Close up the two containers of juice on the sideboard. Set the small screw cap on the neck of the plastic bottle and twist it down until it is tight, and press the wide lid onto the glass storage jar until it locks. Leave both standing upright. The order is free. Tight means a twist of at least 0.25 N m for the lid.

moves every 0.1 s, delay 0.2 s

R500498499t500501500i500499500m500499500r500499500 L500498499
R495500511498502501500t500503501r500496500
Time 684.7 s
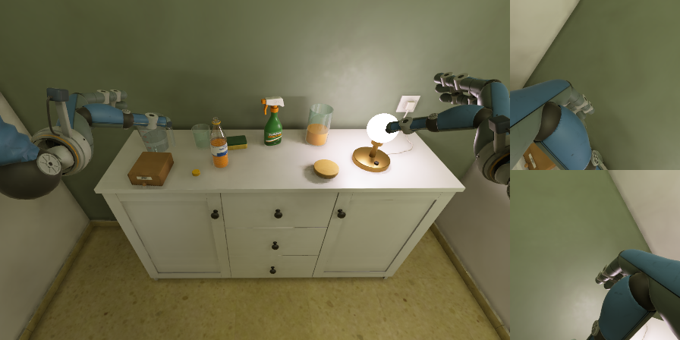C541 R607570389458533584575460553153t526483696i537667699m507668700r478668694e600464300 L430577395556531577580505440154t526517696i537333699m507332700r478331694e389466293

R487503531496504503500t500512503i500494502m500496500
R478505549494507504500t500502501i500498501 L499499499
R473506559492508505500e462500509
R471506562491509505500
R471505562491509505500
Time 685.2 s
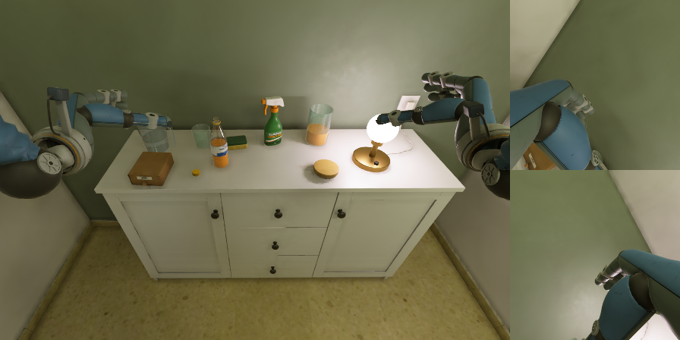C541 R602572402461536585579466551149t526488698i537663700m507664700r478664694e594463301 L430577395556531577580505440154t526517696i537333699m507332700r478331694e389466293

R472505562491509505500
R473505562491510505500e454510513
R473505563491510504500e451513515 L501498498
R472505563490510504500e449518517
R471507563491509504500e449523519
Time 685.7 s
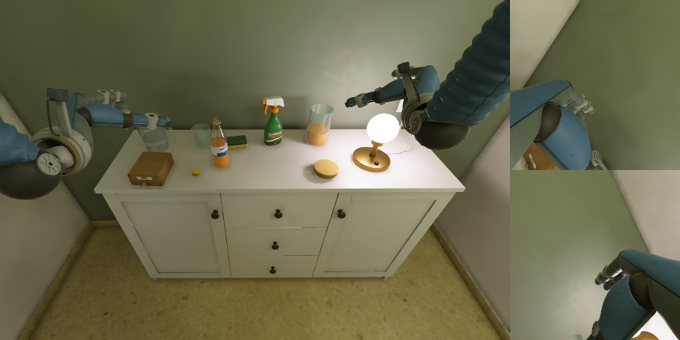C541 R593576425467542585587478545151t526486697i537664700m507664700r478664694e583464304 L430577395556531577580505440154t526517696i537333699m507332700r478331694e389466293

R472510562491509505500e447530522
R474517560492509505500
R476522559492509505500
R478529556493508504500e464553533
R480535554494507504500e482557536
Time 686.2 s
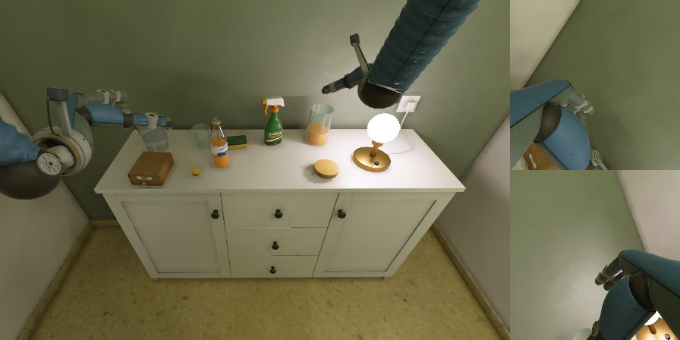C541 R584581450474551582593490536151t526486697i537664700m507664700r478664694e565472310 L431577394556531577580505440154t526517696i537333699m507332700r478331694e389466293

R484542549494507503500e494561537
R489547544495506503500
R493548536496505502500
R495545529498504502500 L501498498
R498534519499503501500
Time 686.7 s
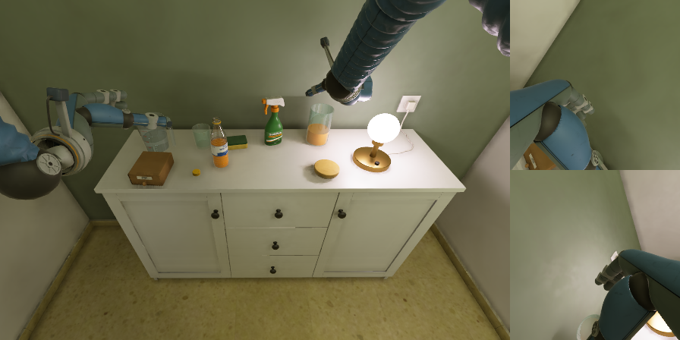C541 R577600473479558578596499527151t526486697i537664700m507664700r478664694e558496324 L431577394556531577580505440154t526517696i537333699m507332700r478331694e390466292

hold
R501507502
hold
R501500498
hold
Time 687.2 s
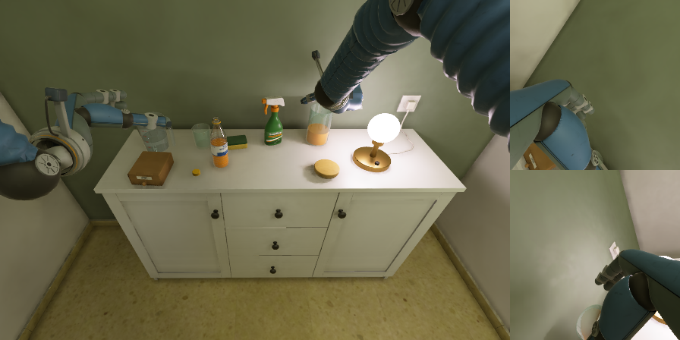C541 R576608478480559578597500524151t526486697i537664700m507664700r478664694e558505329 L431577394556531577580505440154t526517696i537333699m507332700r478331694e389466292

R502503500t500507501i500496500m500495500r500495500
R502515505
R503528510t500506500i500496500m500495500r500495500
R503539515t500503500i500496500m500495500r500495500
R503543517t500503500i500496500m500495500r500495500
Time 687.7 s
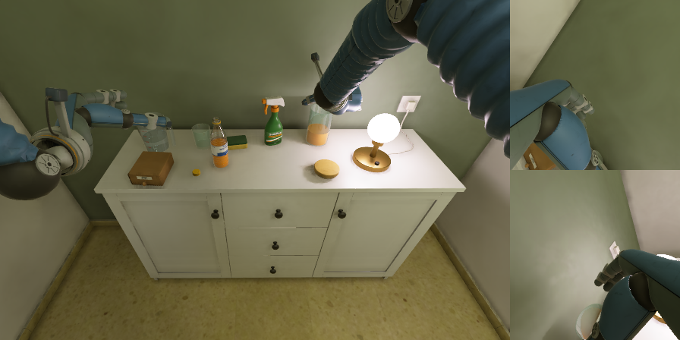C541 R577612480481559578597500524139t527493698i537659700m507659700r478660694e558510331 L431577394556531577580505440154t526517696i537333699m507332700r478331694e389466292

R503543517t500504500i500496500m500495500r500495500
R503542515t500504500i500497500m500495500r500495500
R503539513t500504500i500496500m500495500r500495500
R503535512t500504500i500496500m500495500r500495500
R503529510t500504500i500497500m500495500r500495500
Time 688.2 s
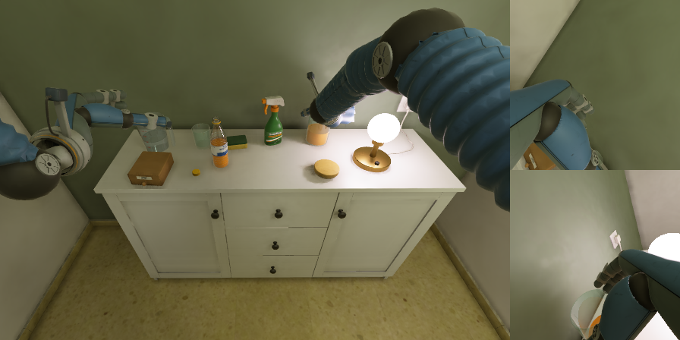C541 R577630487480560578597500524126t527499698i537652700m507651699r478651694e562530336 L431577394556531577580505440154t526517696i537333699m507332700r478331694e389466292

R502523507t500503500i500497500m500495500r500495500
R502514503t500503500i500497500m500495500r500495500
Rt500503500i500497500m500495500r500495500
Rt500503500i500497500m500495500r500495500
Rt500503500i500497500m500495500r500495500
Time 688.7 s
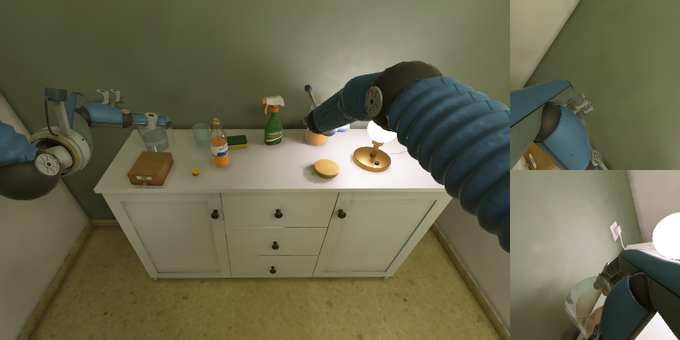C541 R578639491481559578597500524114t527504698i537647700m507643699r478644694e564543337 L430577394556531577580505440154t526517696i537333699m507332700r478331694e389466292

Rt500503500i500496500m500495500r500495500
Rt500503500i500496500m500495500r500495500
Rt500503500i500496500m500495500r500495500
Rt499503500i500496500m500495500r500495500
Rt499504500i500496500m499500500r500495500
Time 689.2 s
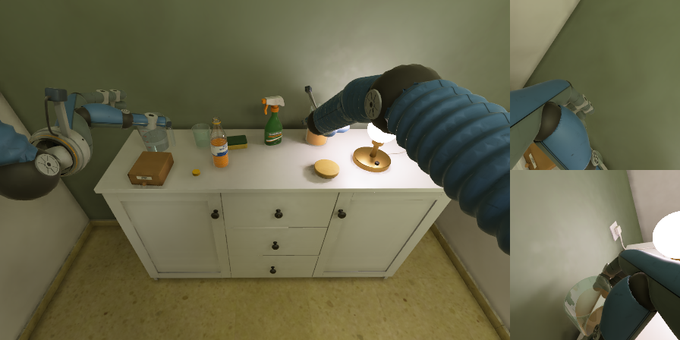C541 R578640491481559578597500524104t527509698i537641700m507636700r478636694e564544337 L431577394556531577580505440154t526517696i537333699m507332700r478331694e389466292

Ri500496500m500501500r500495500
Rt500503500i500496500r500495500
Rt500504500i500496500r500495500
Ri500496500r499500500
Rt500499500i500496500r500501500
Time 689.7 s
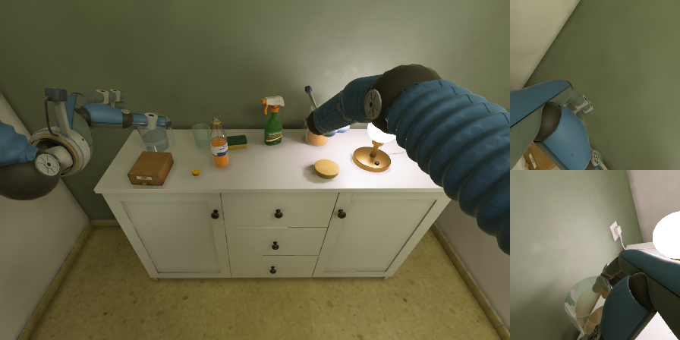C541 R578640491481559578597500524096t526513698i537635700m507636700r478630694e564544337 L431577394556531577580505440154t526517696i537333699m507332700r478331694e389466292

Ri500496500
Ri500495500
R500497497t500501500i501500500
R500494497t501511500i500495500m500497500r500499500
R496489492500499500500t501521499i500490499m500494499r500497500e496498500 Le502503505
R490484485500497500500t502526498i500486499m500492499r500496500
R484483476500495500500
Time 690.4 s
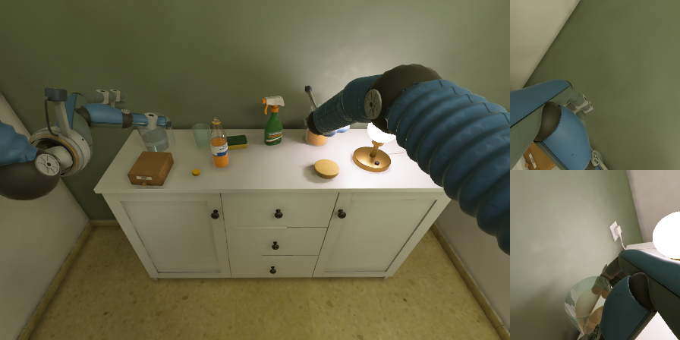C541 R578639491481559578597500524092t526515698i537631700m507636700r478631694e564543337 L430577394556531577580505440154t526517696i537333699m507332700r478331694e389466292

R480484470500494500500t503526498i500484499m500490499
R478488465500494500500r500495499
R477492464500494500500
R477494464500493500500
R477495465499493500500
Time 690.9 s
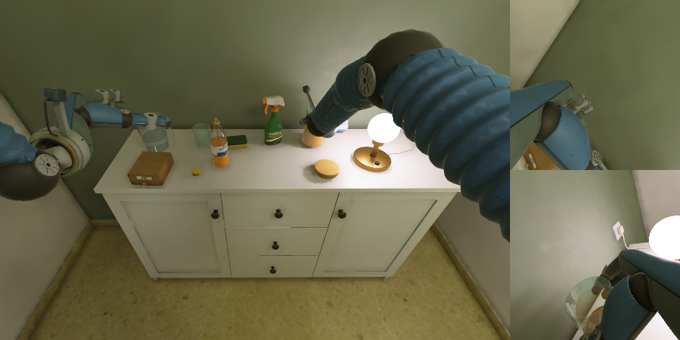C541 R570636482475559577595500531090t525516698i537630700m507634700r478630694e556528334 L431577394556531577580505440154t526517696i537333699m507332700r478331694e389466292

R478496466499493500500
R479496467499493501500
R481499471499493501500
R485502478
R490506485500496501500 L501498499
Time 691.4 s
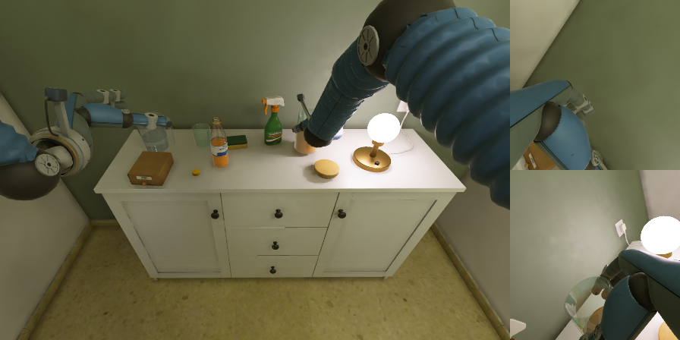C541 R560636469468559574592499540090t525516698i537630700m507634700r478630693e554518332 L431577394556531577580505440154t526517696i537333699m507332700r478331694e389466292

R495508492
R499506496
hold
L501498498
hold
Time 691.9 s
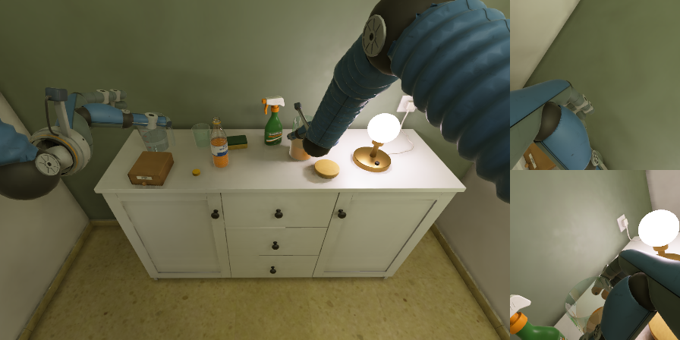C541 R556639464465558573590500544090t526516698i537630700m507634700r478629693e555518332 L431577394556531577580505440154t526517696i537333699m507332700r478331694e389466292

hold
hold
R501499498t502519499i500489499m500494499r500497500
R502498497t500505500i500497500m500498500r500499500
Rt500499500i500501500m500501500r500501500
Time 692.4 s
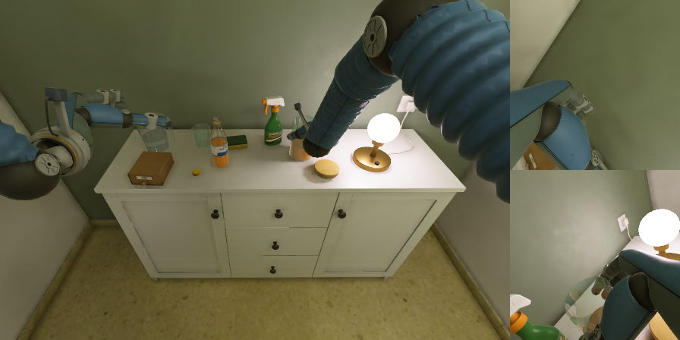C541 R556639464464559573590500544090t526516698i537630700m507634700r478629693e555518332 L431577394556531577580505440154t526517696i537333699m507332700r478331694e389466292

Rt500498500i500502500m500502500r500503500
Rt500497500i500504500m500504500r500504500
Rt500497500i500505500m500505500r500506500
Rt500488500i500515500m500512500r500515500
Rt500488500i500515500m500511500r500516500
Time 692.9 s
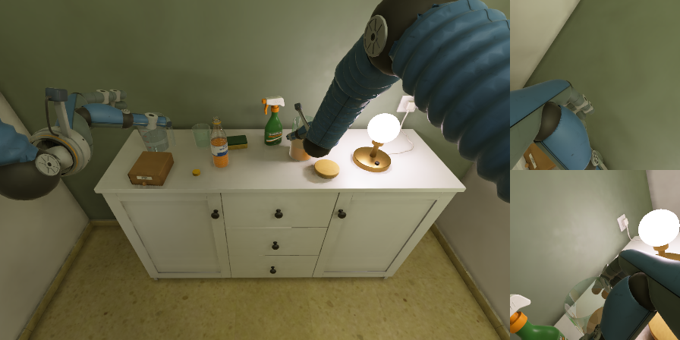C541 R556639464464558573590500544097t526512698i537633700m507637700r478633693e555518332 L431577394556531577580505440154t526517696i537333699m507332700r478331694e389466292

Rt500492500
hold
R502497497
hold
hold
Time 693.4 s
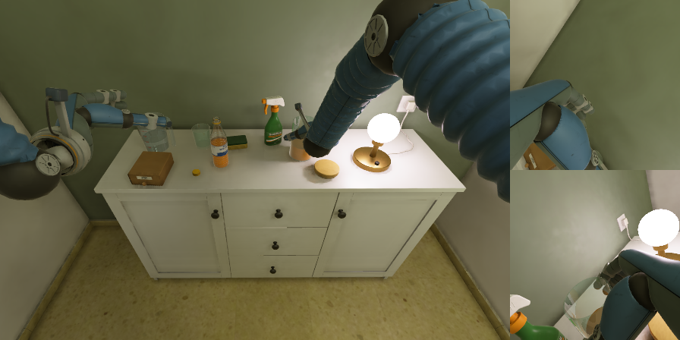C541 R556639464464559573590500544122t526501698i537649700m507649700r478649693e555518332 L431577394556531577580505440154t526517696i537333699m507332700r478331694e389466292

hold
hold
R510484483498497497500
R518470467495495494500
R526461454492491491500e512443483
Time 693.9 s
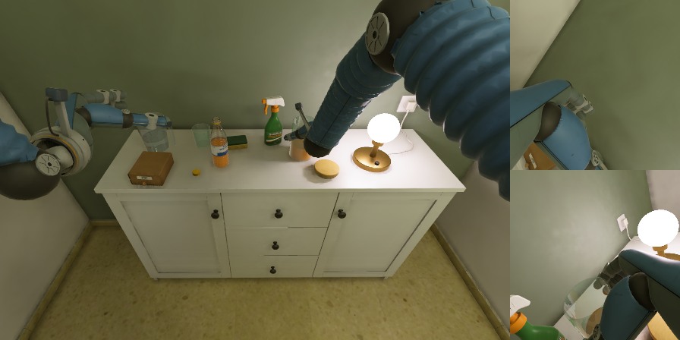C541 R556638463464559572590500544122t526501698i537649700m507649700r478649693e556516332 L431577394556531577580505440154t526517696i537333699m507332700r478331694e389466292

R528463450489488489500
R527474453487486487500 L501498498
R525484459486484486500
R522492465486484485500
R520495470486484485500
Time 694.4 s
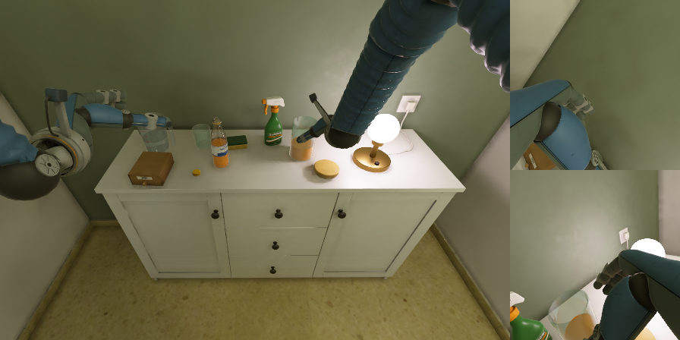C541 R566627445465573558581493558122t526501698i537649700m507649700r478649693e561494324 L431577394556531577580505440154t526517696i537333699m507332700r478331694e389466293

R517498476486484484500 L501498499
R514501482486484484500
R511505489486484484500
R508509495486484484500
R505512501487485484500
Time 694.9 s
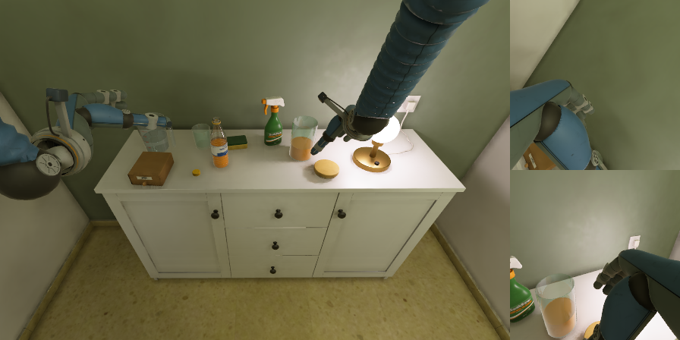C541 R572628435472589535564490576122t526501698i537649700m507649700r478650693e563486320 L431577394556531577580505440154t526517696i537333699m507332700r478331694e389466293

R503514504487485484500
R502515506488485484500
R502515507488485484500
R501515507488484484500
R501515506489485485500
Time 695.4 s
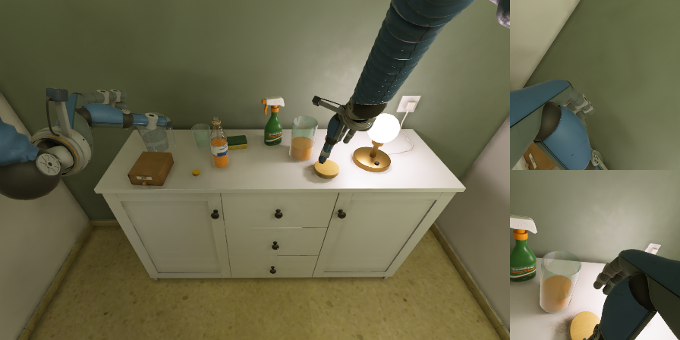C541 R574635435487598511543495590122t526501698i537649700m507649700r478650693e559491322 L430577394556531577580505440154t526517696i537333699m507332700r478331694e389466292

R501510504493489489500
R501505501
hold
R502499498501500499500
hold
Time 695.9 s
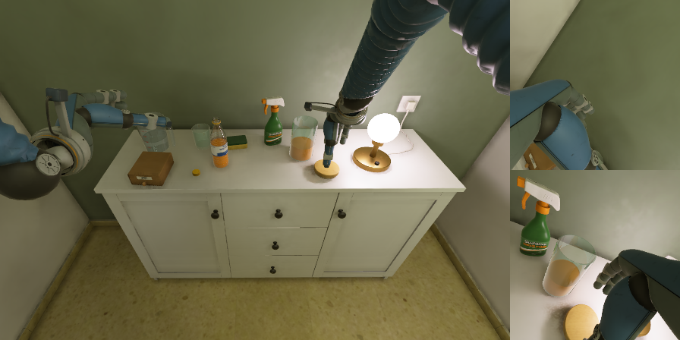C541 R575639436499600499530501595122t526501698i537649700m507649700r478650693e557497325 L431577394556531577580505440154t526517696i537333699m507332700r478331694e389466292

hold
R501499499
R501510500t501500500i500501500m500499500r500498500
R501529500t501508501i500496501m501497500
R501545500t501500500i500501500m501499500
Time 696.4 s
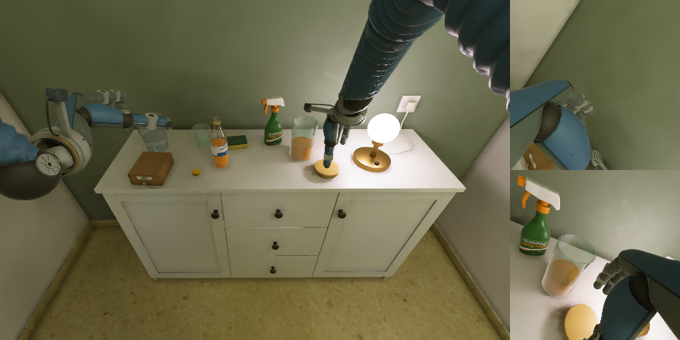C541 R575640436500600500530500595122t526501698i537649700m507649700r478649693e556497325 L431577394556531577580505440154t526517696i537333699m507332700r478331694e389466292

R501551500t500509501i500495500m500497500
R500544500t500498499i500501499m499500500
R500533499t500502500m500498500
R500521499t500511500i500495501m500496500
Rt500497499i500499500m500501500
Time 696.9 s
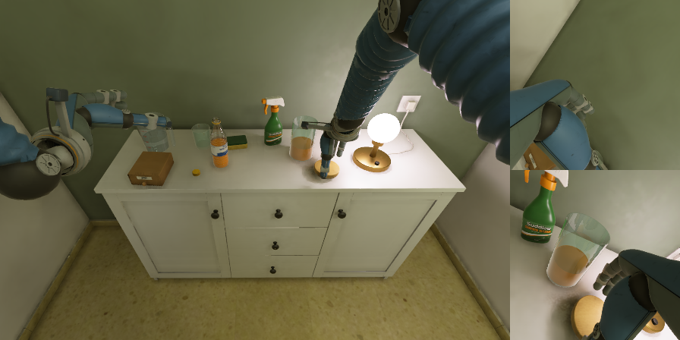C541 R575658436500600499530501595115t527505699i537647700m507646700r478648693e555510330 L431577394556531577580505440154t526517696i537333699m507332700r478331694e389466292

R501504499m500502500
Ri500503499
hold
Rt500499500
Rt500506500i500496500m500496500r500495500
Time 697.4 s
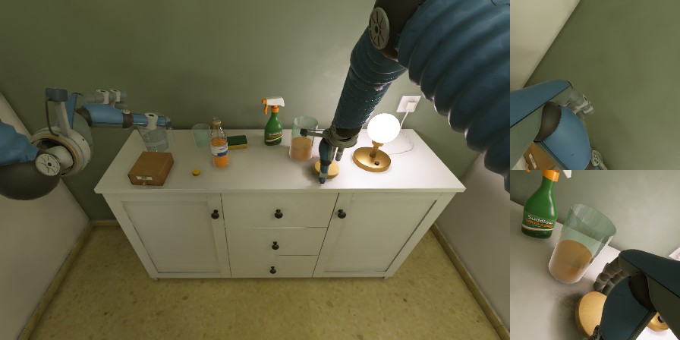C541 R575661437500600500530500595117t526503698i537646700m507647700r478648693e555513331 L431577394556531577580505440154t526517696i537333699m507332700r478331694e389466292

Ri500495500m500495500r500494500
Rt500506500i500495500m500495500r500494500
Rt500506500i500495500m500495500r500494500
Rt500505500i500495500m500495500r500494500
Rt500505500i500495500m500495500r500494500
Rt500505500i500495500m500495500r500495500
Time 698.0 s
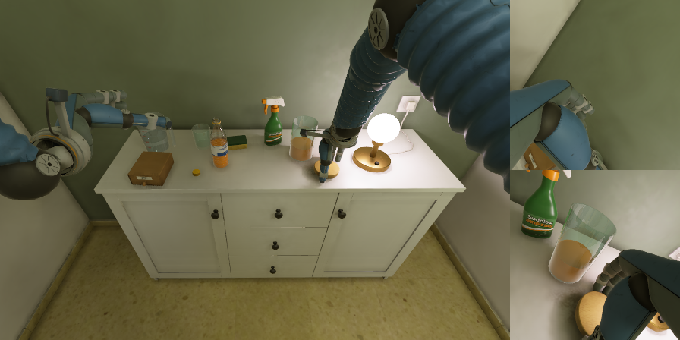C541 R575661437500600500530500595105t527510698i537640700m507641700r478641693e555513331 L431577394556531577580505440154t526517696i537333699m507332700r478331694e389466292

Rt500505500i500495500m500495500r500495500
Rt499500500i500495500m500495500r500495500
Rt500499500i500495500m500500499r500495500
Rt500510500m500498499r500498500
Rt501522499i500493500m500496499
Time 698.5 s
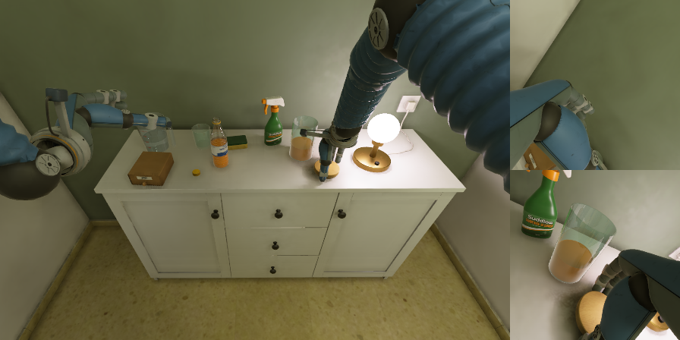C541 R575661437500600500530500595094t526514698i537633700m507634700r478631693e555513331 L431577394556531577580505440154t526517696i537333699m507332700r478331694e389466292

R501497499t502530497i500488499m500493499
R501491499t502526498i500487499m500492499
R501482499t501526498i499484499m501489499r500498500
R501465499500499500500m501488499
R500449499500498500500
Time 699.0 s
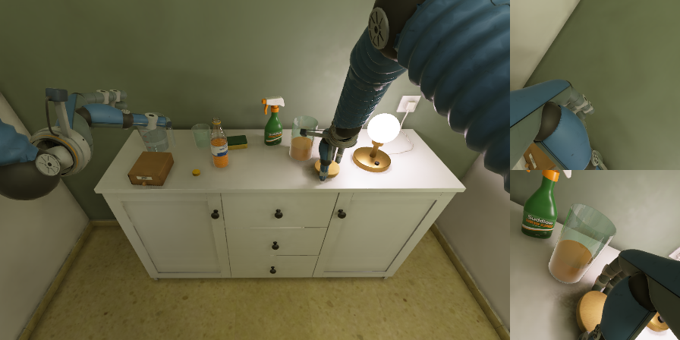C541 R575660437500600500530500595089t527518698i538632700m506636699r478630693e555512330 L431577394556531577580505440154t526517696i537333699m507332700r478331694e389466292

R500437501500497500500
R500432501499497500500
R499431501499496501500
R500431501
R499430502499496501500
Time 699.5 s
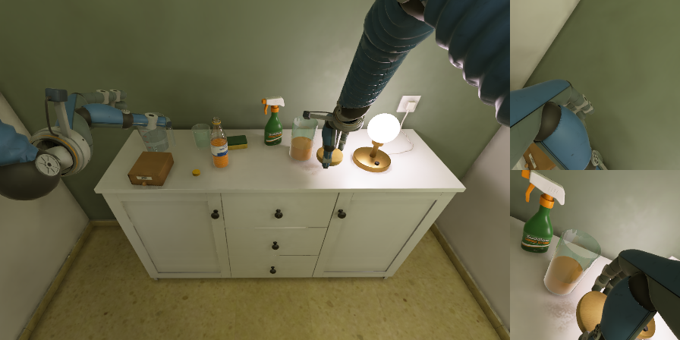C541 R575639437501600501528499596089t527518698i537632700m506635700r478628693e557495324 L431577394556531577580505440154t526517696i537333699m507332700r478331694e389466292

R497431504499496501500
R491436512499495500500
R483445522499493501500
R473463535500492501500
R467480544500491501500
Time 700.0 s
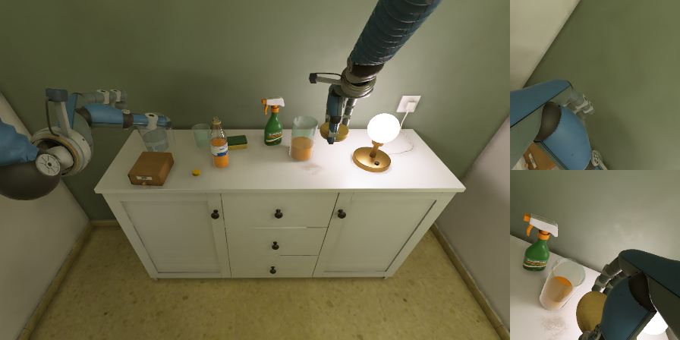C541 R572613440500600500522500598089t527518698i537632700m506635700r478628693e562482317 L431577394556531577580505440154t526517696i537333699m507332700r478331694e389466293

R463495547501491500500
R464504546501492500500
R467508539
R474509531503497501500
R483506519
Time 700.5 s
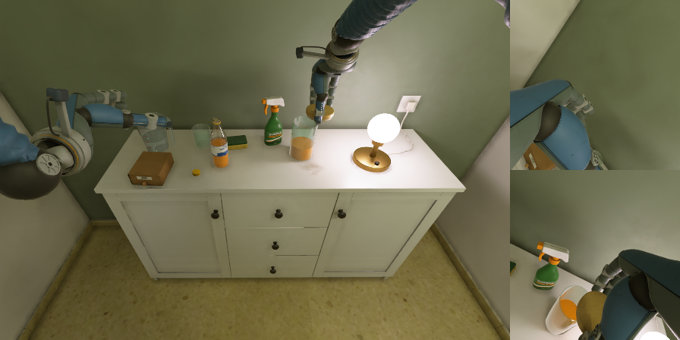C541 R559608457501600497510503599089t527518698i537632700m506635700r478628693e564497326 L431577394556531577580505440154t526517696i537333699m507332700r478331694e389466292

R491503509
hold
hold
hold
hold
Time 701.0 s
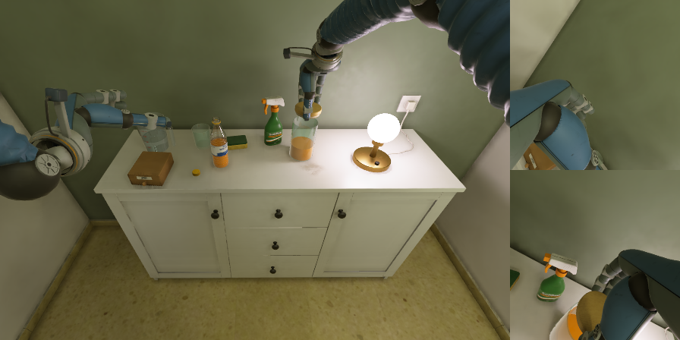C541 R553610464501600499509501600089t527518698i537632700m506635700r478628693e562503328 L431577394556531577580505440154t526517696i537333699m507332700r478331694e389466292

R500509498
R500519497
R500524497
R500523497
R501517497
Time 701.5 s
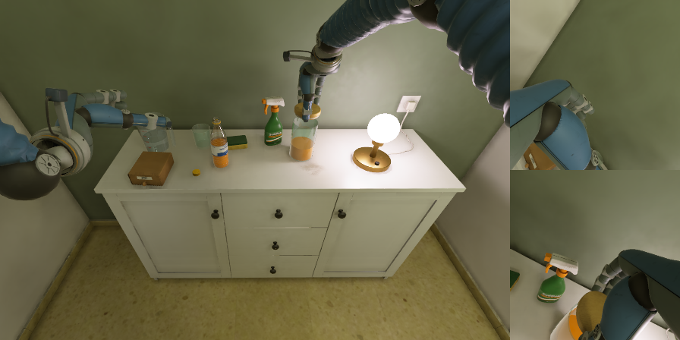C541 R553614464500600500509500600089t527518698i537632700m506635700r478628693e562505329 L431577394556531577580505440154t526517696i537333699m507332700r478331694e389466292

R501513497
hold
R501502498
hold
hold
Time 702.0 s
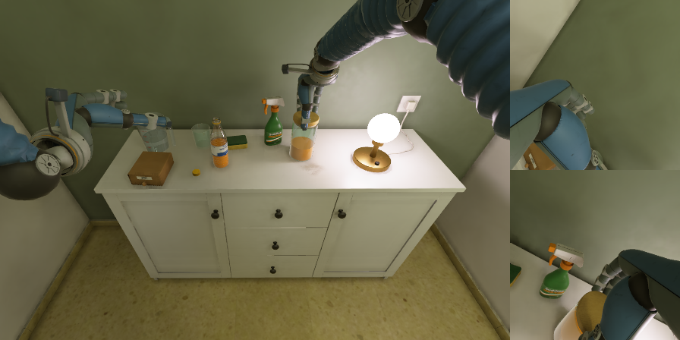C541 R553620464500600500509500600089t527518698i537632700m506635700r478628693e561508330 L431577394556531577580505440154t526517696i537333699m507332700r478331694e389466292

hold
R501500498
R501501497
R501502497
R501502497
R501502498
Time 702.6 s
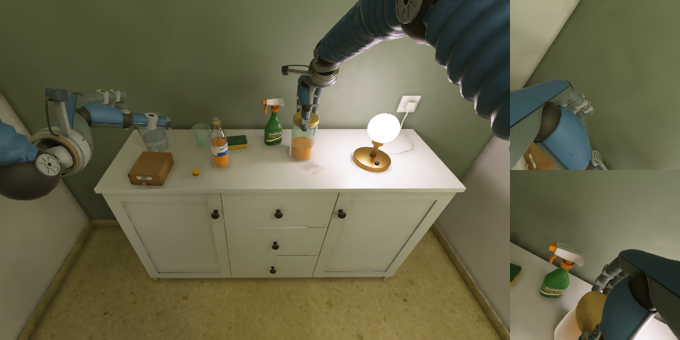C541 R553621463500600500509500600089t527518698i537632700m506635700r478628693e561508330 L431577394556531577580505440154t526517696i537333699m507332700r478331694e389466292

R501503498
R501505498
R501507498
R501509498
R501510498
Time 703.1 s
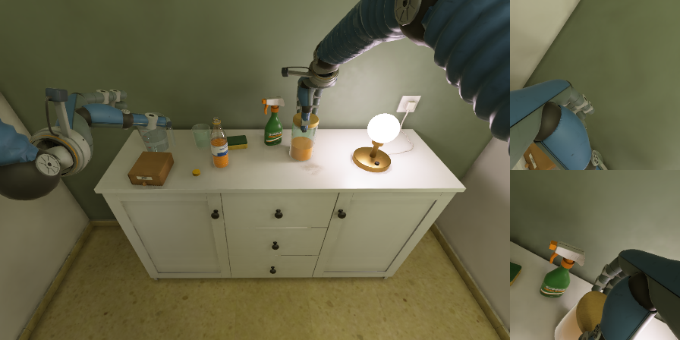C541 R553622464500600500509500600089t527518698i537631700m506635699r478628693e561509331 L431577394556531577580505440154t526517696i537333699m507332700r478331694e389466292

hold
hold
R501509497
Ri498486499m502490499
hold
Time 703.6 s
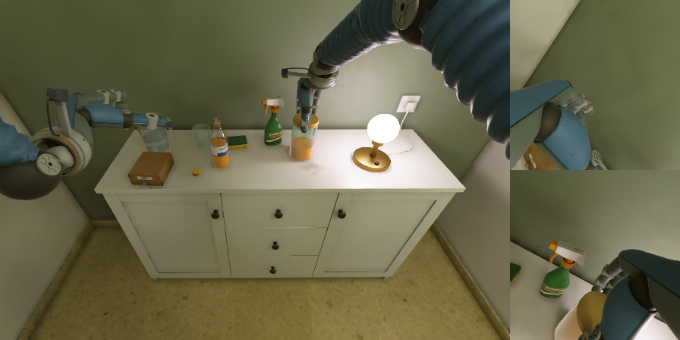C541 R553623464500600501509499600089t526518698i537631700m506635699r478628693e561510331 L431577394556531577580505440154t526517696i537333699m507332700r478331694e390466293

hold
R501504497t501521498i499490499m502492499
R501501498t501515499i499493500m502494500
R501500498t501511500i499495500m502495500
R501499498t501509500i499496500m501496500
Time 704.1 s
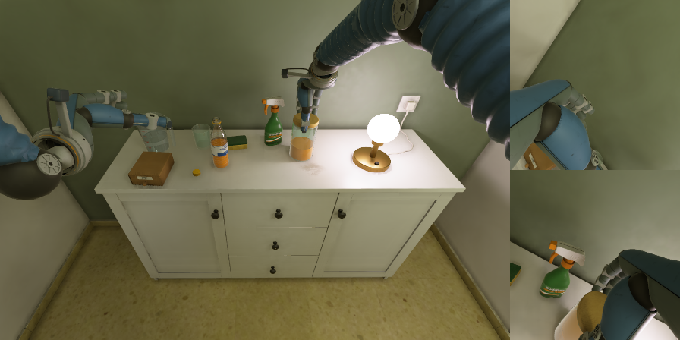C541 R553623464500600501509499600089t526517698i537631700m507635699r478628693e561510331 L431577394556531577580505440154t526517696i537333699m507332700r478331694e390466293

Rt501507500i499497500
Rt501506500i499498500m500496500
R501498497t500506500i499499500m500497500
R501497498t500505500i500499500
R501496498
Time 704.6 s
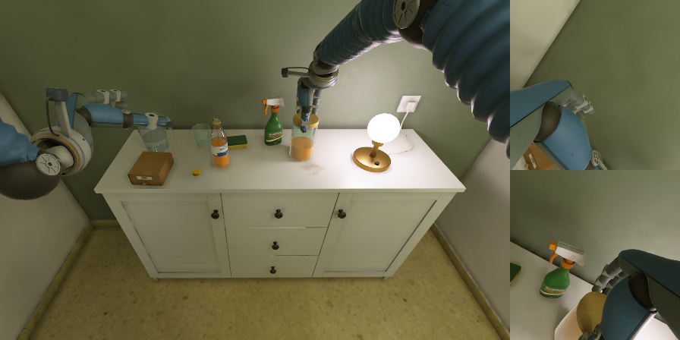C541 R553622464500600500509500600091t527516698i537631700m507635700r478628693e561509331 L431577394556531577580505440154t526517696i537333699m507332700r478331694e389466292

R501495498t500504500i500499500
R501494498
R501493498
hold
hold
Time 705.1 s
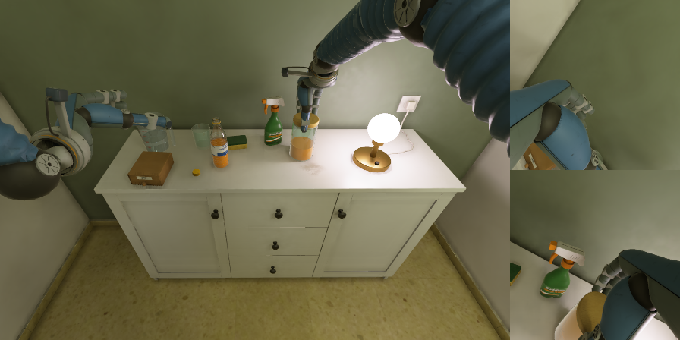C541 R553622464500600500509500600092t527516698i537632700m507635700r478628693e561509330 L431577394556531577580505440154t526517696i537333699m507332700r478331694e389466292

R502496498
Rt500503500
hold
Ri500499500
hold
Li501500500m501500500r500513502
Li503500500m502500500r500559493
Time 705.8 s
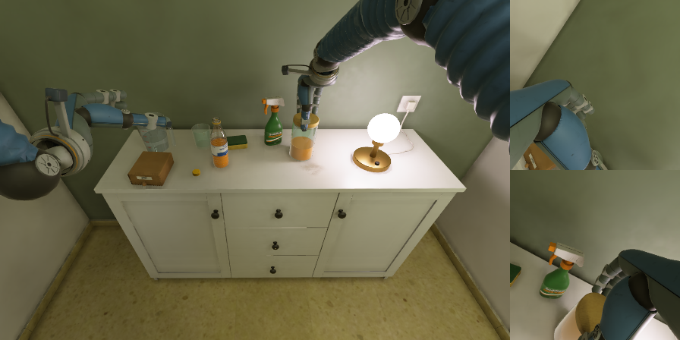C541 R553621464500600500509500600092t527515698i537632700m507635700r478628693e561508330 L431577394556531577580505440154t526517696i537333699m507332700r478331694e389466292

Li504500500m503500500r502598452
Lm503500500r503583421
Lr503540430
Lr502507464
Lr501500486
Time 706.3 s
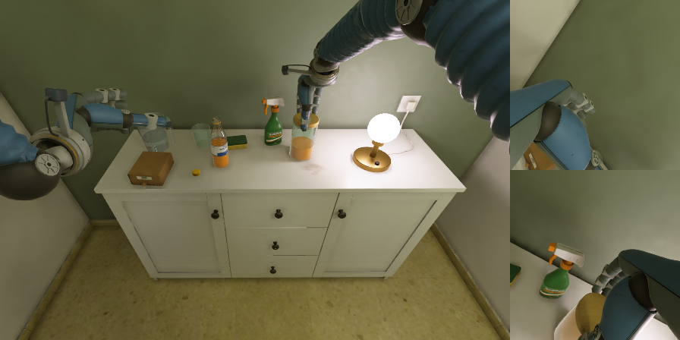C541 R553621464500600500509500600092t527515698i537632700m507635700r478628693e561508330 L431577394556531577580505440154t526517696i541333699m510332700r480434632e389466292

Lr500500492
Rt499502500m500499500 L503502502500502504500t500492502i501512501m500508500
R501497498t500501500i500501500m500500501 L505509507499505511500t500488502i501516501m500512500
R501496498t500498500i500502500m500502500r500502500 L508516512498508517500t500490501i500513500m500512500
R501495498t500497500i500503500m500503500r500503500 L510520515497509521500t500488500i500511500m500512500
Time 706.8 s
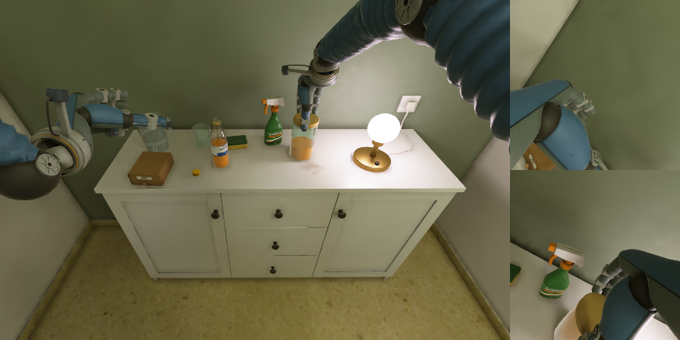C541 R553621464500600500509500600093t527515698i537632700m507636700r478628693e562508330 L431578395556533576578507438142t527510698i542345700m511340700r481436606e391466293

R501484498t500496500i500504500m500504499r500505500 L511521516496510523500t500490500i500512500m500512500
R500463497500500501500t500494500i500508500m500506500r500511500 L511521517496510523500t500489500i500513500m500512500
R493450494501501505500m500503500r500512500 L511522516496510524500t500489500i500512500m500512500
R482450489502502512500t499497500m500502500 L511522515497509524500t500489500i500512500m500512500
R478465486502502514500 L509517512498507520500t500490500i500512500m500512500
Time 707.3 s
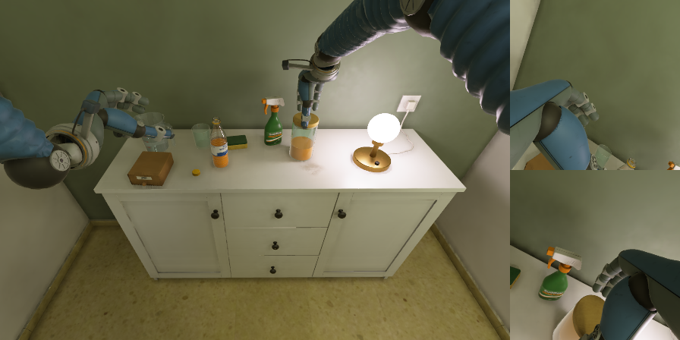C541 R552613463499600501509499600106t527509698i537641700m507642700r478639693e562503328 L435589401554553565563526427107t527494698i542364700m511358700r481436606e403466299

R483482489501501511500 L507511508498504513500t500490500i500512500m500512500
Lt500490500i500512500m500512500
L501500501t500490500i500512500m500512500
R499499498 Lt500490500i500511500m500512500
Lt500490500i500505500m500512500
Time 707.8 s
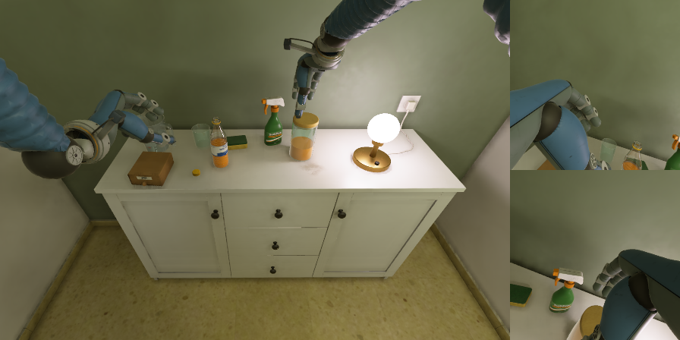C541 R545604461487599503511498599108t527508698i537642700m507642700r478642693e565494325 L436594404548564560552534422071t527478698i542383700m511378700r481436606e413466303

Lt500490500i500504500m500505500
Lt500489500m500505500
R501498498 L502497498t500498500i500503500m500502500
L502496497t501492498i499506499m500507498r500499497
Lt500498500i500501500m500501500r500499500
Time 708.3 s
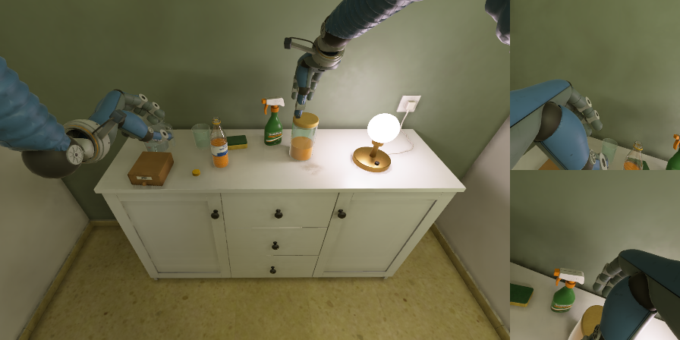C541 R545604461486599503511499599108t527508698i537642700m507642700r478642693e566494325 L436594404548564561553535422047t527463698i542391700m511390700r481436606e413466303

Lt500490498i500503499m500503499r500500498
Lt499500501i501496501m500497501r500500502
R501498498
hold
Lt500501500i500499500
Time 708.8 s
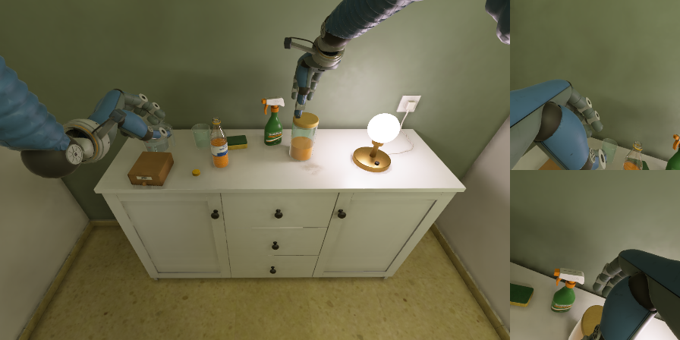C541 R545604461486599503511499599108t527508698i537642700m507642700r478642693e566494325 L437594404547564561553535422042t526459698i542391700m511391699r481435606e413466302

R494496495501501504500t500508500i500492500m500492500r500494500 L503502502500502504500
R482493489502502512500t500502500i500499500m500499499r500495500 L507509507499505511500e524508513
R470491483503503519500t500510500i500495500m500497499r500495500 L510516512498508517500e537511517
R464491480504504523500t500503500i500496500m500495500r500495500 L512520515497510521500
R461495478504504525500i500496500m500495500r500495500 L513522516497510523500
R459499478504504526500t500502500i500496500m500495500 L513523516497510524500
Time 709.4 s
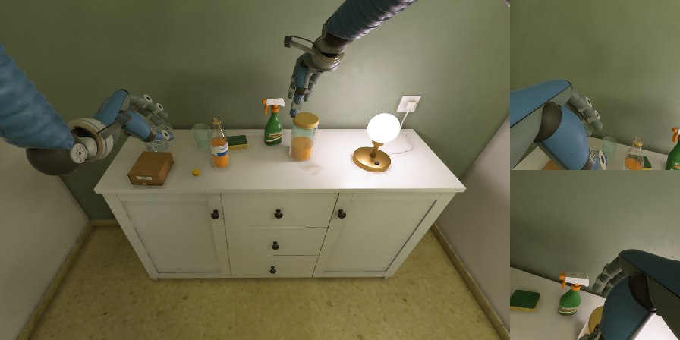C541 R539602458474596506513498599097t527515698i537637700m507639699r478637693e572489322 L438598407543570557544539419044t526460698i542390700m511390699r481435607e422467305

R458506478503503526500t500505500i500497500m500499500 L513523517497509524500
R458512478503503526500t501515499i500491500m500496500 L513523517497509524500
R458518478503503526500t500502500i500498500m500499500 L514524516497509524500
R458525478503503527500t500496500i500501500m500499500 L514524516497510524500
R458529479504503527500t499492500i500504500 L513527517496510523500
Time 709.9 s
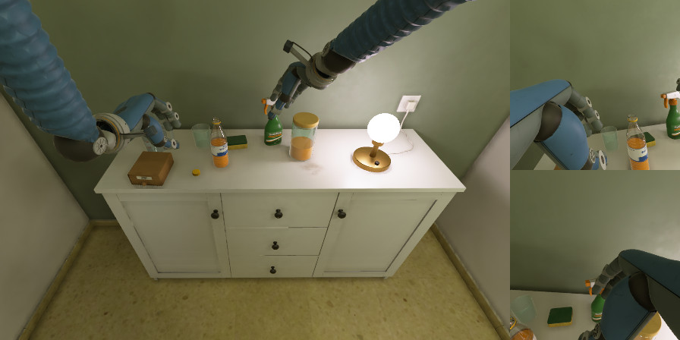C541 R520604450445582514520496598079t527525698i537628700m507632700r478633693e590492323 L442609413527584548517545412044t526460698i542390700m511390699r481435607e440472310

R458533479504503528500e559599521 L512531520493510521500e530527516
R458536481504503527500e545606519 L511538523489508518500e512527519
R457540485504503524500 L508543525484506514500
R458543489503502520500 L506547526481504509500
R463543495502501514500 L504548526478502505500
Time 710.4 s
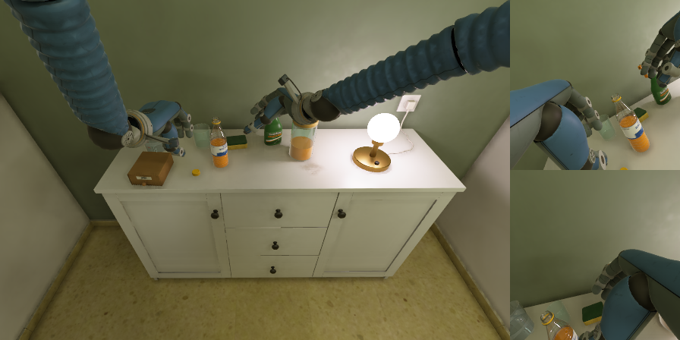C541 R501616443422559522526498597087t526518698i537631700m507632700r478633693e608522330 L445623421507593536492536407044t526460698i542390700m511390699r481435607e449480315

R472536498501501509500 L501546525479500503500
R483522499 L499541524480500502500
L498531519485499501500
R497503498500500502500 L497517511
hold
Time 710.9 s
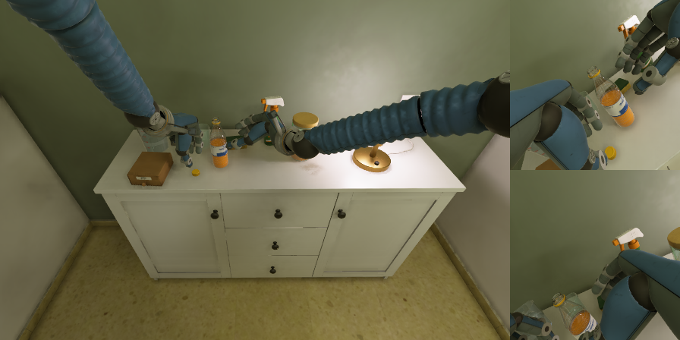C541 R488629441415546524527500596087t526518698i537631700m507632700r478633693e608545332 L448643429500600504487504401044t526460698i542390700m511390699r481435607e432494325

R501499498 L499500500
hold
R501498499 L501499499
hold
hold
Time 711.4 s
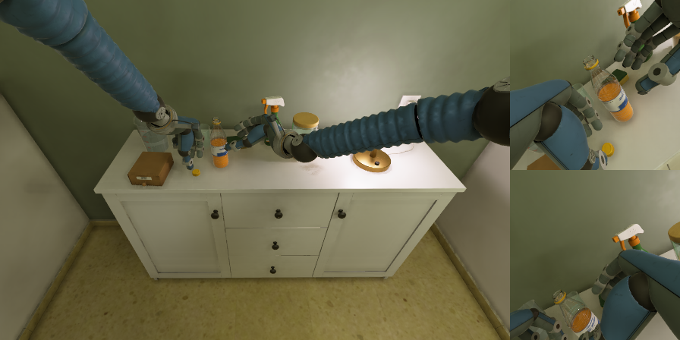C541 R488630441414545524527500596087t526518698i537631700m507632700r478633693e609546333 L447646431500600500488500401044t526460698i542390700m511390699r481435607e430497326

L500499499
R500498500 L500499499
hold
hold
hold
hold
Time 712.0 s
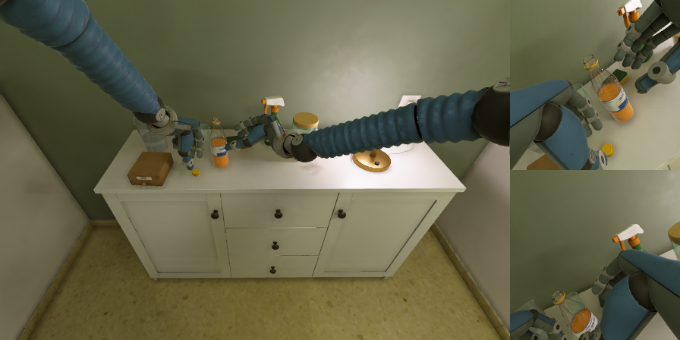C541 R488630442414545524527500596087t526518698i537631700m507632700r478633693e608547333 L447647432500600500488500401044t526460698i542390700m511390699r481435607e430497326

L501510500
L501521501
L501530501
L501530501
L500524500
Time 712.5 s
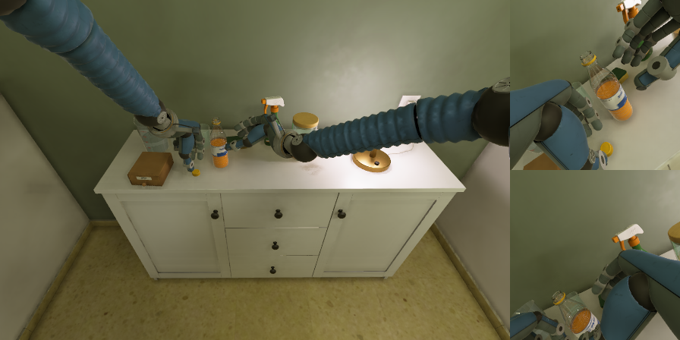C541 R488630442414545524528500596087t526518698i537631700m507632700r478633693e608547333 L447652432500600500488500401044t526460698i542390700m511390699r481435607e430502329

L500519499
L501515498
L501511499
R500498499
L501503498
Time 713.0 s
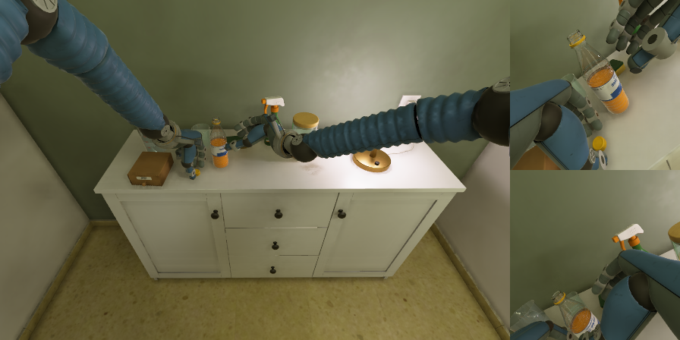C541 R488630442414545524527500596087t526518698i537631700m507632700r478633693e608547333 L447661433501600500488500401044t526460698i542390700m511390699r481435607e432508331

hold
hold
R489504503 L501501498t500495500i500506500m500505500
R478511506 L501500498
R469516509 Li500506500m500505500
R467517510 Lt501495500i500506500m500505500
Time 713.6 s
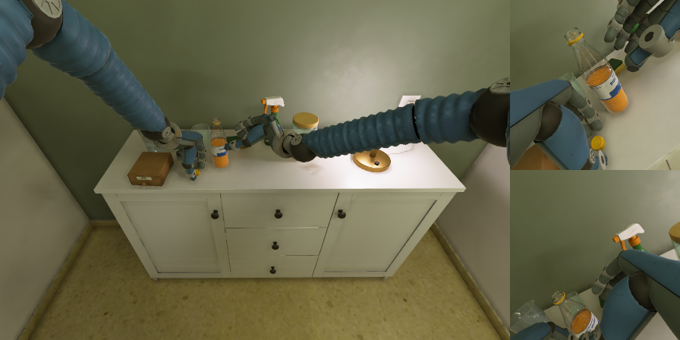C541 R485632443414545524527500596087t526518698i537631700m507632700r478633693e605548334 L447661433500600500488500401039t526459698i542394700m511394700r481435607e432509332

R470516509 L500500499t501495500i500506500m500505500
R473513508 Lt500494500i500506500m500505500
R477512506 Lt500493500i500506500m500505500
R480509506 Lt500493500i500506500m501505500
R487506503 Lt500493499i500506499m501505500
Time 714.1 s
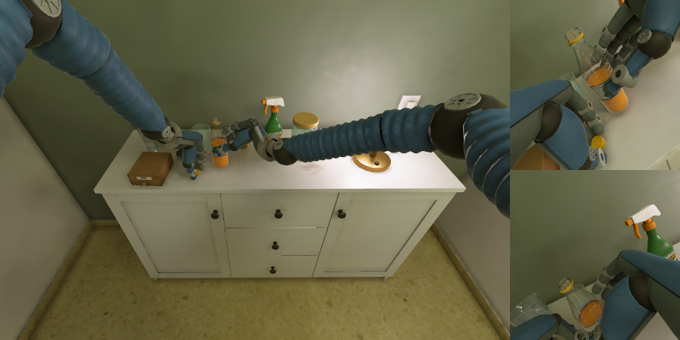C541 R474638447414545523526501597087t526518698i537631700m507632700r478633693e595555335 L447661433500600500488500401029t526456699i542402700m511400700r481435607e432509331

L501501498t500497499i500502499m500505500
R498499500 Lt500494498i499502499m500501499
Lt500491498i499503499m499501499r500500497
Lt501490498i499504499m500501499r500500495
hold
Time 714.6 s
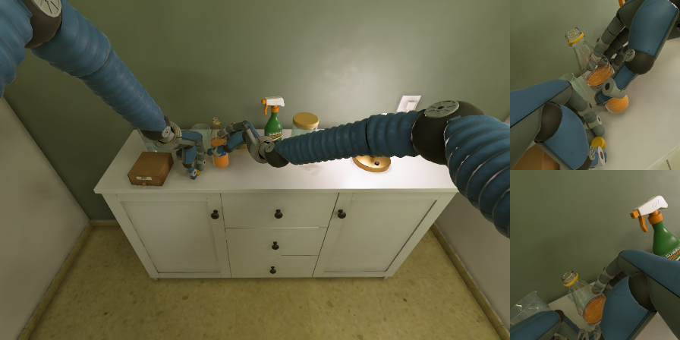C541 R470641448414545524527500596087t526518698i537631700m507632700r478633693e589558336 L447661433500600500488500401022t526453698i542406700m511404699r481435606e432509331

Lm500502499r500500495
Lr500500495
hold
Lr500499496
R501497498 Lr500499496
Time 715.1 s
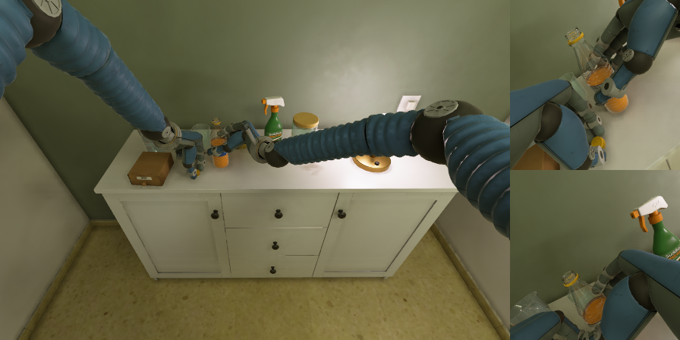C541 R470641448414545524527500596087t526518698i537631700m507632700r478633693e588558336 L447661433500600500488500401022t526453698i542406700m511404699r481435598e432509331

hold
Lr500498497
hold
R501498498
hold
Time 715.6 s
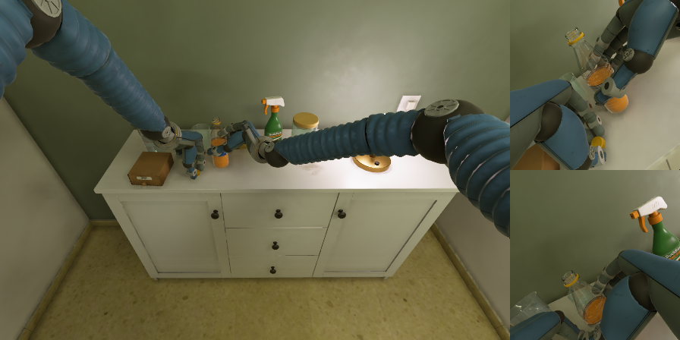C541 R470640448414545524527500596087t526518698i537631700m507632700r478633693e589558336 L447661433500600500488500401022t526453698i542406700m511404699r481432592e432509331

hold
Rt500506500i500495500m500495500r500495500 L501496499
L501491498
Ri500495500m500495500r500495500 L501485499
Rt500504500i500495500m500495500r500495500 L501476498
Rt500504500i500495500m500495500r500495500 L502461499
Ri500494500m500495500r500495500 L503446500500498500500
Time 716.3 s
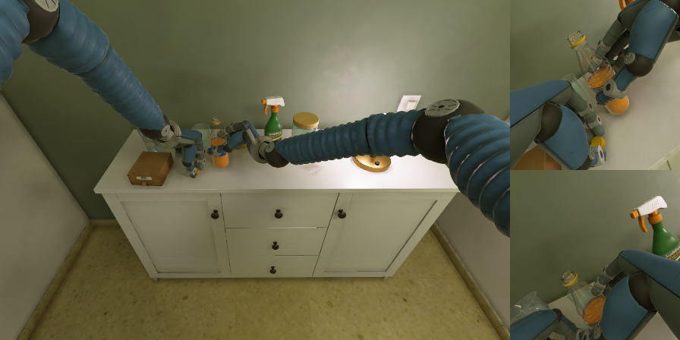C541 R470641448414545524527500596077t526523698i537626700m507627700r478627693e589558336 L447659432500600500488500401021t526452698i542406700m511404699r481432592e432507330

Rt500504500i500494500m500495500r500495500 L506435501499494500500
Rt500504500i500494500m500495500r500495500 L509430503499489500500
Rt500504500i500494500m500495500r500495500 L512431504499484500500
Rt500504500i500494500m500495500r500495500 L515434506499480501500
Rt500504500i500494500m500501500r500495500 L516438508499478501500
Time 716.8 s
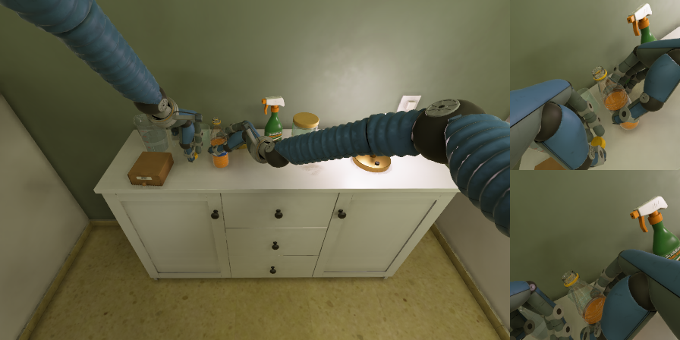C541 R470640448414545524527500596062t527529698i537617700m507619700r478619693e589558336 L448637433501600501496501400021t526452698i542406700m511404699r481432592e434493324

Rt500504500i500498500m500502500r500495500 L517441508499477501500
Rt500508499i500495499m500497499r500494500 L517444509499476501500e551498487
Rt501517497i500490498m500493499 L516448509500476501500
Rt501525495i500485496m500491498 L517454509500476501500
Rr500496499 L516459508500476501500e534515499
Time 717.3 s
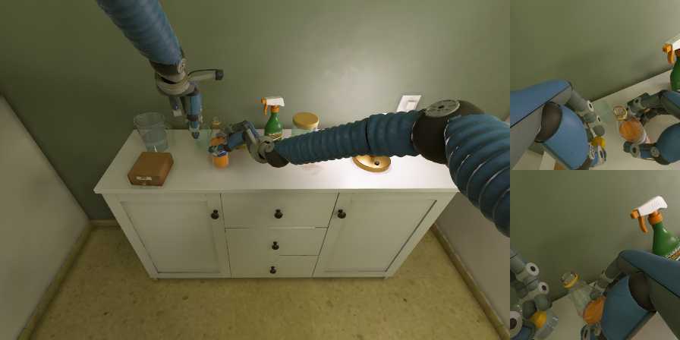C541 R470640448414545524527500596056t527533698i537613700m507617699r478612694e589558336 L453614437501600500527500404021t526452698i542406700m511404699r481432592e455482315

Rt501525494i500484496m500491498 L517464508500476501500e524519504
Rt501525495 L516469509500476501500e516523509
L515474509500476501500e511529515
L515479509500477501500e506534519
L515483508500477501500e502539523
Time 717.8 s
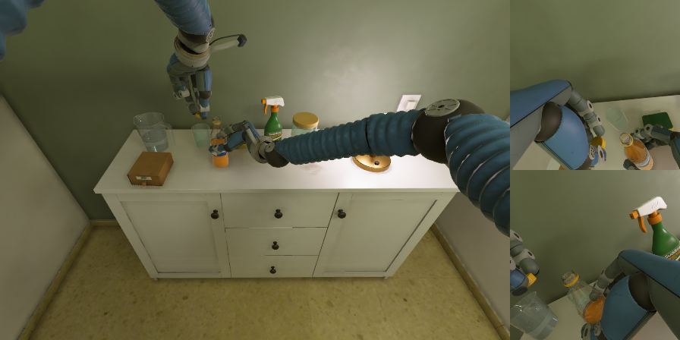C541 R470640448414545524527500596051t527535698i537610699m507614699r478611693e588558336 L460598441501600500560500420021t526452698i542406700m511404699r481432592e470485311

L516487508500477500500e498545527
L517496509500477500500e495556533
L518507509500480500500e492565536
L516519508500485500500e490567534
L512526506e489560529
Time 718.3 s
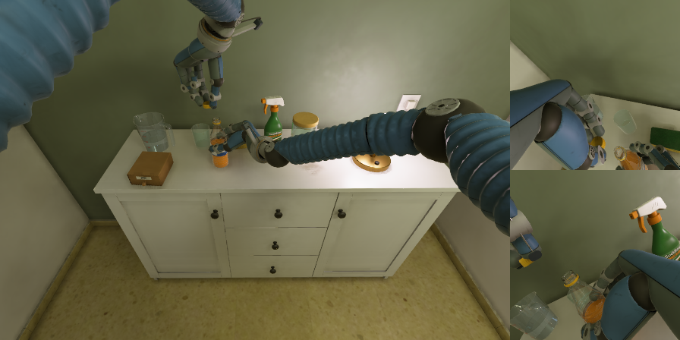C541 R470640448414545525528500596051t527535698i537610699m507614699r478611693e588558336 L466594446500600500583500444021t526452698i542406700m511404699r481432592e472498319

L507521503
L502512500500499499500
hold
hold
hold
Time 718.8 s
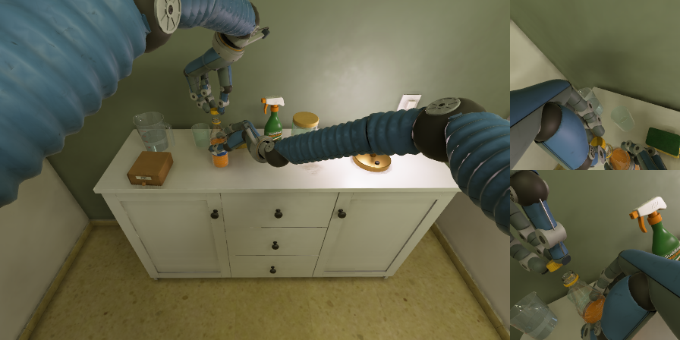C541 R470640448414545524528500596051t527535698i537610699m507614699r478611693e588557336 L470602448499600500587500450021t526452698i542406700m511404699r481432592e470508324

hold
hold
hold
R498497498 L499498496t500493499m500503499
hold
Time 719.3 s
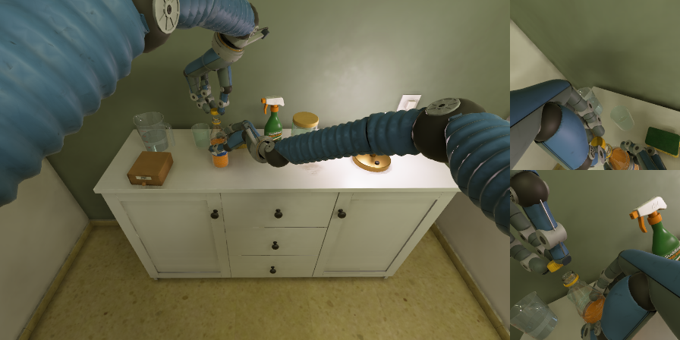C541 R470640448414545524527500596051t527535698i537610699m507614699r478611693e588557336 L470602448500600500587500450021t526452698i542406700m511404699r481432592e470508324

hold
hold
hold
L500502497
L500505497
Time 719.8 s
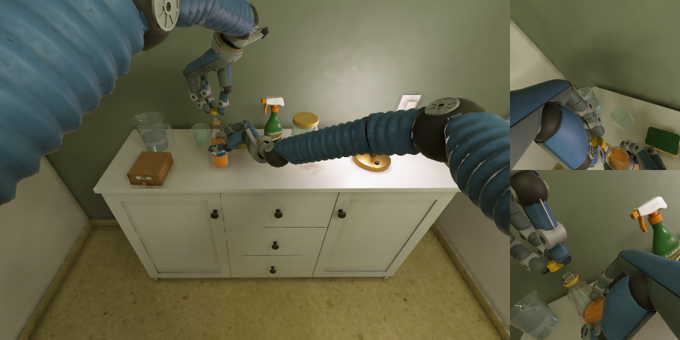C541 R470640448414545524527500596051t527535698i537610699m507614699r478611693e588557336 L470602448500600500587500450021t526452699i542406700m511404699r481432592e470508323

Rt500525494i499486497r501497499 L500507497
L500508497
L500508497
L500508497
hold
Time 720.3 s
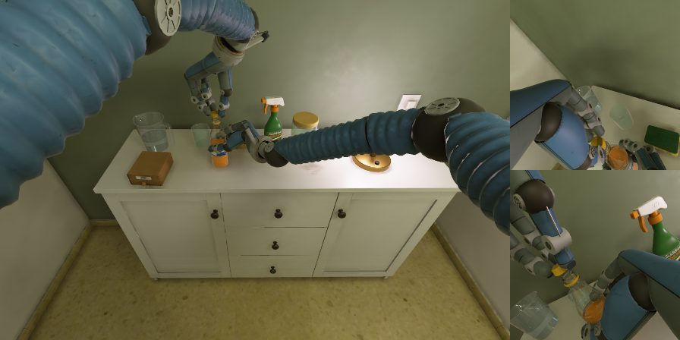C541 R469640448414545524527500596051t527535698i537610699m507614699r478611693e588557336 L470605447500600500587500450021t526452699i542406700m511404699r481432592e470509324

hold
hold
hold
L499499497
L498501498
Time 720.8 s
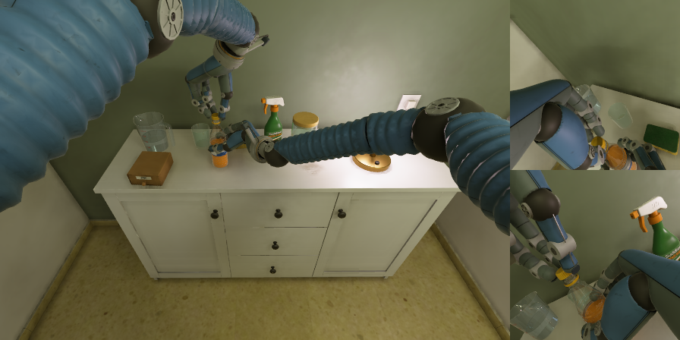C541 R469640448414545524527500596051t527535698i537610699m507614699r478611693e588557336 L470606447500600500587500450021t526452699i542406700m511404699r481432592e470510324

L498503498e492522510
L499504497
L499505497
L499506497
L499507497
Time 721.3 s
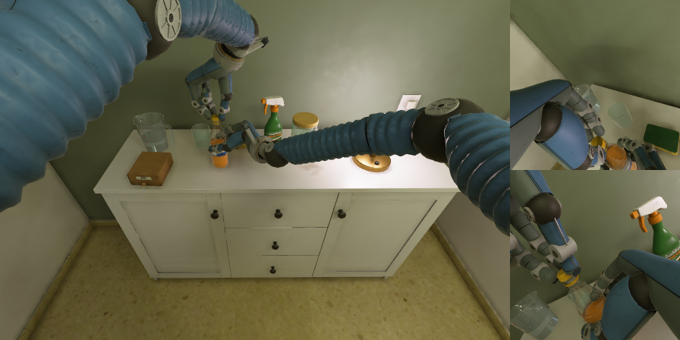C541 R470640448414545524527500596051t527535698i537610699m507614699r478611693e588558336 L470608448500600500587500450021t526452699i542406700m511404699r481432592e470511325

L500507497
hold
L500506497
hold
hold
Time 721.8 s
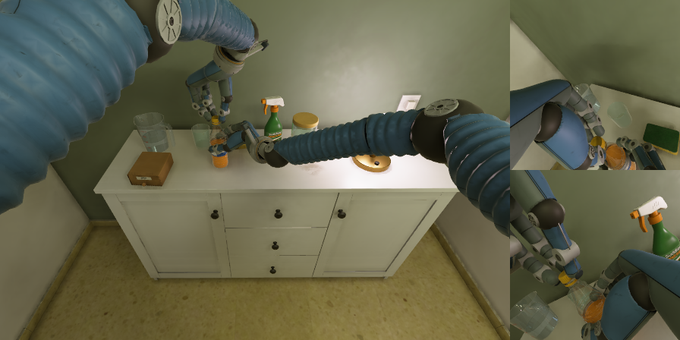C541 R469640448414545524527500596051t527535698i537610699m507614699r478611693e588558336 L470610448500600500587500450021t526452699i542406700m511404699r481432592e469512325

L499505497500512500500t502489497i499506498m500504498e488499505
Rt499524495 L500505498500523500500t502485496i499508498m500506497e480480498
L500505497500533499500t502484496r500499499
L500504497500542499500r500499498
L501504496500551499500
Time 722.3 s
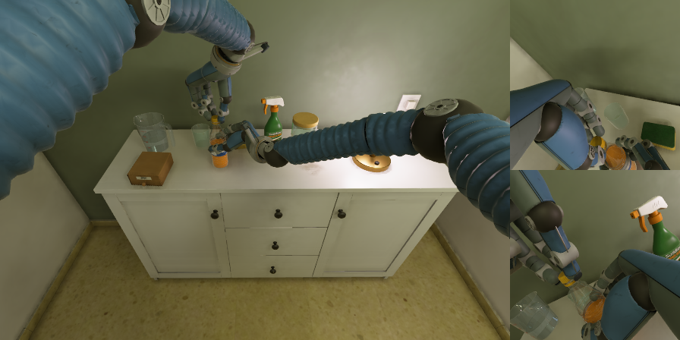C541 R469640448414545524527500596051t527535698i537611699m507614699r478611693e588558336 L469610448499600500579501438020t526452698i542407700m511405698r481432592e467507324

L501504496500554499500
L501504496500553499500
L501504496500550498500
L501504497500546498500
L500504497501543498500
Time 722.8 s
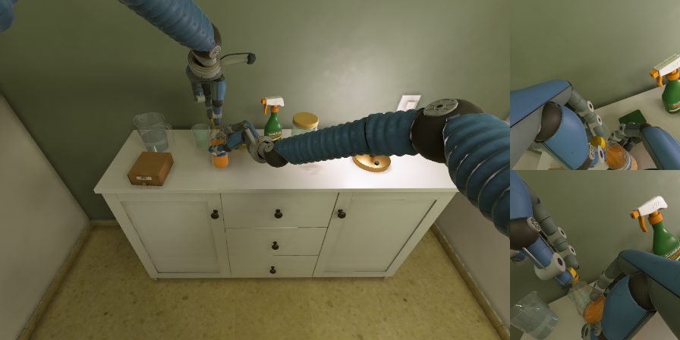C541 R470640448414545524528500596051t527535698i537610699m507614699r478611693e588558336 L470610448498600499515499401020t526452698i543407700m511405698r481431591e444490322

L500504498501540497500
L499504498500539497500
R500498499 L498503498500538497500
L497503498500538497500
L497503498500537497500
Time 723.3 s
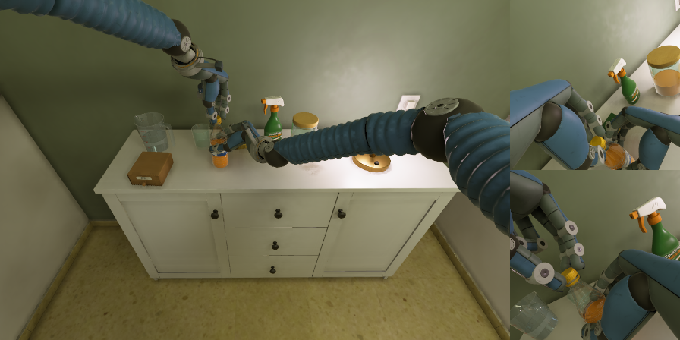C541 R470640448414546525528500596051t527535698i537610699m507614699r478611693e588557336 L471610448497600500459499409020t526452698i543407700m511405698r481431591e412503327

L497503498500536497500
L498503498500535497500
L499503497500533498500
R500498498 L500503496500524498500
hold
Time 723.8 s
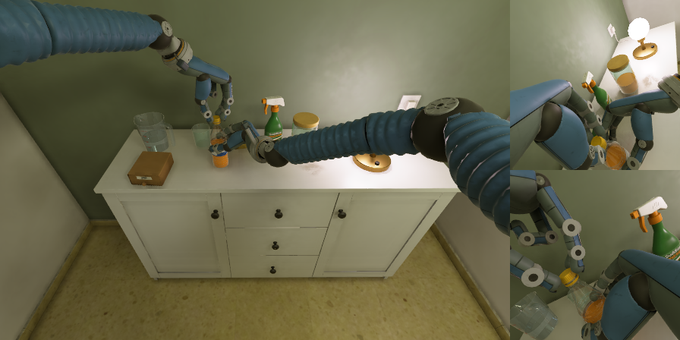C541 R470640448415546525528500596051t527535698i537610699m507614699r478610693e589557336 L471610448499600500420499440020t527452698i543406700m511405698r481431591e405525332

L500503496
hold
hold
hold
Lt501492499i499504499m500502500
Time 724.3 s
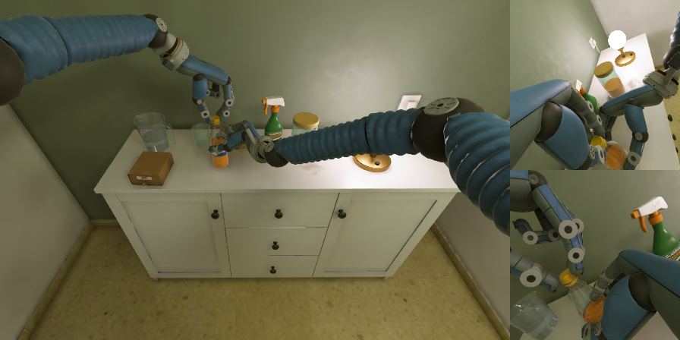C541 R470640448415546525528500596051t527535698i537610699m507614699r478610693e588557336 L470610448500600500414501450020t527452698i543406700m511405698r481431591e407530333

Lt500499500i500501500m500501500
Lt500501500i500498500m500499500
Lt500503500i500497500m500497500
Lt500503500i500496500m500496500
L501500497500497500500t500506499i500490500m500492500r500502504
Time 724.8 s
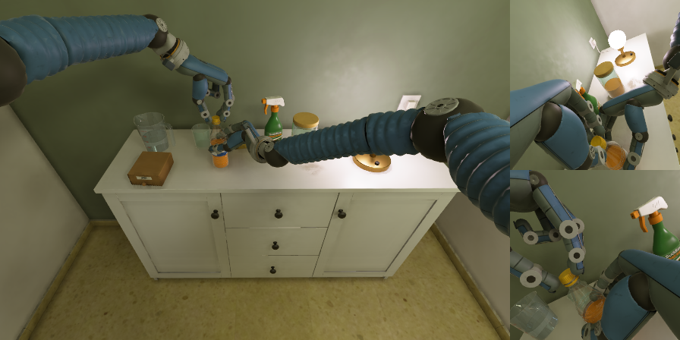C541 R470640448414546524528500596051t527535698i537610699m507614699r478610693e588557336 L470611448500600500414500450025t526454699i543404700m511403699r481431591e407530333

L501497498500488500500t500503499r500503509
L501496498500477501500t500500499i499494500m500495501r500504510e492485496
L501496498500469500500t500497500r500501509e491473493
L502497498501466500500r500501507e499465492
L502497498501464500500
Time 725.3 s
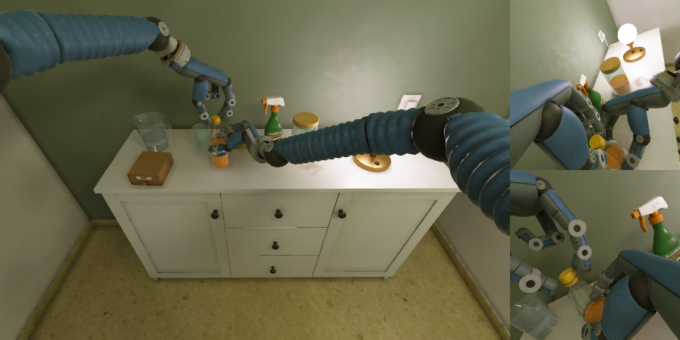C541 R470640448414546524527500596051t527535698i537610699m507614699r478610693e589557336 L470612448500600499425499433036t526457698i542395700m511395699r481435601e403524331

L502497498501464500500r500500503
L501497498501464500500
L501497498501463501500r500500501
L500496498501463502500
L500496498501461502500
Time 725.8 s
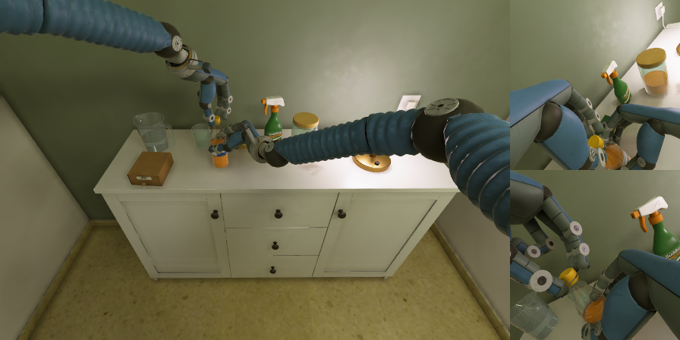C541 R470640448414546524527500596051t527535698i537610699m507614699r478610693e589558336 L471612448502600499467499406035t526456698i542395700m511395700r481435606e412502326

L499495499501458503500e591484495
L499495500501454503500
L500495500500449504500
L500495500500445504500
L502495500500446504500
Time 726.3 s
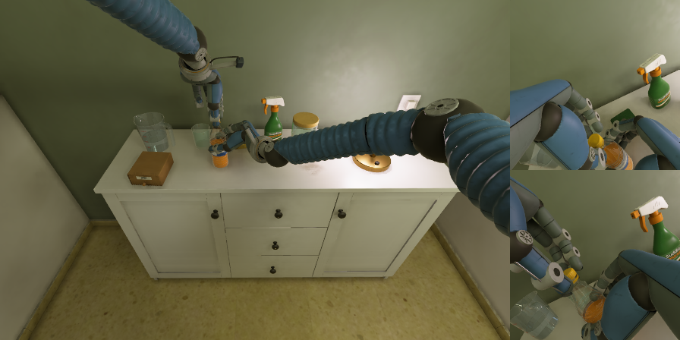C541 R470640448414546524527500596051t527535698i537610699m507614699r478611693e588557336 L470612448503600499527498404035t526456698i542395700m511395700r481435607e445490322

L504496498501451503500
L504497497501456503500
R499498498 L504498496500468503500
L503499496500481502500
hold
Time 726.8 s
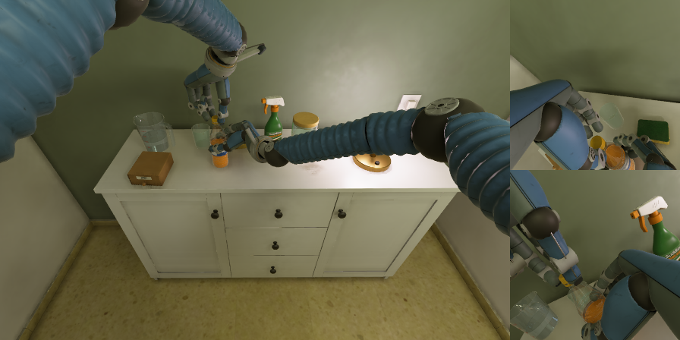C541 R470640448414545524527500596051t527535698i537610699m507614699r478610693e588557336 L469611448502600500579499438036t526456698i542395700m511395700r481435607e464502323

hold
Rm501492498r499498500 L500498497
hold
R499498499 L500498498500501500500t500494500i500507499m500505500
hold
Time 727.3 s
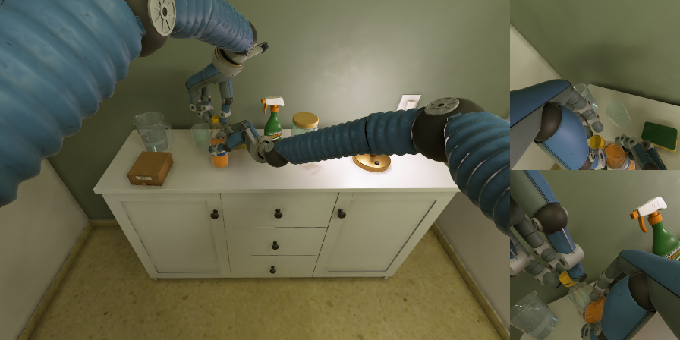C541 R469640448414545524527500596051t527535698i537610699m507614699r478611693e588557336 L470611448500600500585500448035t526456698i542395700m511395700r481435607e468510325

Li500506500m500505500
R500498498 Lt500501500i500504500m500505500
Lt500501500i500505500m500505500
Li500506500m500500499
L500499497500501500500i500505500m500498500
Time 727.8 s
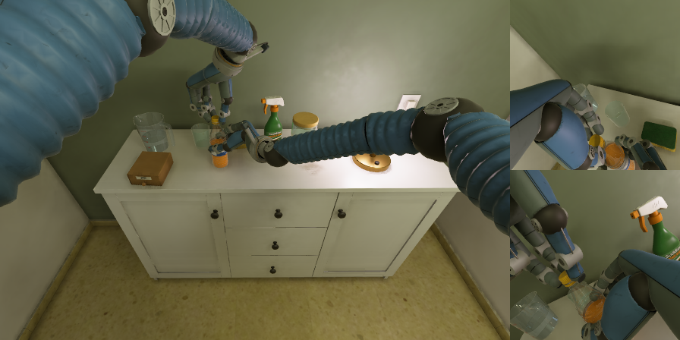C541 R470640448414546524527500596051t527535698i537610699m507614699r477611693e588557336 L470611448500600500585500447025t526453698i542404700m511402700r481435607e468510325

Lt501490498i499502499m500504499r500500499
Lt502482495i498505497m499509497r500500495
Lt502484496
L499498498500504500500m499507498r500500495
L499498499500516500500t501484496i499508498m500508498r500500495e487493502
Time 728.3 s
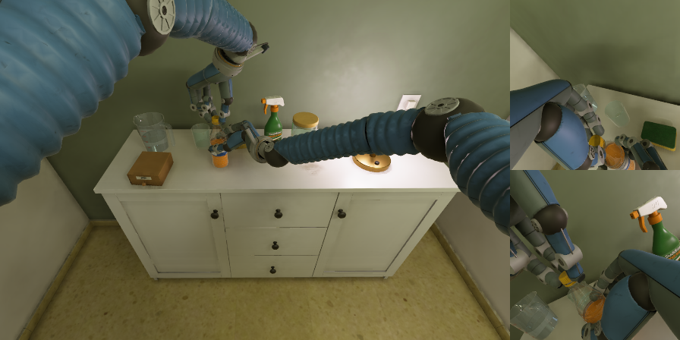C541 R470640448414545524527500596051t527535698i537610699m507614699r477611693e588557336 L470611448500600500584500446021t526451698i542405700m511403699r481435604e468510325

L498498499500528500500t502481495i499509497m500509497
L498498498500540499500t502478494i499511497m500510496r500499496
L499498497501549499500t502475492i498511496m499511495r500499496
L500498497501554499500t502474492i498511496r500499496e436472501
L501498497501554499500r500499496
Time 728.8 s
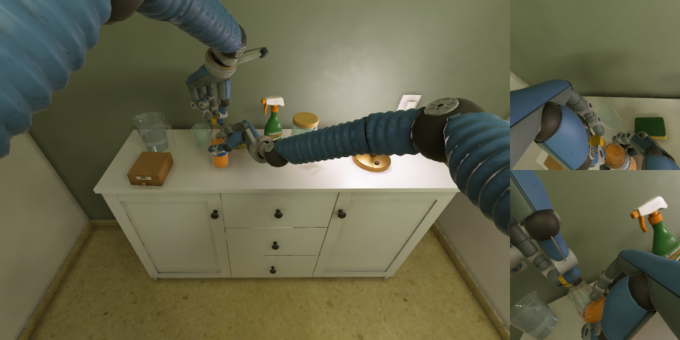C541 R469640448414546524527500596051t527535698i537610700m507614699r477611693e588557336 L470611448499600499558500418020t527451698i542406699m511404699r481434596e461497322

L501498497500552498500t501475492r500499496
L500497498500547498500
L500497499500543497500r500498498
L499497499501540497500
L499497499501538497500
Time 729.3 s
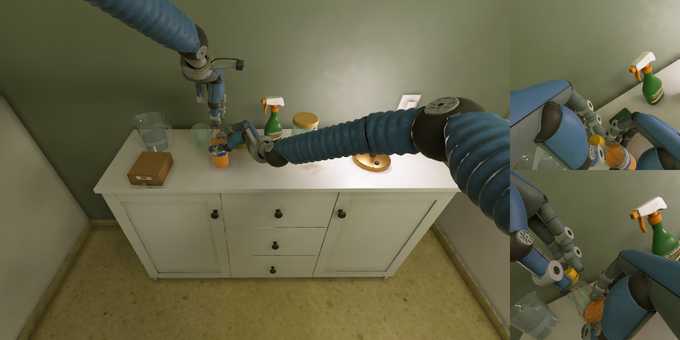C541 R470640448415546525528500596051t527535698i537610700m507614699r477611693e588557336 L471611448498600499497499400020t527450698i542405699m510404699r481433591e437491323

L498497499500537497500
L498497500500537497500
R499498498 L497497500500537497500
L497496499500536497500
R499498498 L498496498500535497500
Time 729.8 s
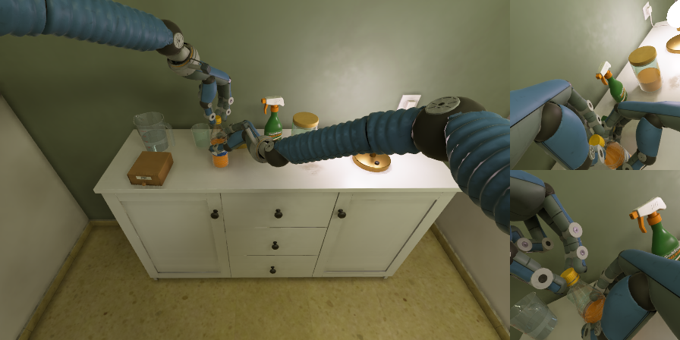C541 R470640448415546525528500596051t527535698i537610700m507614699r477610693e589557336 L471611448497600500442498419020t527450698i542405699m510404699r481432590e405512329

L499496497500534497500
Rt498524495r501497500 L500497496500525498500
Lt500476493i497512496m500511495
R500498497 L501496496499506499500
L500496497
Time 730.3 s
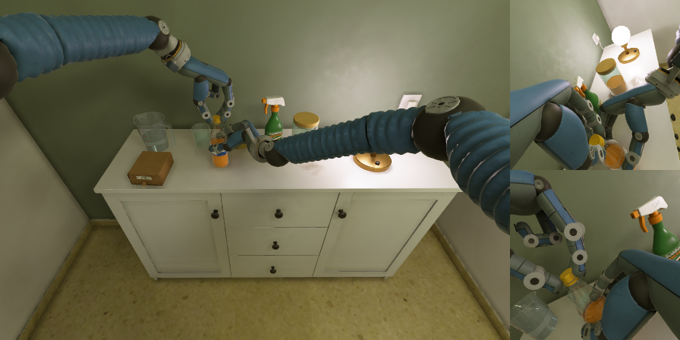C541 R470640448414546524528500596051t527535698i537610700m507614699r478610693e589557336 L471611447500600501414500449020t527450698i542405699m510404699r481432590e406529332

hold
hold
hold
L501497497t500486497i499507498m500506498
L501497497501499500500t500499500i500501500m500501500
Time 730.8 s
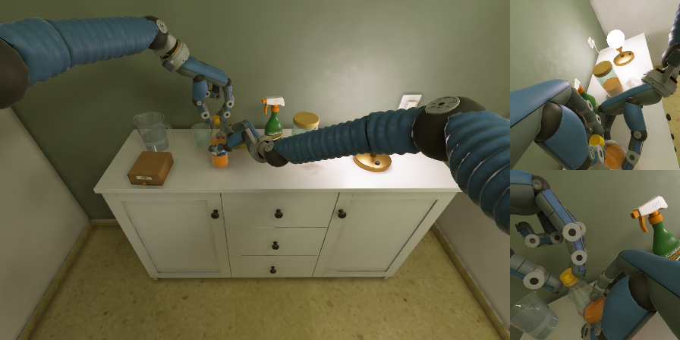C541 R470640448414546524528500596051t527535698i537610700m507614699r478610694e589557336 L470611447500600499413500450020t526450698i541405699m510404699r481432590e408531333

Lt500501500i500499500m500499500
L501498497t500502500i500497500m500498500
L501499497500499501500t500503499i500496499m500496499
L501499498500497501500t500505500i500492500m500493500r500501503
R501498499 L501498498500488501500m500494500r500502508
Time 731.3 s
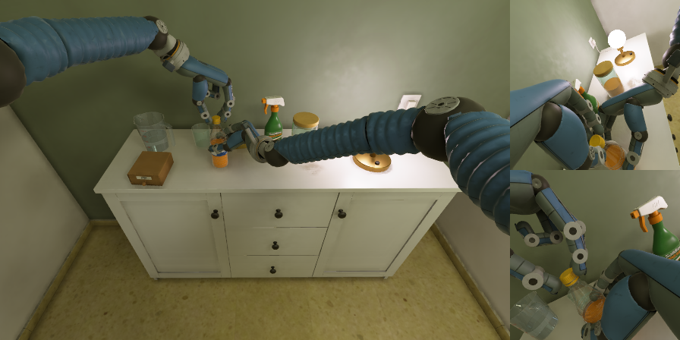C541 R470640448414546524527500596051t527535698i537610700m507614699r478610694e589557336 L470611448500600500414500450027t526454698i542402699m511401700r481432590e407530333

L501498499500478500500t500502500r500504510e491488495
L500497498500470500500t500499500r500503510
Rt497525494i500487497r500496499 L501498497501466500500r500501508
L502498497501464500500
L502497497501464500500r500500503
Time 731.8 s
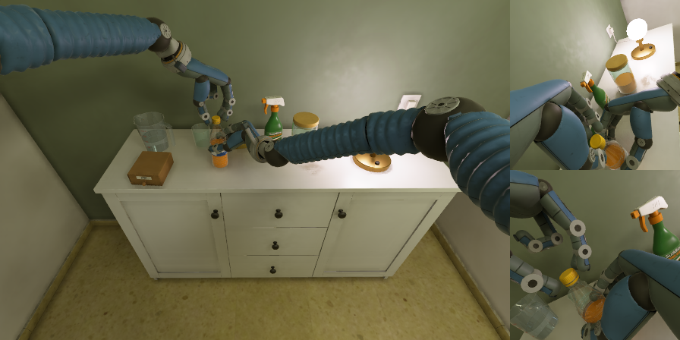C541 R470640448414546524527500596051t527535698i537610700m507614699r478610694e589557336 L470612448500600499432499427036t526456698i542395700m511395700r481436603e402520330

L502497498501464500500
L501497498501464501500r500500501
L500497498501463501500e571463496
L499497498501462502500
L499496499501461503500
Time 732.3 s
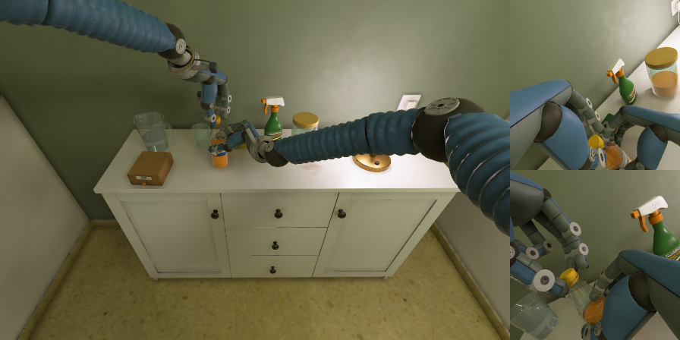C541 R470640448414546524527500596051t527535698i537610700m507614699r478610693e589557336 L471612448502600499477500403035t526456698i542395700m511395700r481435606e417498326

L500496499500457503500
L500496499500451503500e589512500
L501496499500454503500e575524503
R500497499 L502496499501467503500e551526505
hold
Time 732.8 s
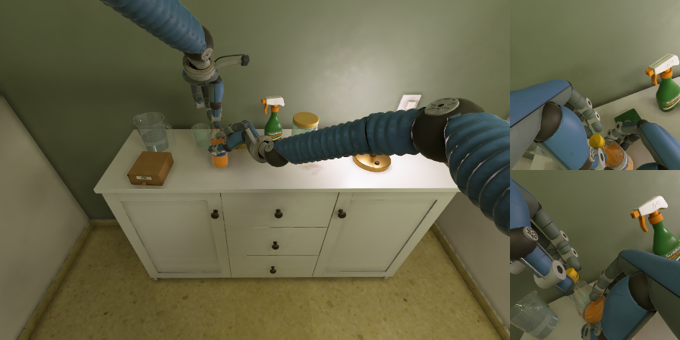C541 R470640448414545524527500596051t527535698i537610700m507614699r478610693e588558336 L470612448503600499537498407035t526456698i542395700m511395700r481435606e449491322

hold
L500499498
hold
Lt500497500i500502500m501503500
Lt500495500i500505500m501505500
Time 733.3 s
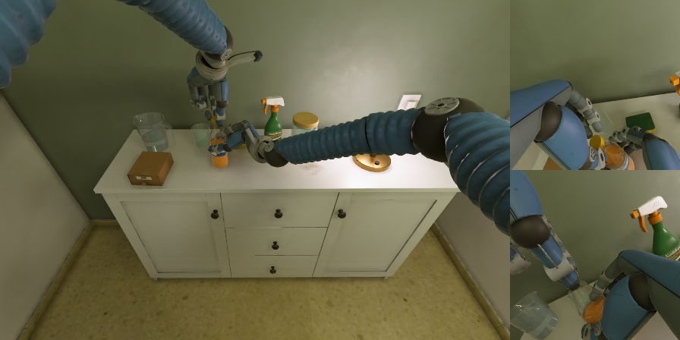C541 R470640448414545524527501596051t527535698i537610700m507614699r478610693e588557336 L470611448501600500550500414035t526456698i542395700m511395700r481435606e456494322

L500498498t500495500m500505500
Lt501500500i500505500m500505500
R500498498 L500498498500501500500t500502500i500505500m500505500
Lt500502500i500505500m500505500
Li500505500m500505500
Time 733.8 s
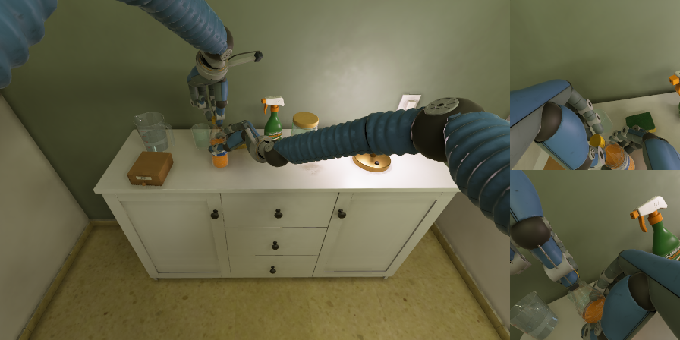C541 R470640448414546524527501596051t527535698i537610700m507614699r478610693e588557336 L470611448500600500550500414026t526453698i542401700m511401700r481435606e456493321

Li500506500m500501500
Lt501494499i500502499m500502499
Lt502484496i499505498m499505497r500500497
R499498499 L500499498500502500500t502478494i498507497m499508496r500500495
L500498499500515500500t502481495
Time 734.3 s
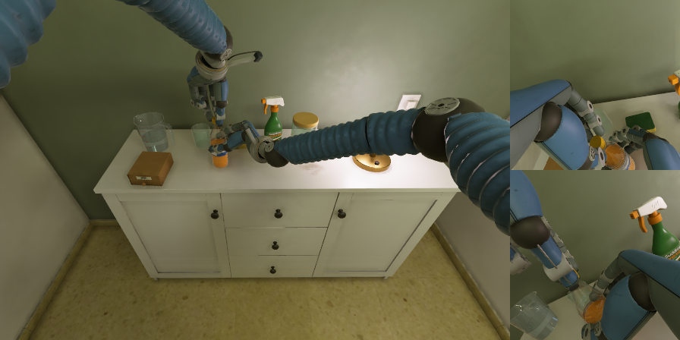C541 R470640448414545524528500596051t527535698i537610699m507614699r478610693e588557336 L470611448500600500550500413022t526453698i542405700m511405699r481435606e456493322

L500498499500532500500t501481496i498509497m500509497r500500495
L500498499500543500500t501481495r500499495
L499498498501547499500t501478494i498511496m500510496
L500498498501545498500t501475493i498513496m499512495r500499496
L500498499501543498500t500475492r500499496
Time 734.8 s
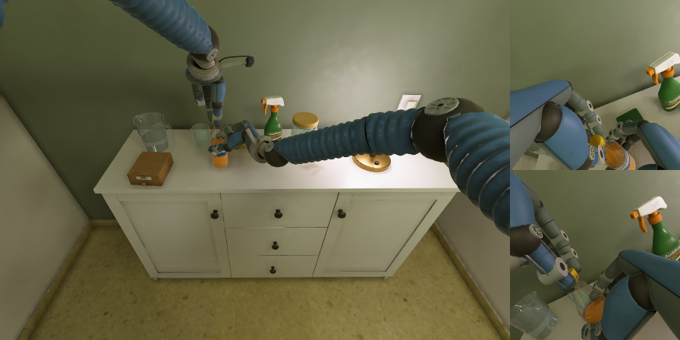C541 R470640448414546524528500596051t527535698i537610699m507614699r478610693e588557336 L470612448498600499512499401020t528452698i542405700m511406699r481434597e441491323

L500498499501540498500r500499496
L499498499500538498500t497476492i498514495m500509496r500499496
L498497499500537497500
R498498498 L498497499500537497500t494476492r500498498
L497497499500538497500
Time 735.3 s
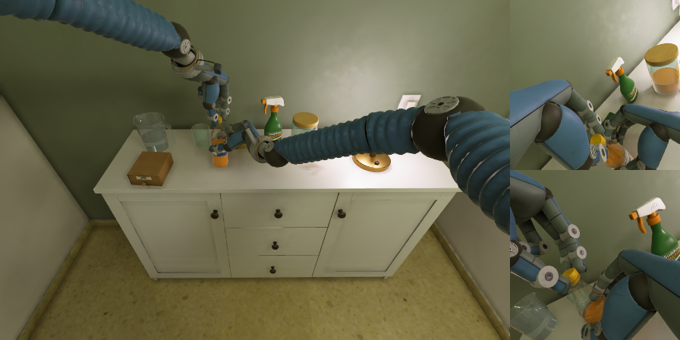C541 R470640448415546525529500596050t527535698i537609699m507613699r478609693e588556336 L471612448497600500458499409018t533450698i542404700m510409699r481433591e411504327

L497497498500536497500t491477493i497516495m500507497
L498497498500526497500
L499497497500515497500t489477493i497517494r500500499
L500497497t488478493
hold
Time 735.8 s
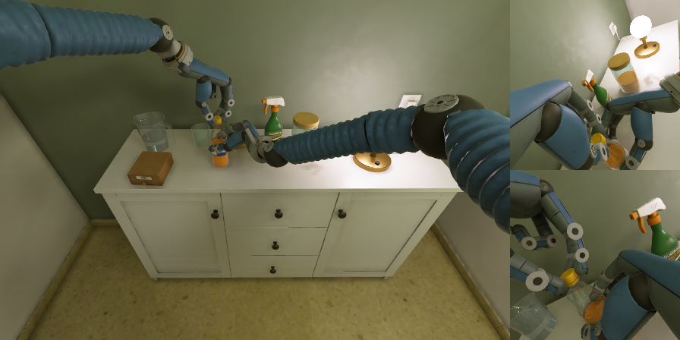C541 R470640448415546526529500596050t527535698i537609699m507613699r478609693e588556336 L470612448499600500426499433018t535449698i543403700m510409698r481431590e403521330

R499498498 L501497498t487478492
hold
Lt486478492
hold
Lt487478492
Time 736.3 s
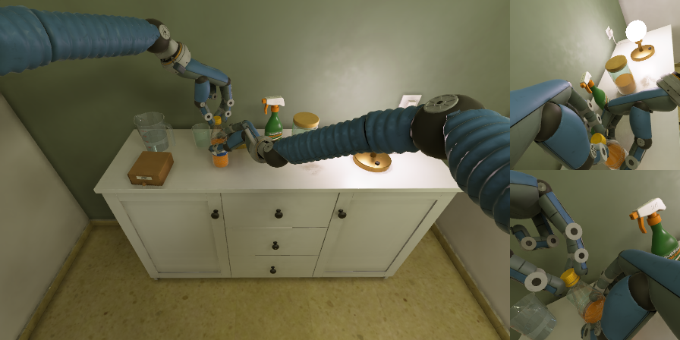C541 R470640448415546526529500596050t527535698i537609699m508613699r478609693e588556336 L470612448501600500424500435018t532450697i543403700m510409698r481431590e402524331

L502496497
L502495497
hold
hold
R499498498t497520496i499491499m500495499 Lt496483495i497514495m500504498
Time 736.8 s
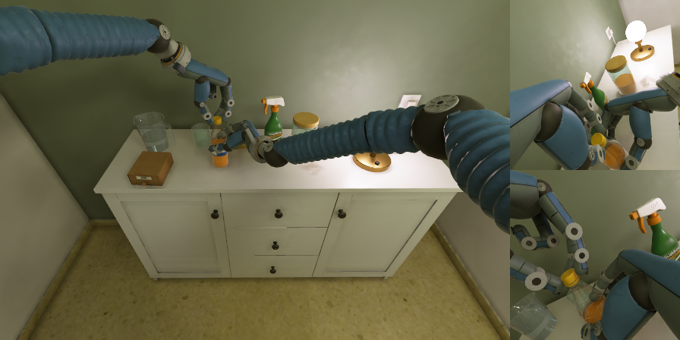C541 R470640448415546526529500596050t527535698i537609699m508613699r478609693e588556336 L471612448501600500424500435017t526449697i543403700m510410698r481431590e402524331

Rt499508499i500497500m500498500r500499500 L501494497t499494498i499505498m500501499e512515507
Rt500499500i500501500m500501500r500501500 Lt500501500i500499500m500499500
Rt500498500i500502500m500502500r500502500 Lt500502500i500499500m500498500
Rt500498500i500503500m500503500r500504500 L502494498t500503500i500498500m500497500
Rt499497500i500504500m500504500r500504500 L501491497t500503500i500497500m500496500
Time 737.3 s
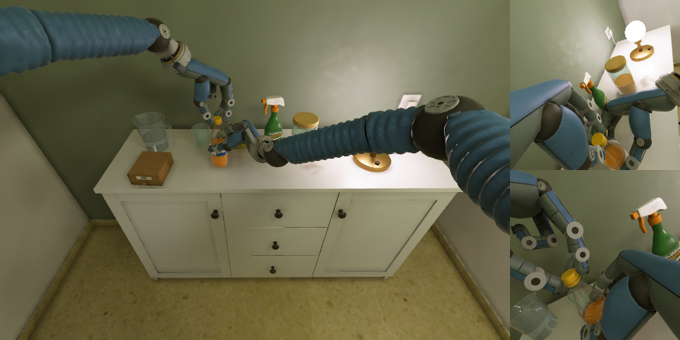C541 R470640448415546525528500596055t528532698i537611700m507615699r477610693e588557336 L471611448500600500424500435021t525452697i544400701m510408698r481431590e402524331

Rt499490499i500515499m500511500r500514500 L500476495501499500500t501511500i499488499m500483500r500502507
Rt499483499i500522499m500519500r500522500 L496459492502496500500t501519500i499483499m500480500r500504510
R503496498t499487500i500518500m500514500r501518500 L491454487505492498500t501520501i499481500m500480501r500504511
R505494496t500494500i500508500 L486460481507488497500t500511500i499488500m501484501r500501509
R515489494r500503500 L482471476509484496500t500503500r500500506
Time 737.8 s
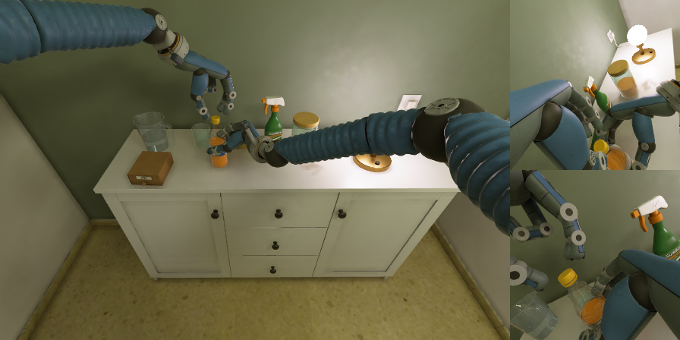C541 R470640447414545524527500596090t526517698i537632699m507633699r478632693e589557335 L470601446501600503426503433059t526470698i542383700m510387699r481435599e398517327

R526484491 L480476473510482495500r500500504e469454468
R535480490 L481478473510483495500e480451468
R537479489 L484480473509484496500r500500501e497448470
R534479490 L487483475508486496500r500500501
R529482492 L490487478506488497500
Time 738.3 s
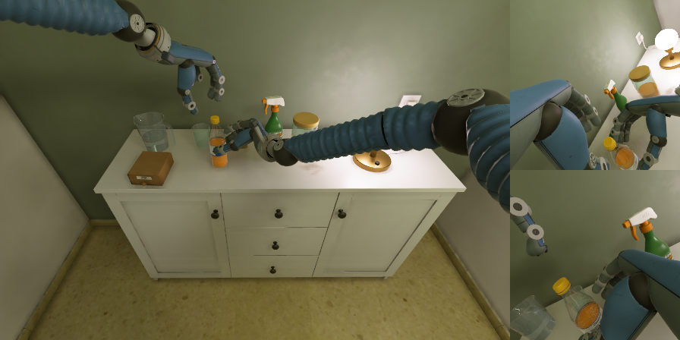C541 R480635445415545525528500596091t527516698i537633699m507634699r478635693e599552335 L462591439506598518445519419070t526473698i542377700m511377699r481436606e386492312

R525484495 L491489482504490498500
R521487496 L494492483503491500500
R520487496 L493492485502491500500
R522486498 L492491484503490500500
R526484499 L489487483505488500500
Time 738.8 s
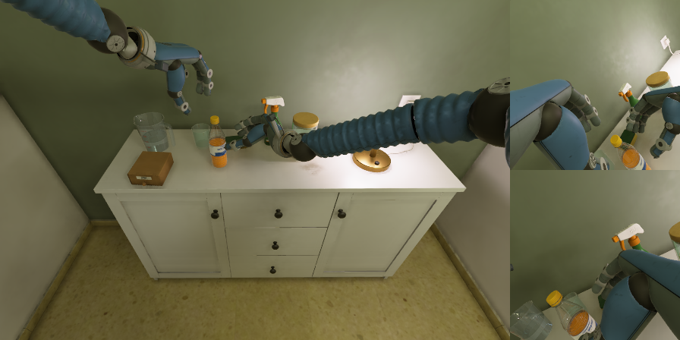C541 R489630443414545525528500596091t527516698i537633699m507634699r478635693e609547333 L457587432509596528459529414070t526473698i542377700m511377699r481436606e410466302

R529482501 L487485481506486499500
R534479503 L485483479508484499500
R537478504 L483482478508483499500
R529482503 L486486483506486499500
hold
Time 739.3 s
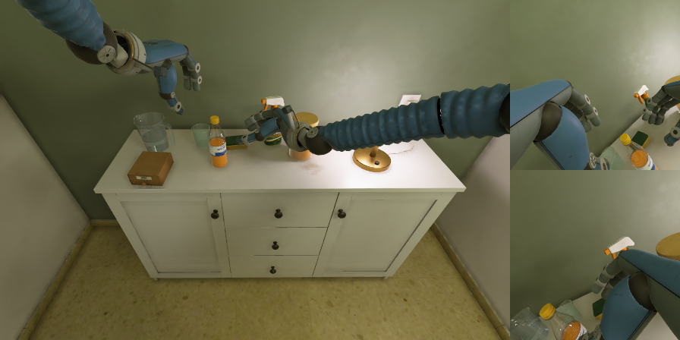C541 R501623444414545525528500596091t527516698i537633699m507634699r478635693e618542329 L451581425507592539477540411070t526473698i542377700m511377699r481436606e443456293

hold
L499501500499499502500
hold
hold
hold
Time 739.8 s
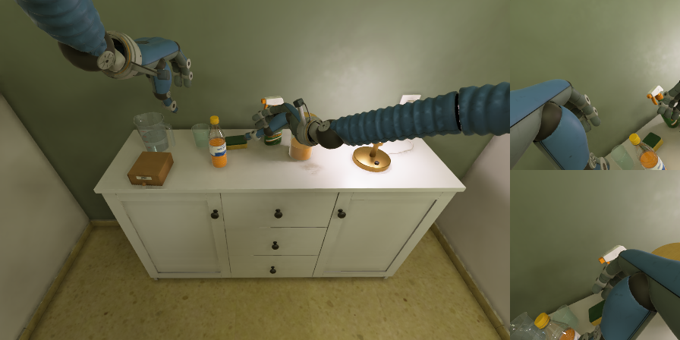C541 R505621445414545524527500596091t527516698i537633699m507634699r478635693e621541328 L448579423504591542484542411070t526473698i542377700m511377699r481436606e452456290

hold
hold
R499498499 L499500499
L499501499
hold
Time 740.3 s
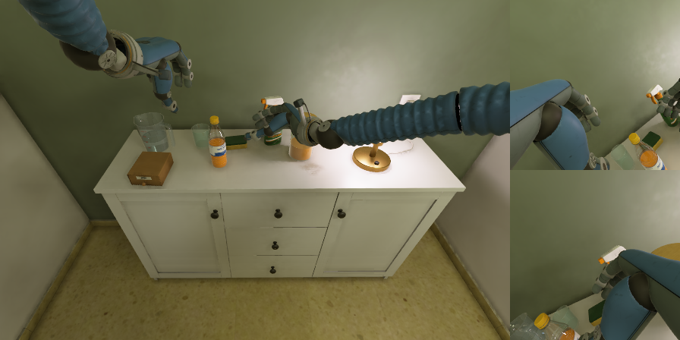C541 R505621445414545524527500596091t527516698i537633699m507634699r478635693e621541328 L448579423503591542484542411070t526473698i542377700m511377699r481436606e452456290

hold
hold
R501492480500504500500
R502487460500508500500
R503482444500511500500 L499498498
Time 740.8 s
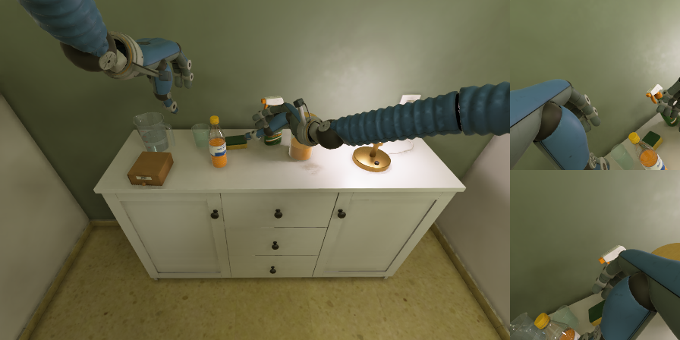C541 R505621444414545525528500596091t527516698i537633699m507634699r478635693e622540328 L448579423503591542484542411070t526473698i542377700m511377699r481436606e452456290

R503481437500512499500
R503481436499511499500
R502483440499509500500
R501488457499506500500
R500494476
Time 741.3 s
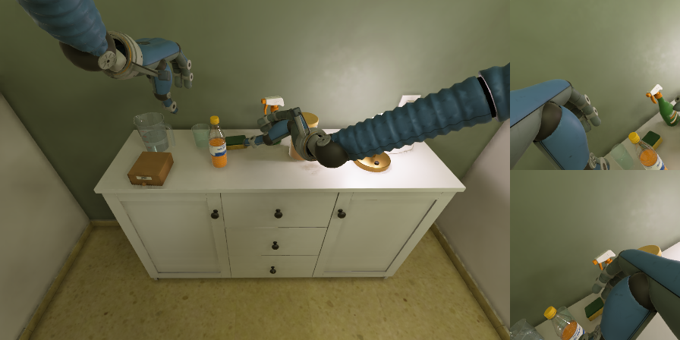C541 R508614424420545540544499590091t527516698i537633699m507634699r478635693e623526326 L448579423504591542484542411070t526473698i542377700m511377699r481436606e452456291

hold
hold
hold
hold
hold
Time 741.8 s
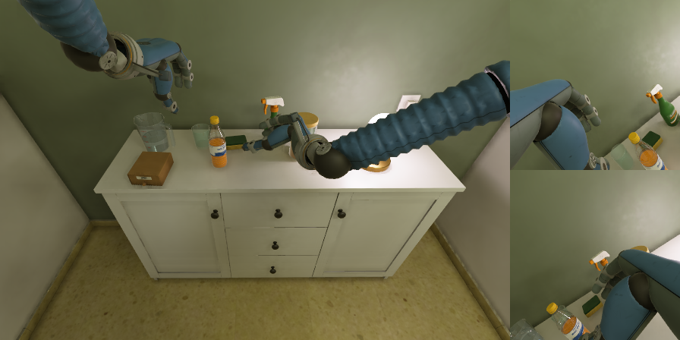C541 R508612416422545542548500588091t527516698i537633699m507634699r478635693e624521324 L448579424503591542484542411070t526473698i542377700m511377699r481436606e452456291

hold
R498498498
hold
hold
hold
hold
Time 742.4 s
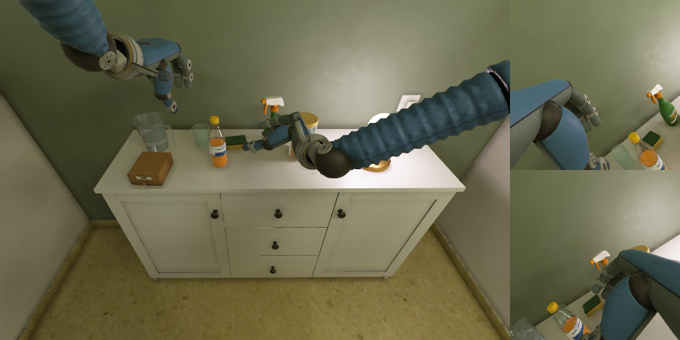C541 R508612416421545542547500588091t527516698i537633699m507634699r478635693e624521324 L448579424503591542484542411070t526473698i542377700m511377699r481436606e452456291

hold
hold
hold
hold
hold
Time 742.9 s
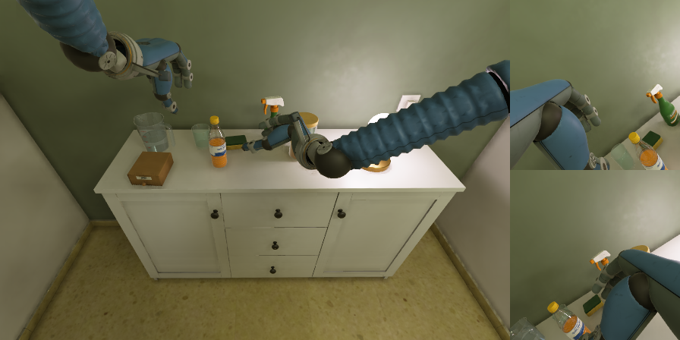C541 R508612416421545542547500588091t527516698i537633699m507634699r478635693e624521324 L448579423503591542484542411070t526473698i542377700m511377699r481436606e452456291

hold
hold
hold
hold
hold
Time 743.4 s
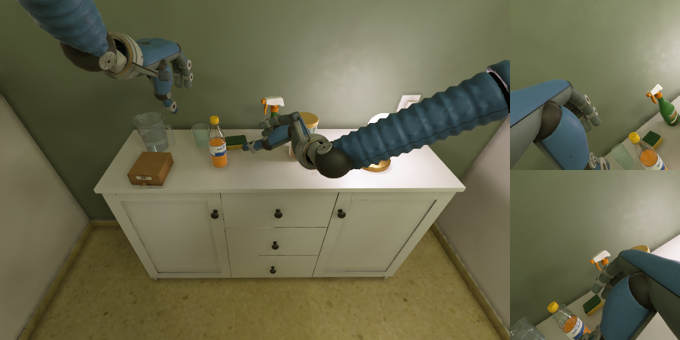C541 R508612416421545542547500588091t527516698i537633699m507634699r478635693e624521324 L448579424503591542484542411070t526473698i542377700m511377699r481436606e452456291

done
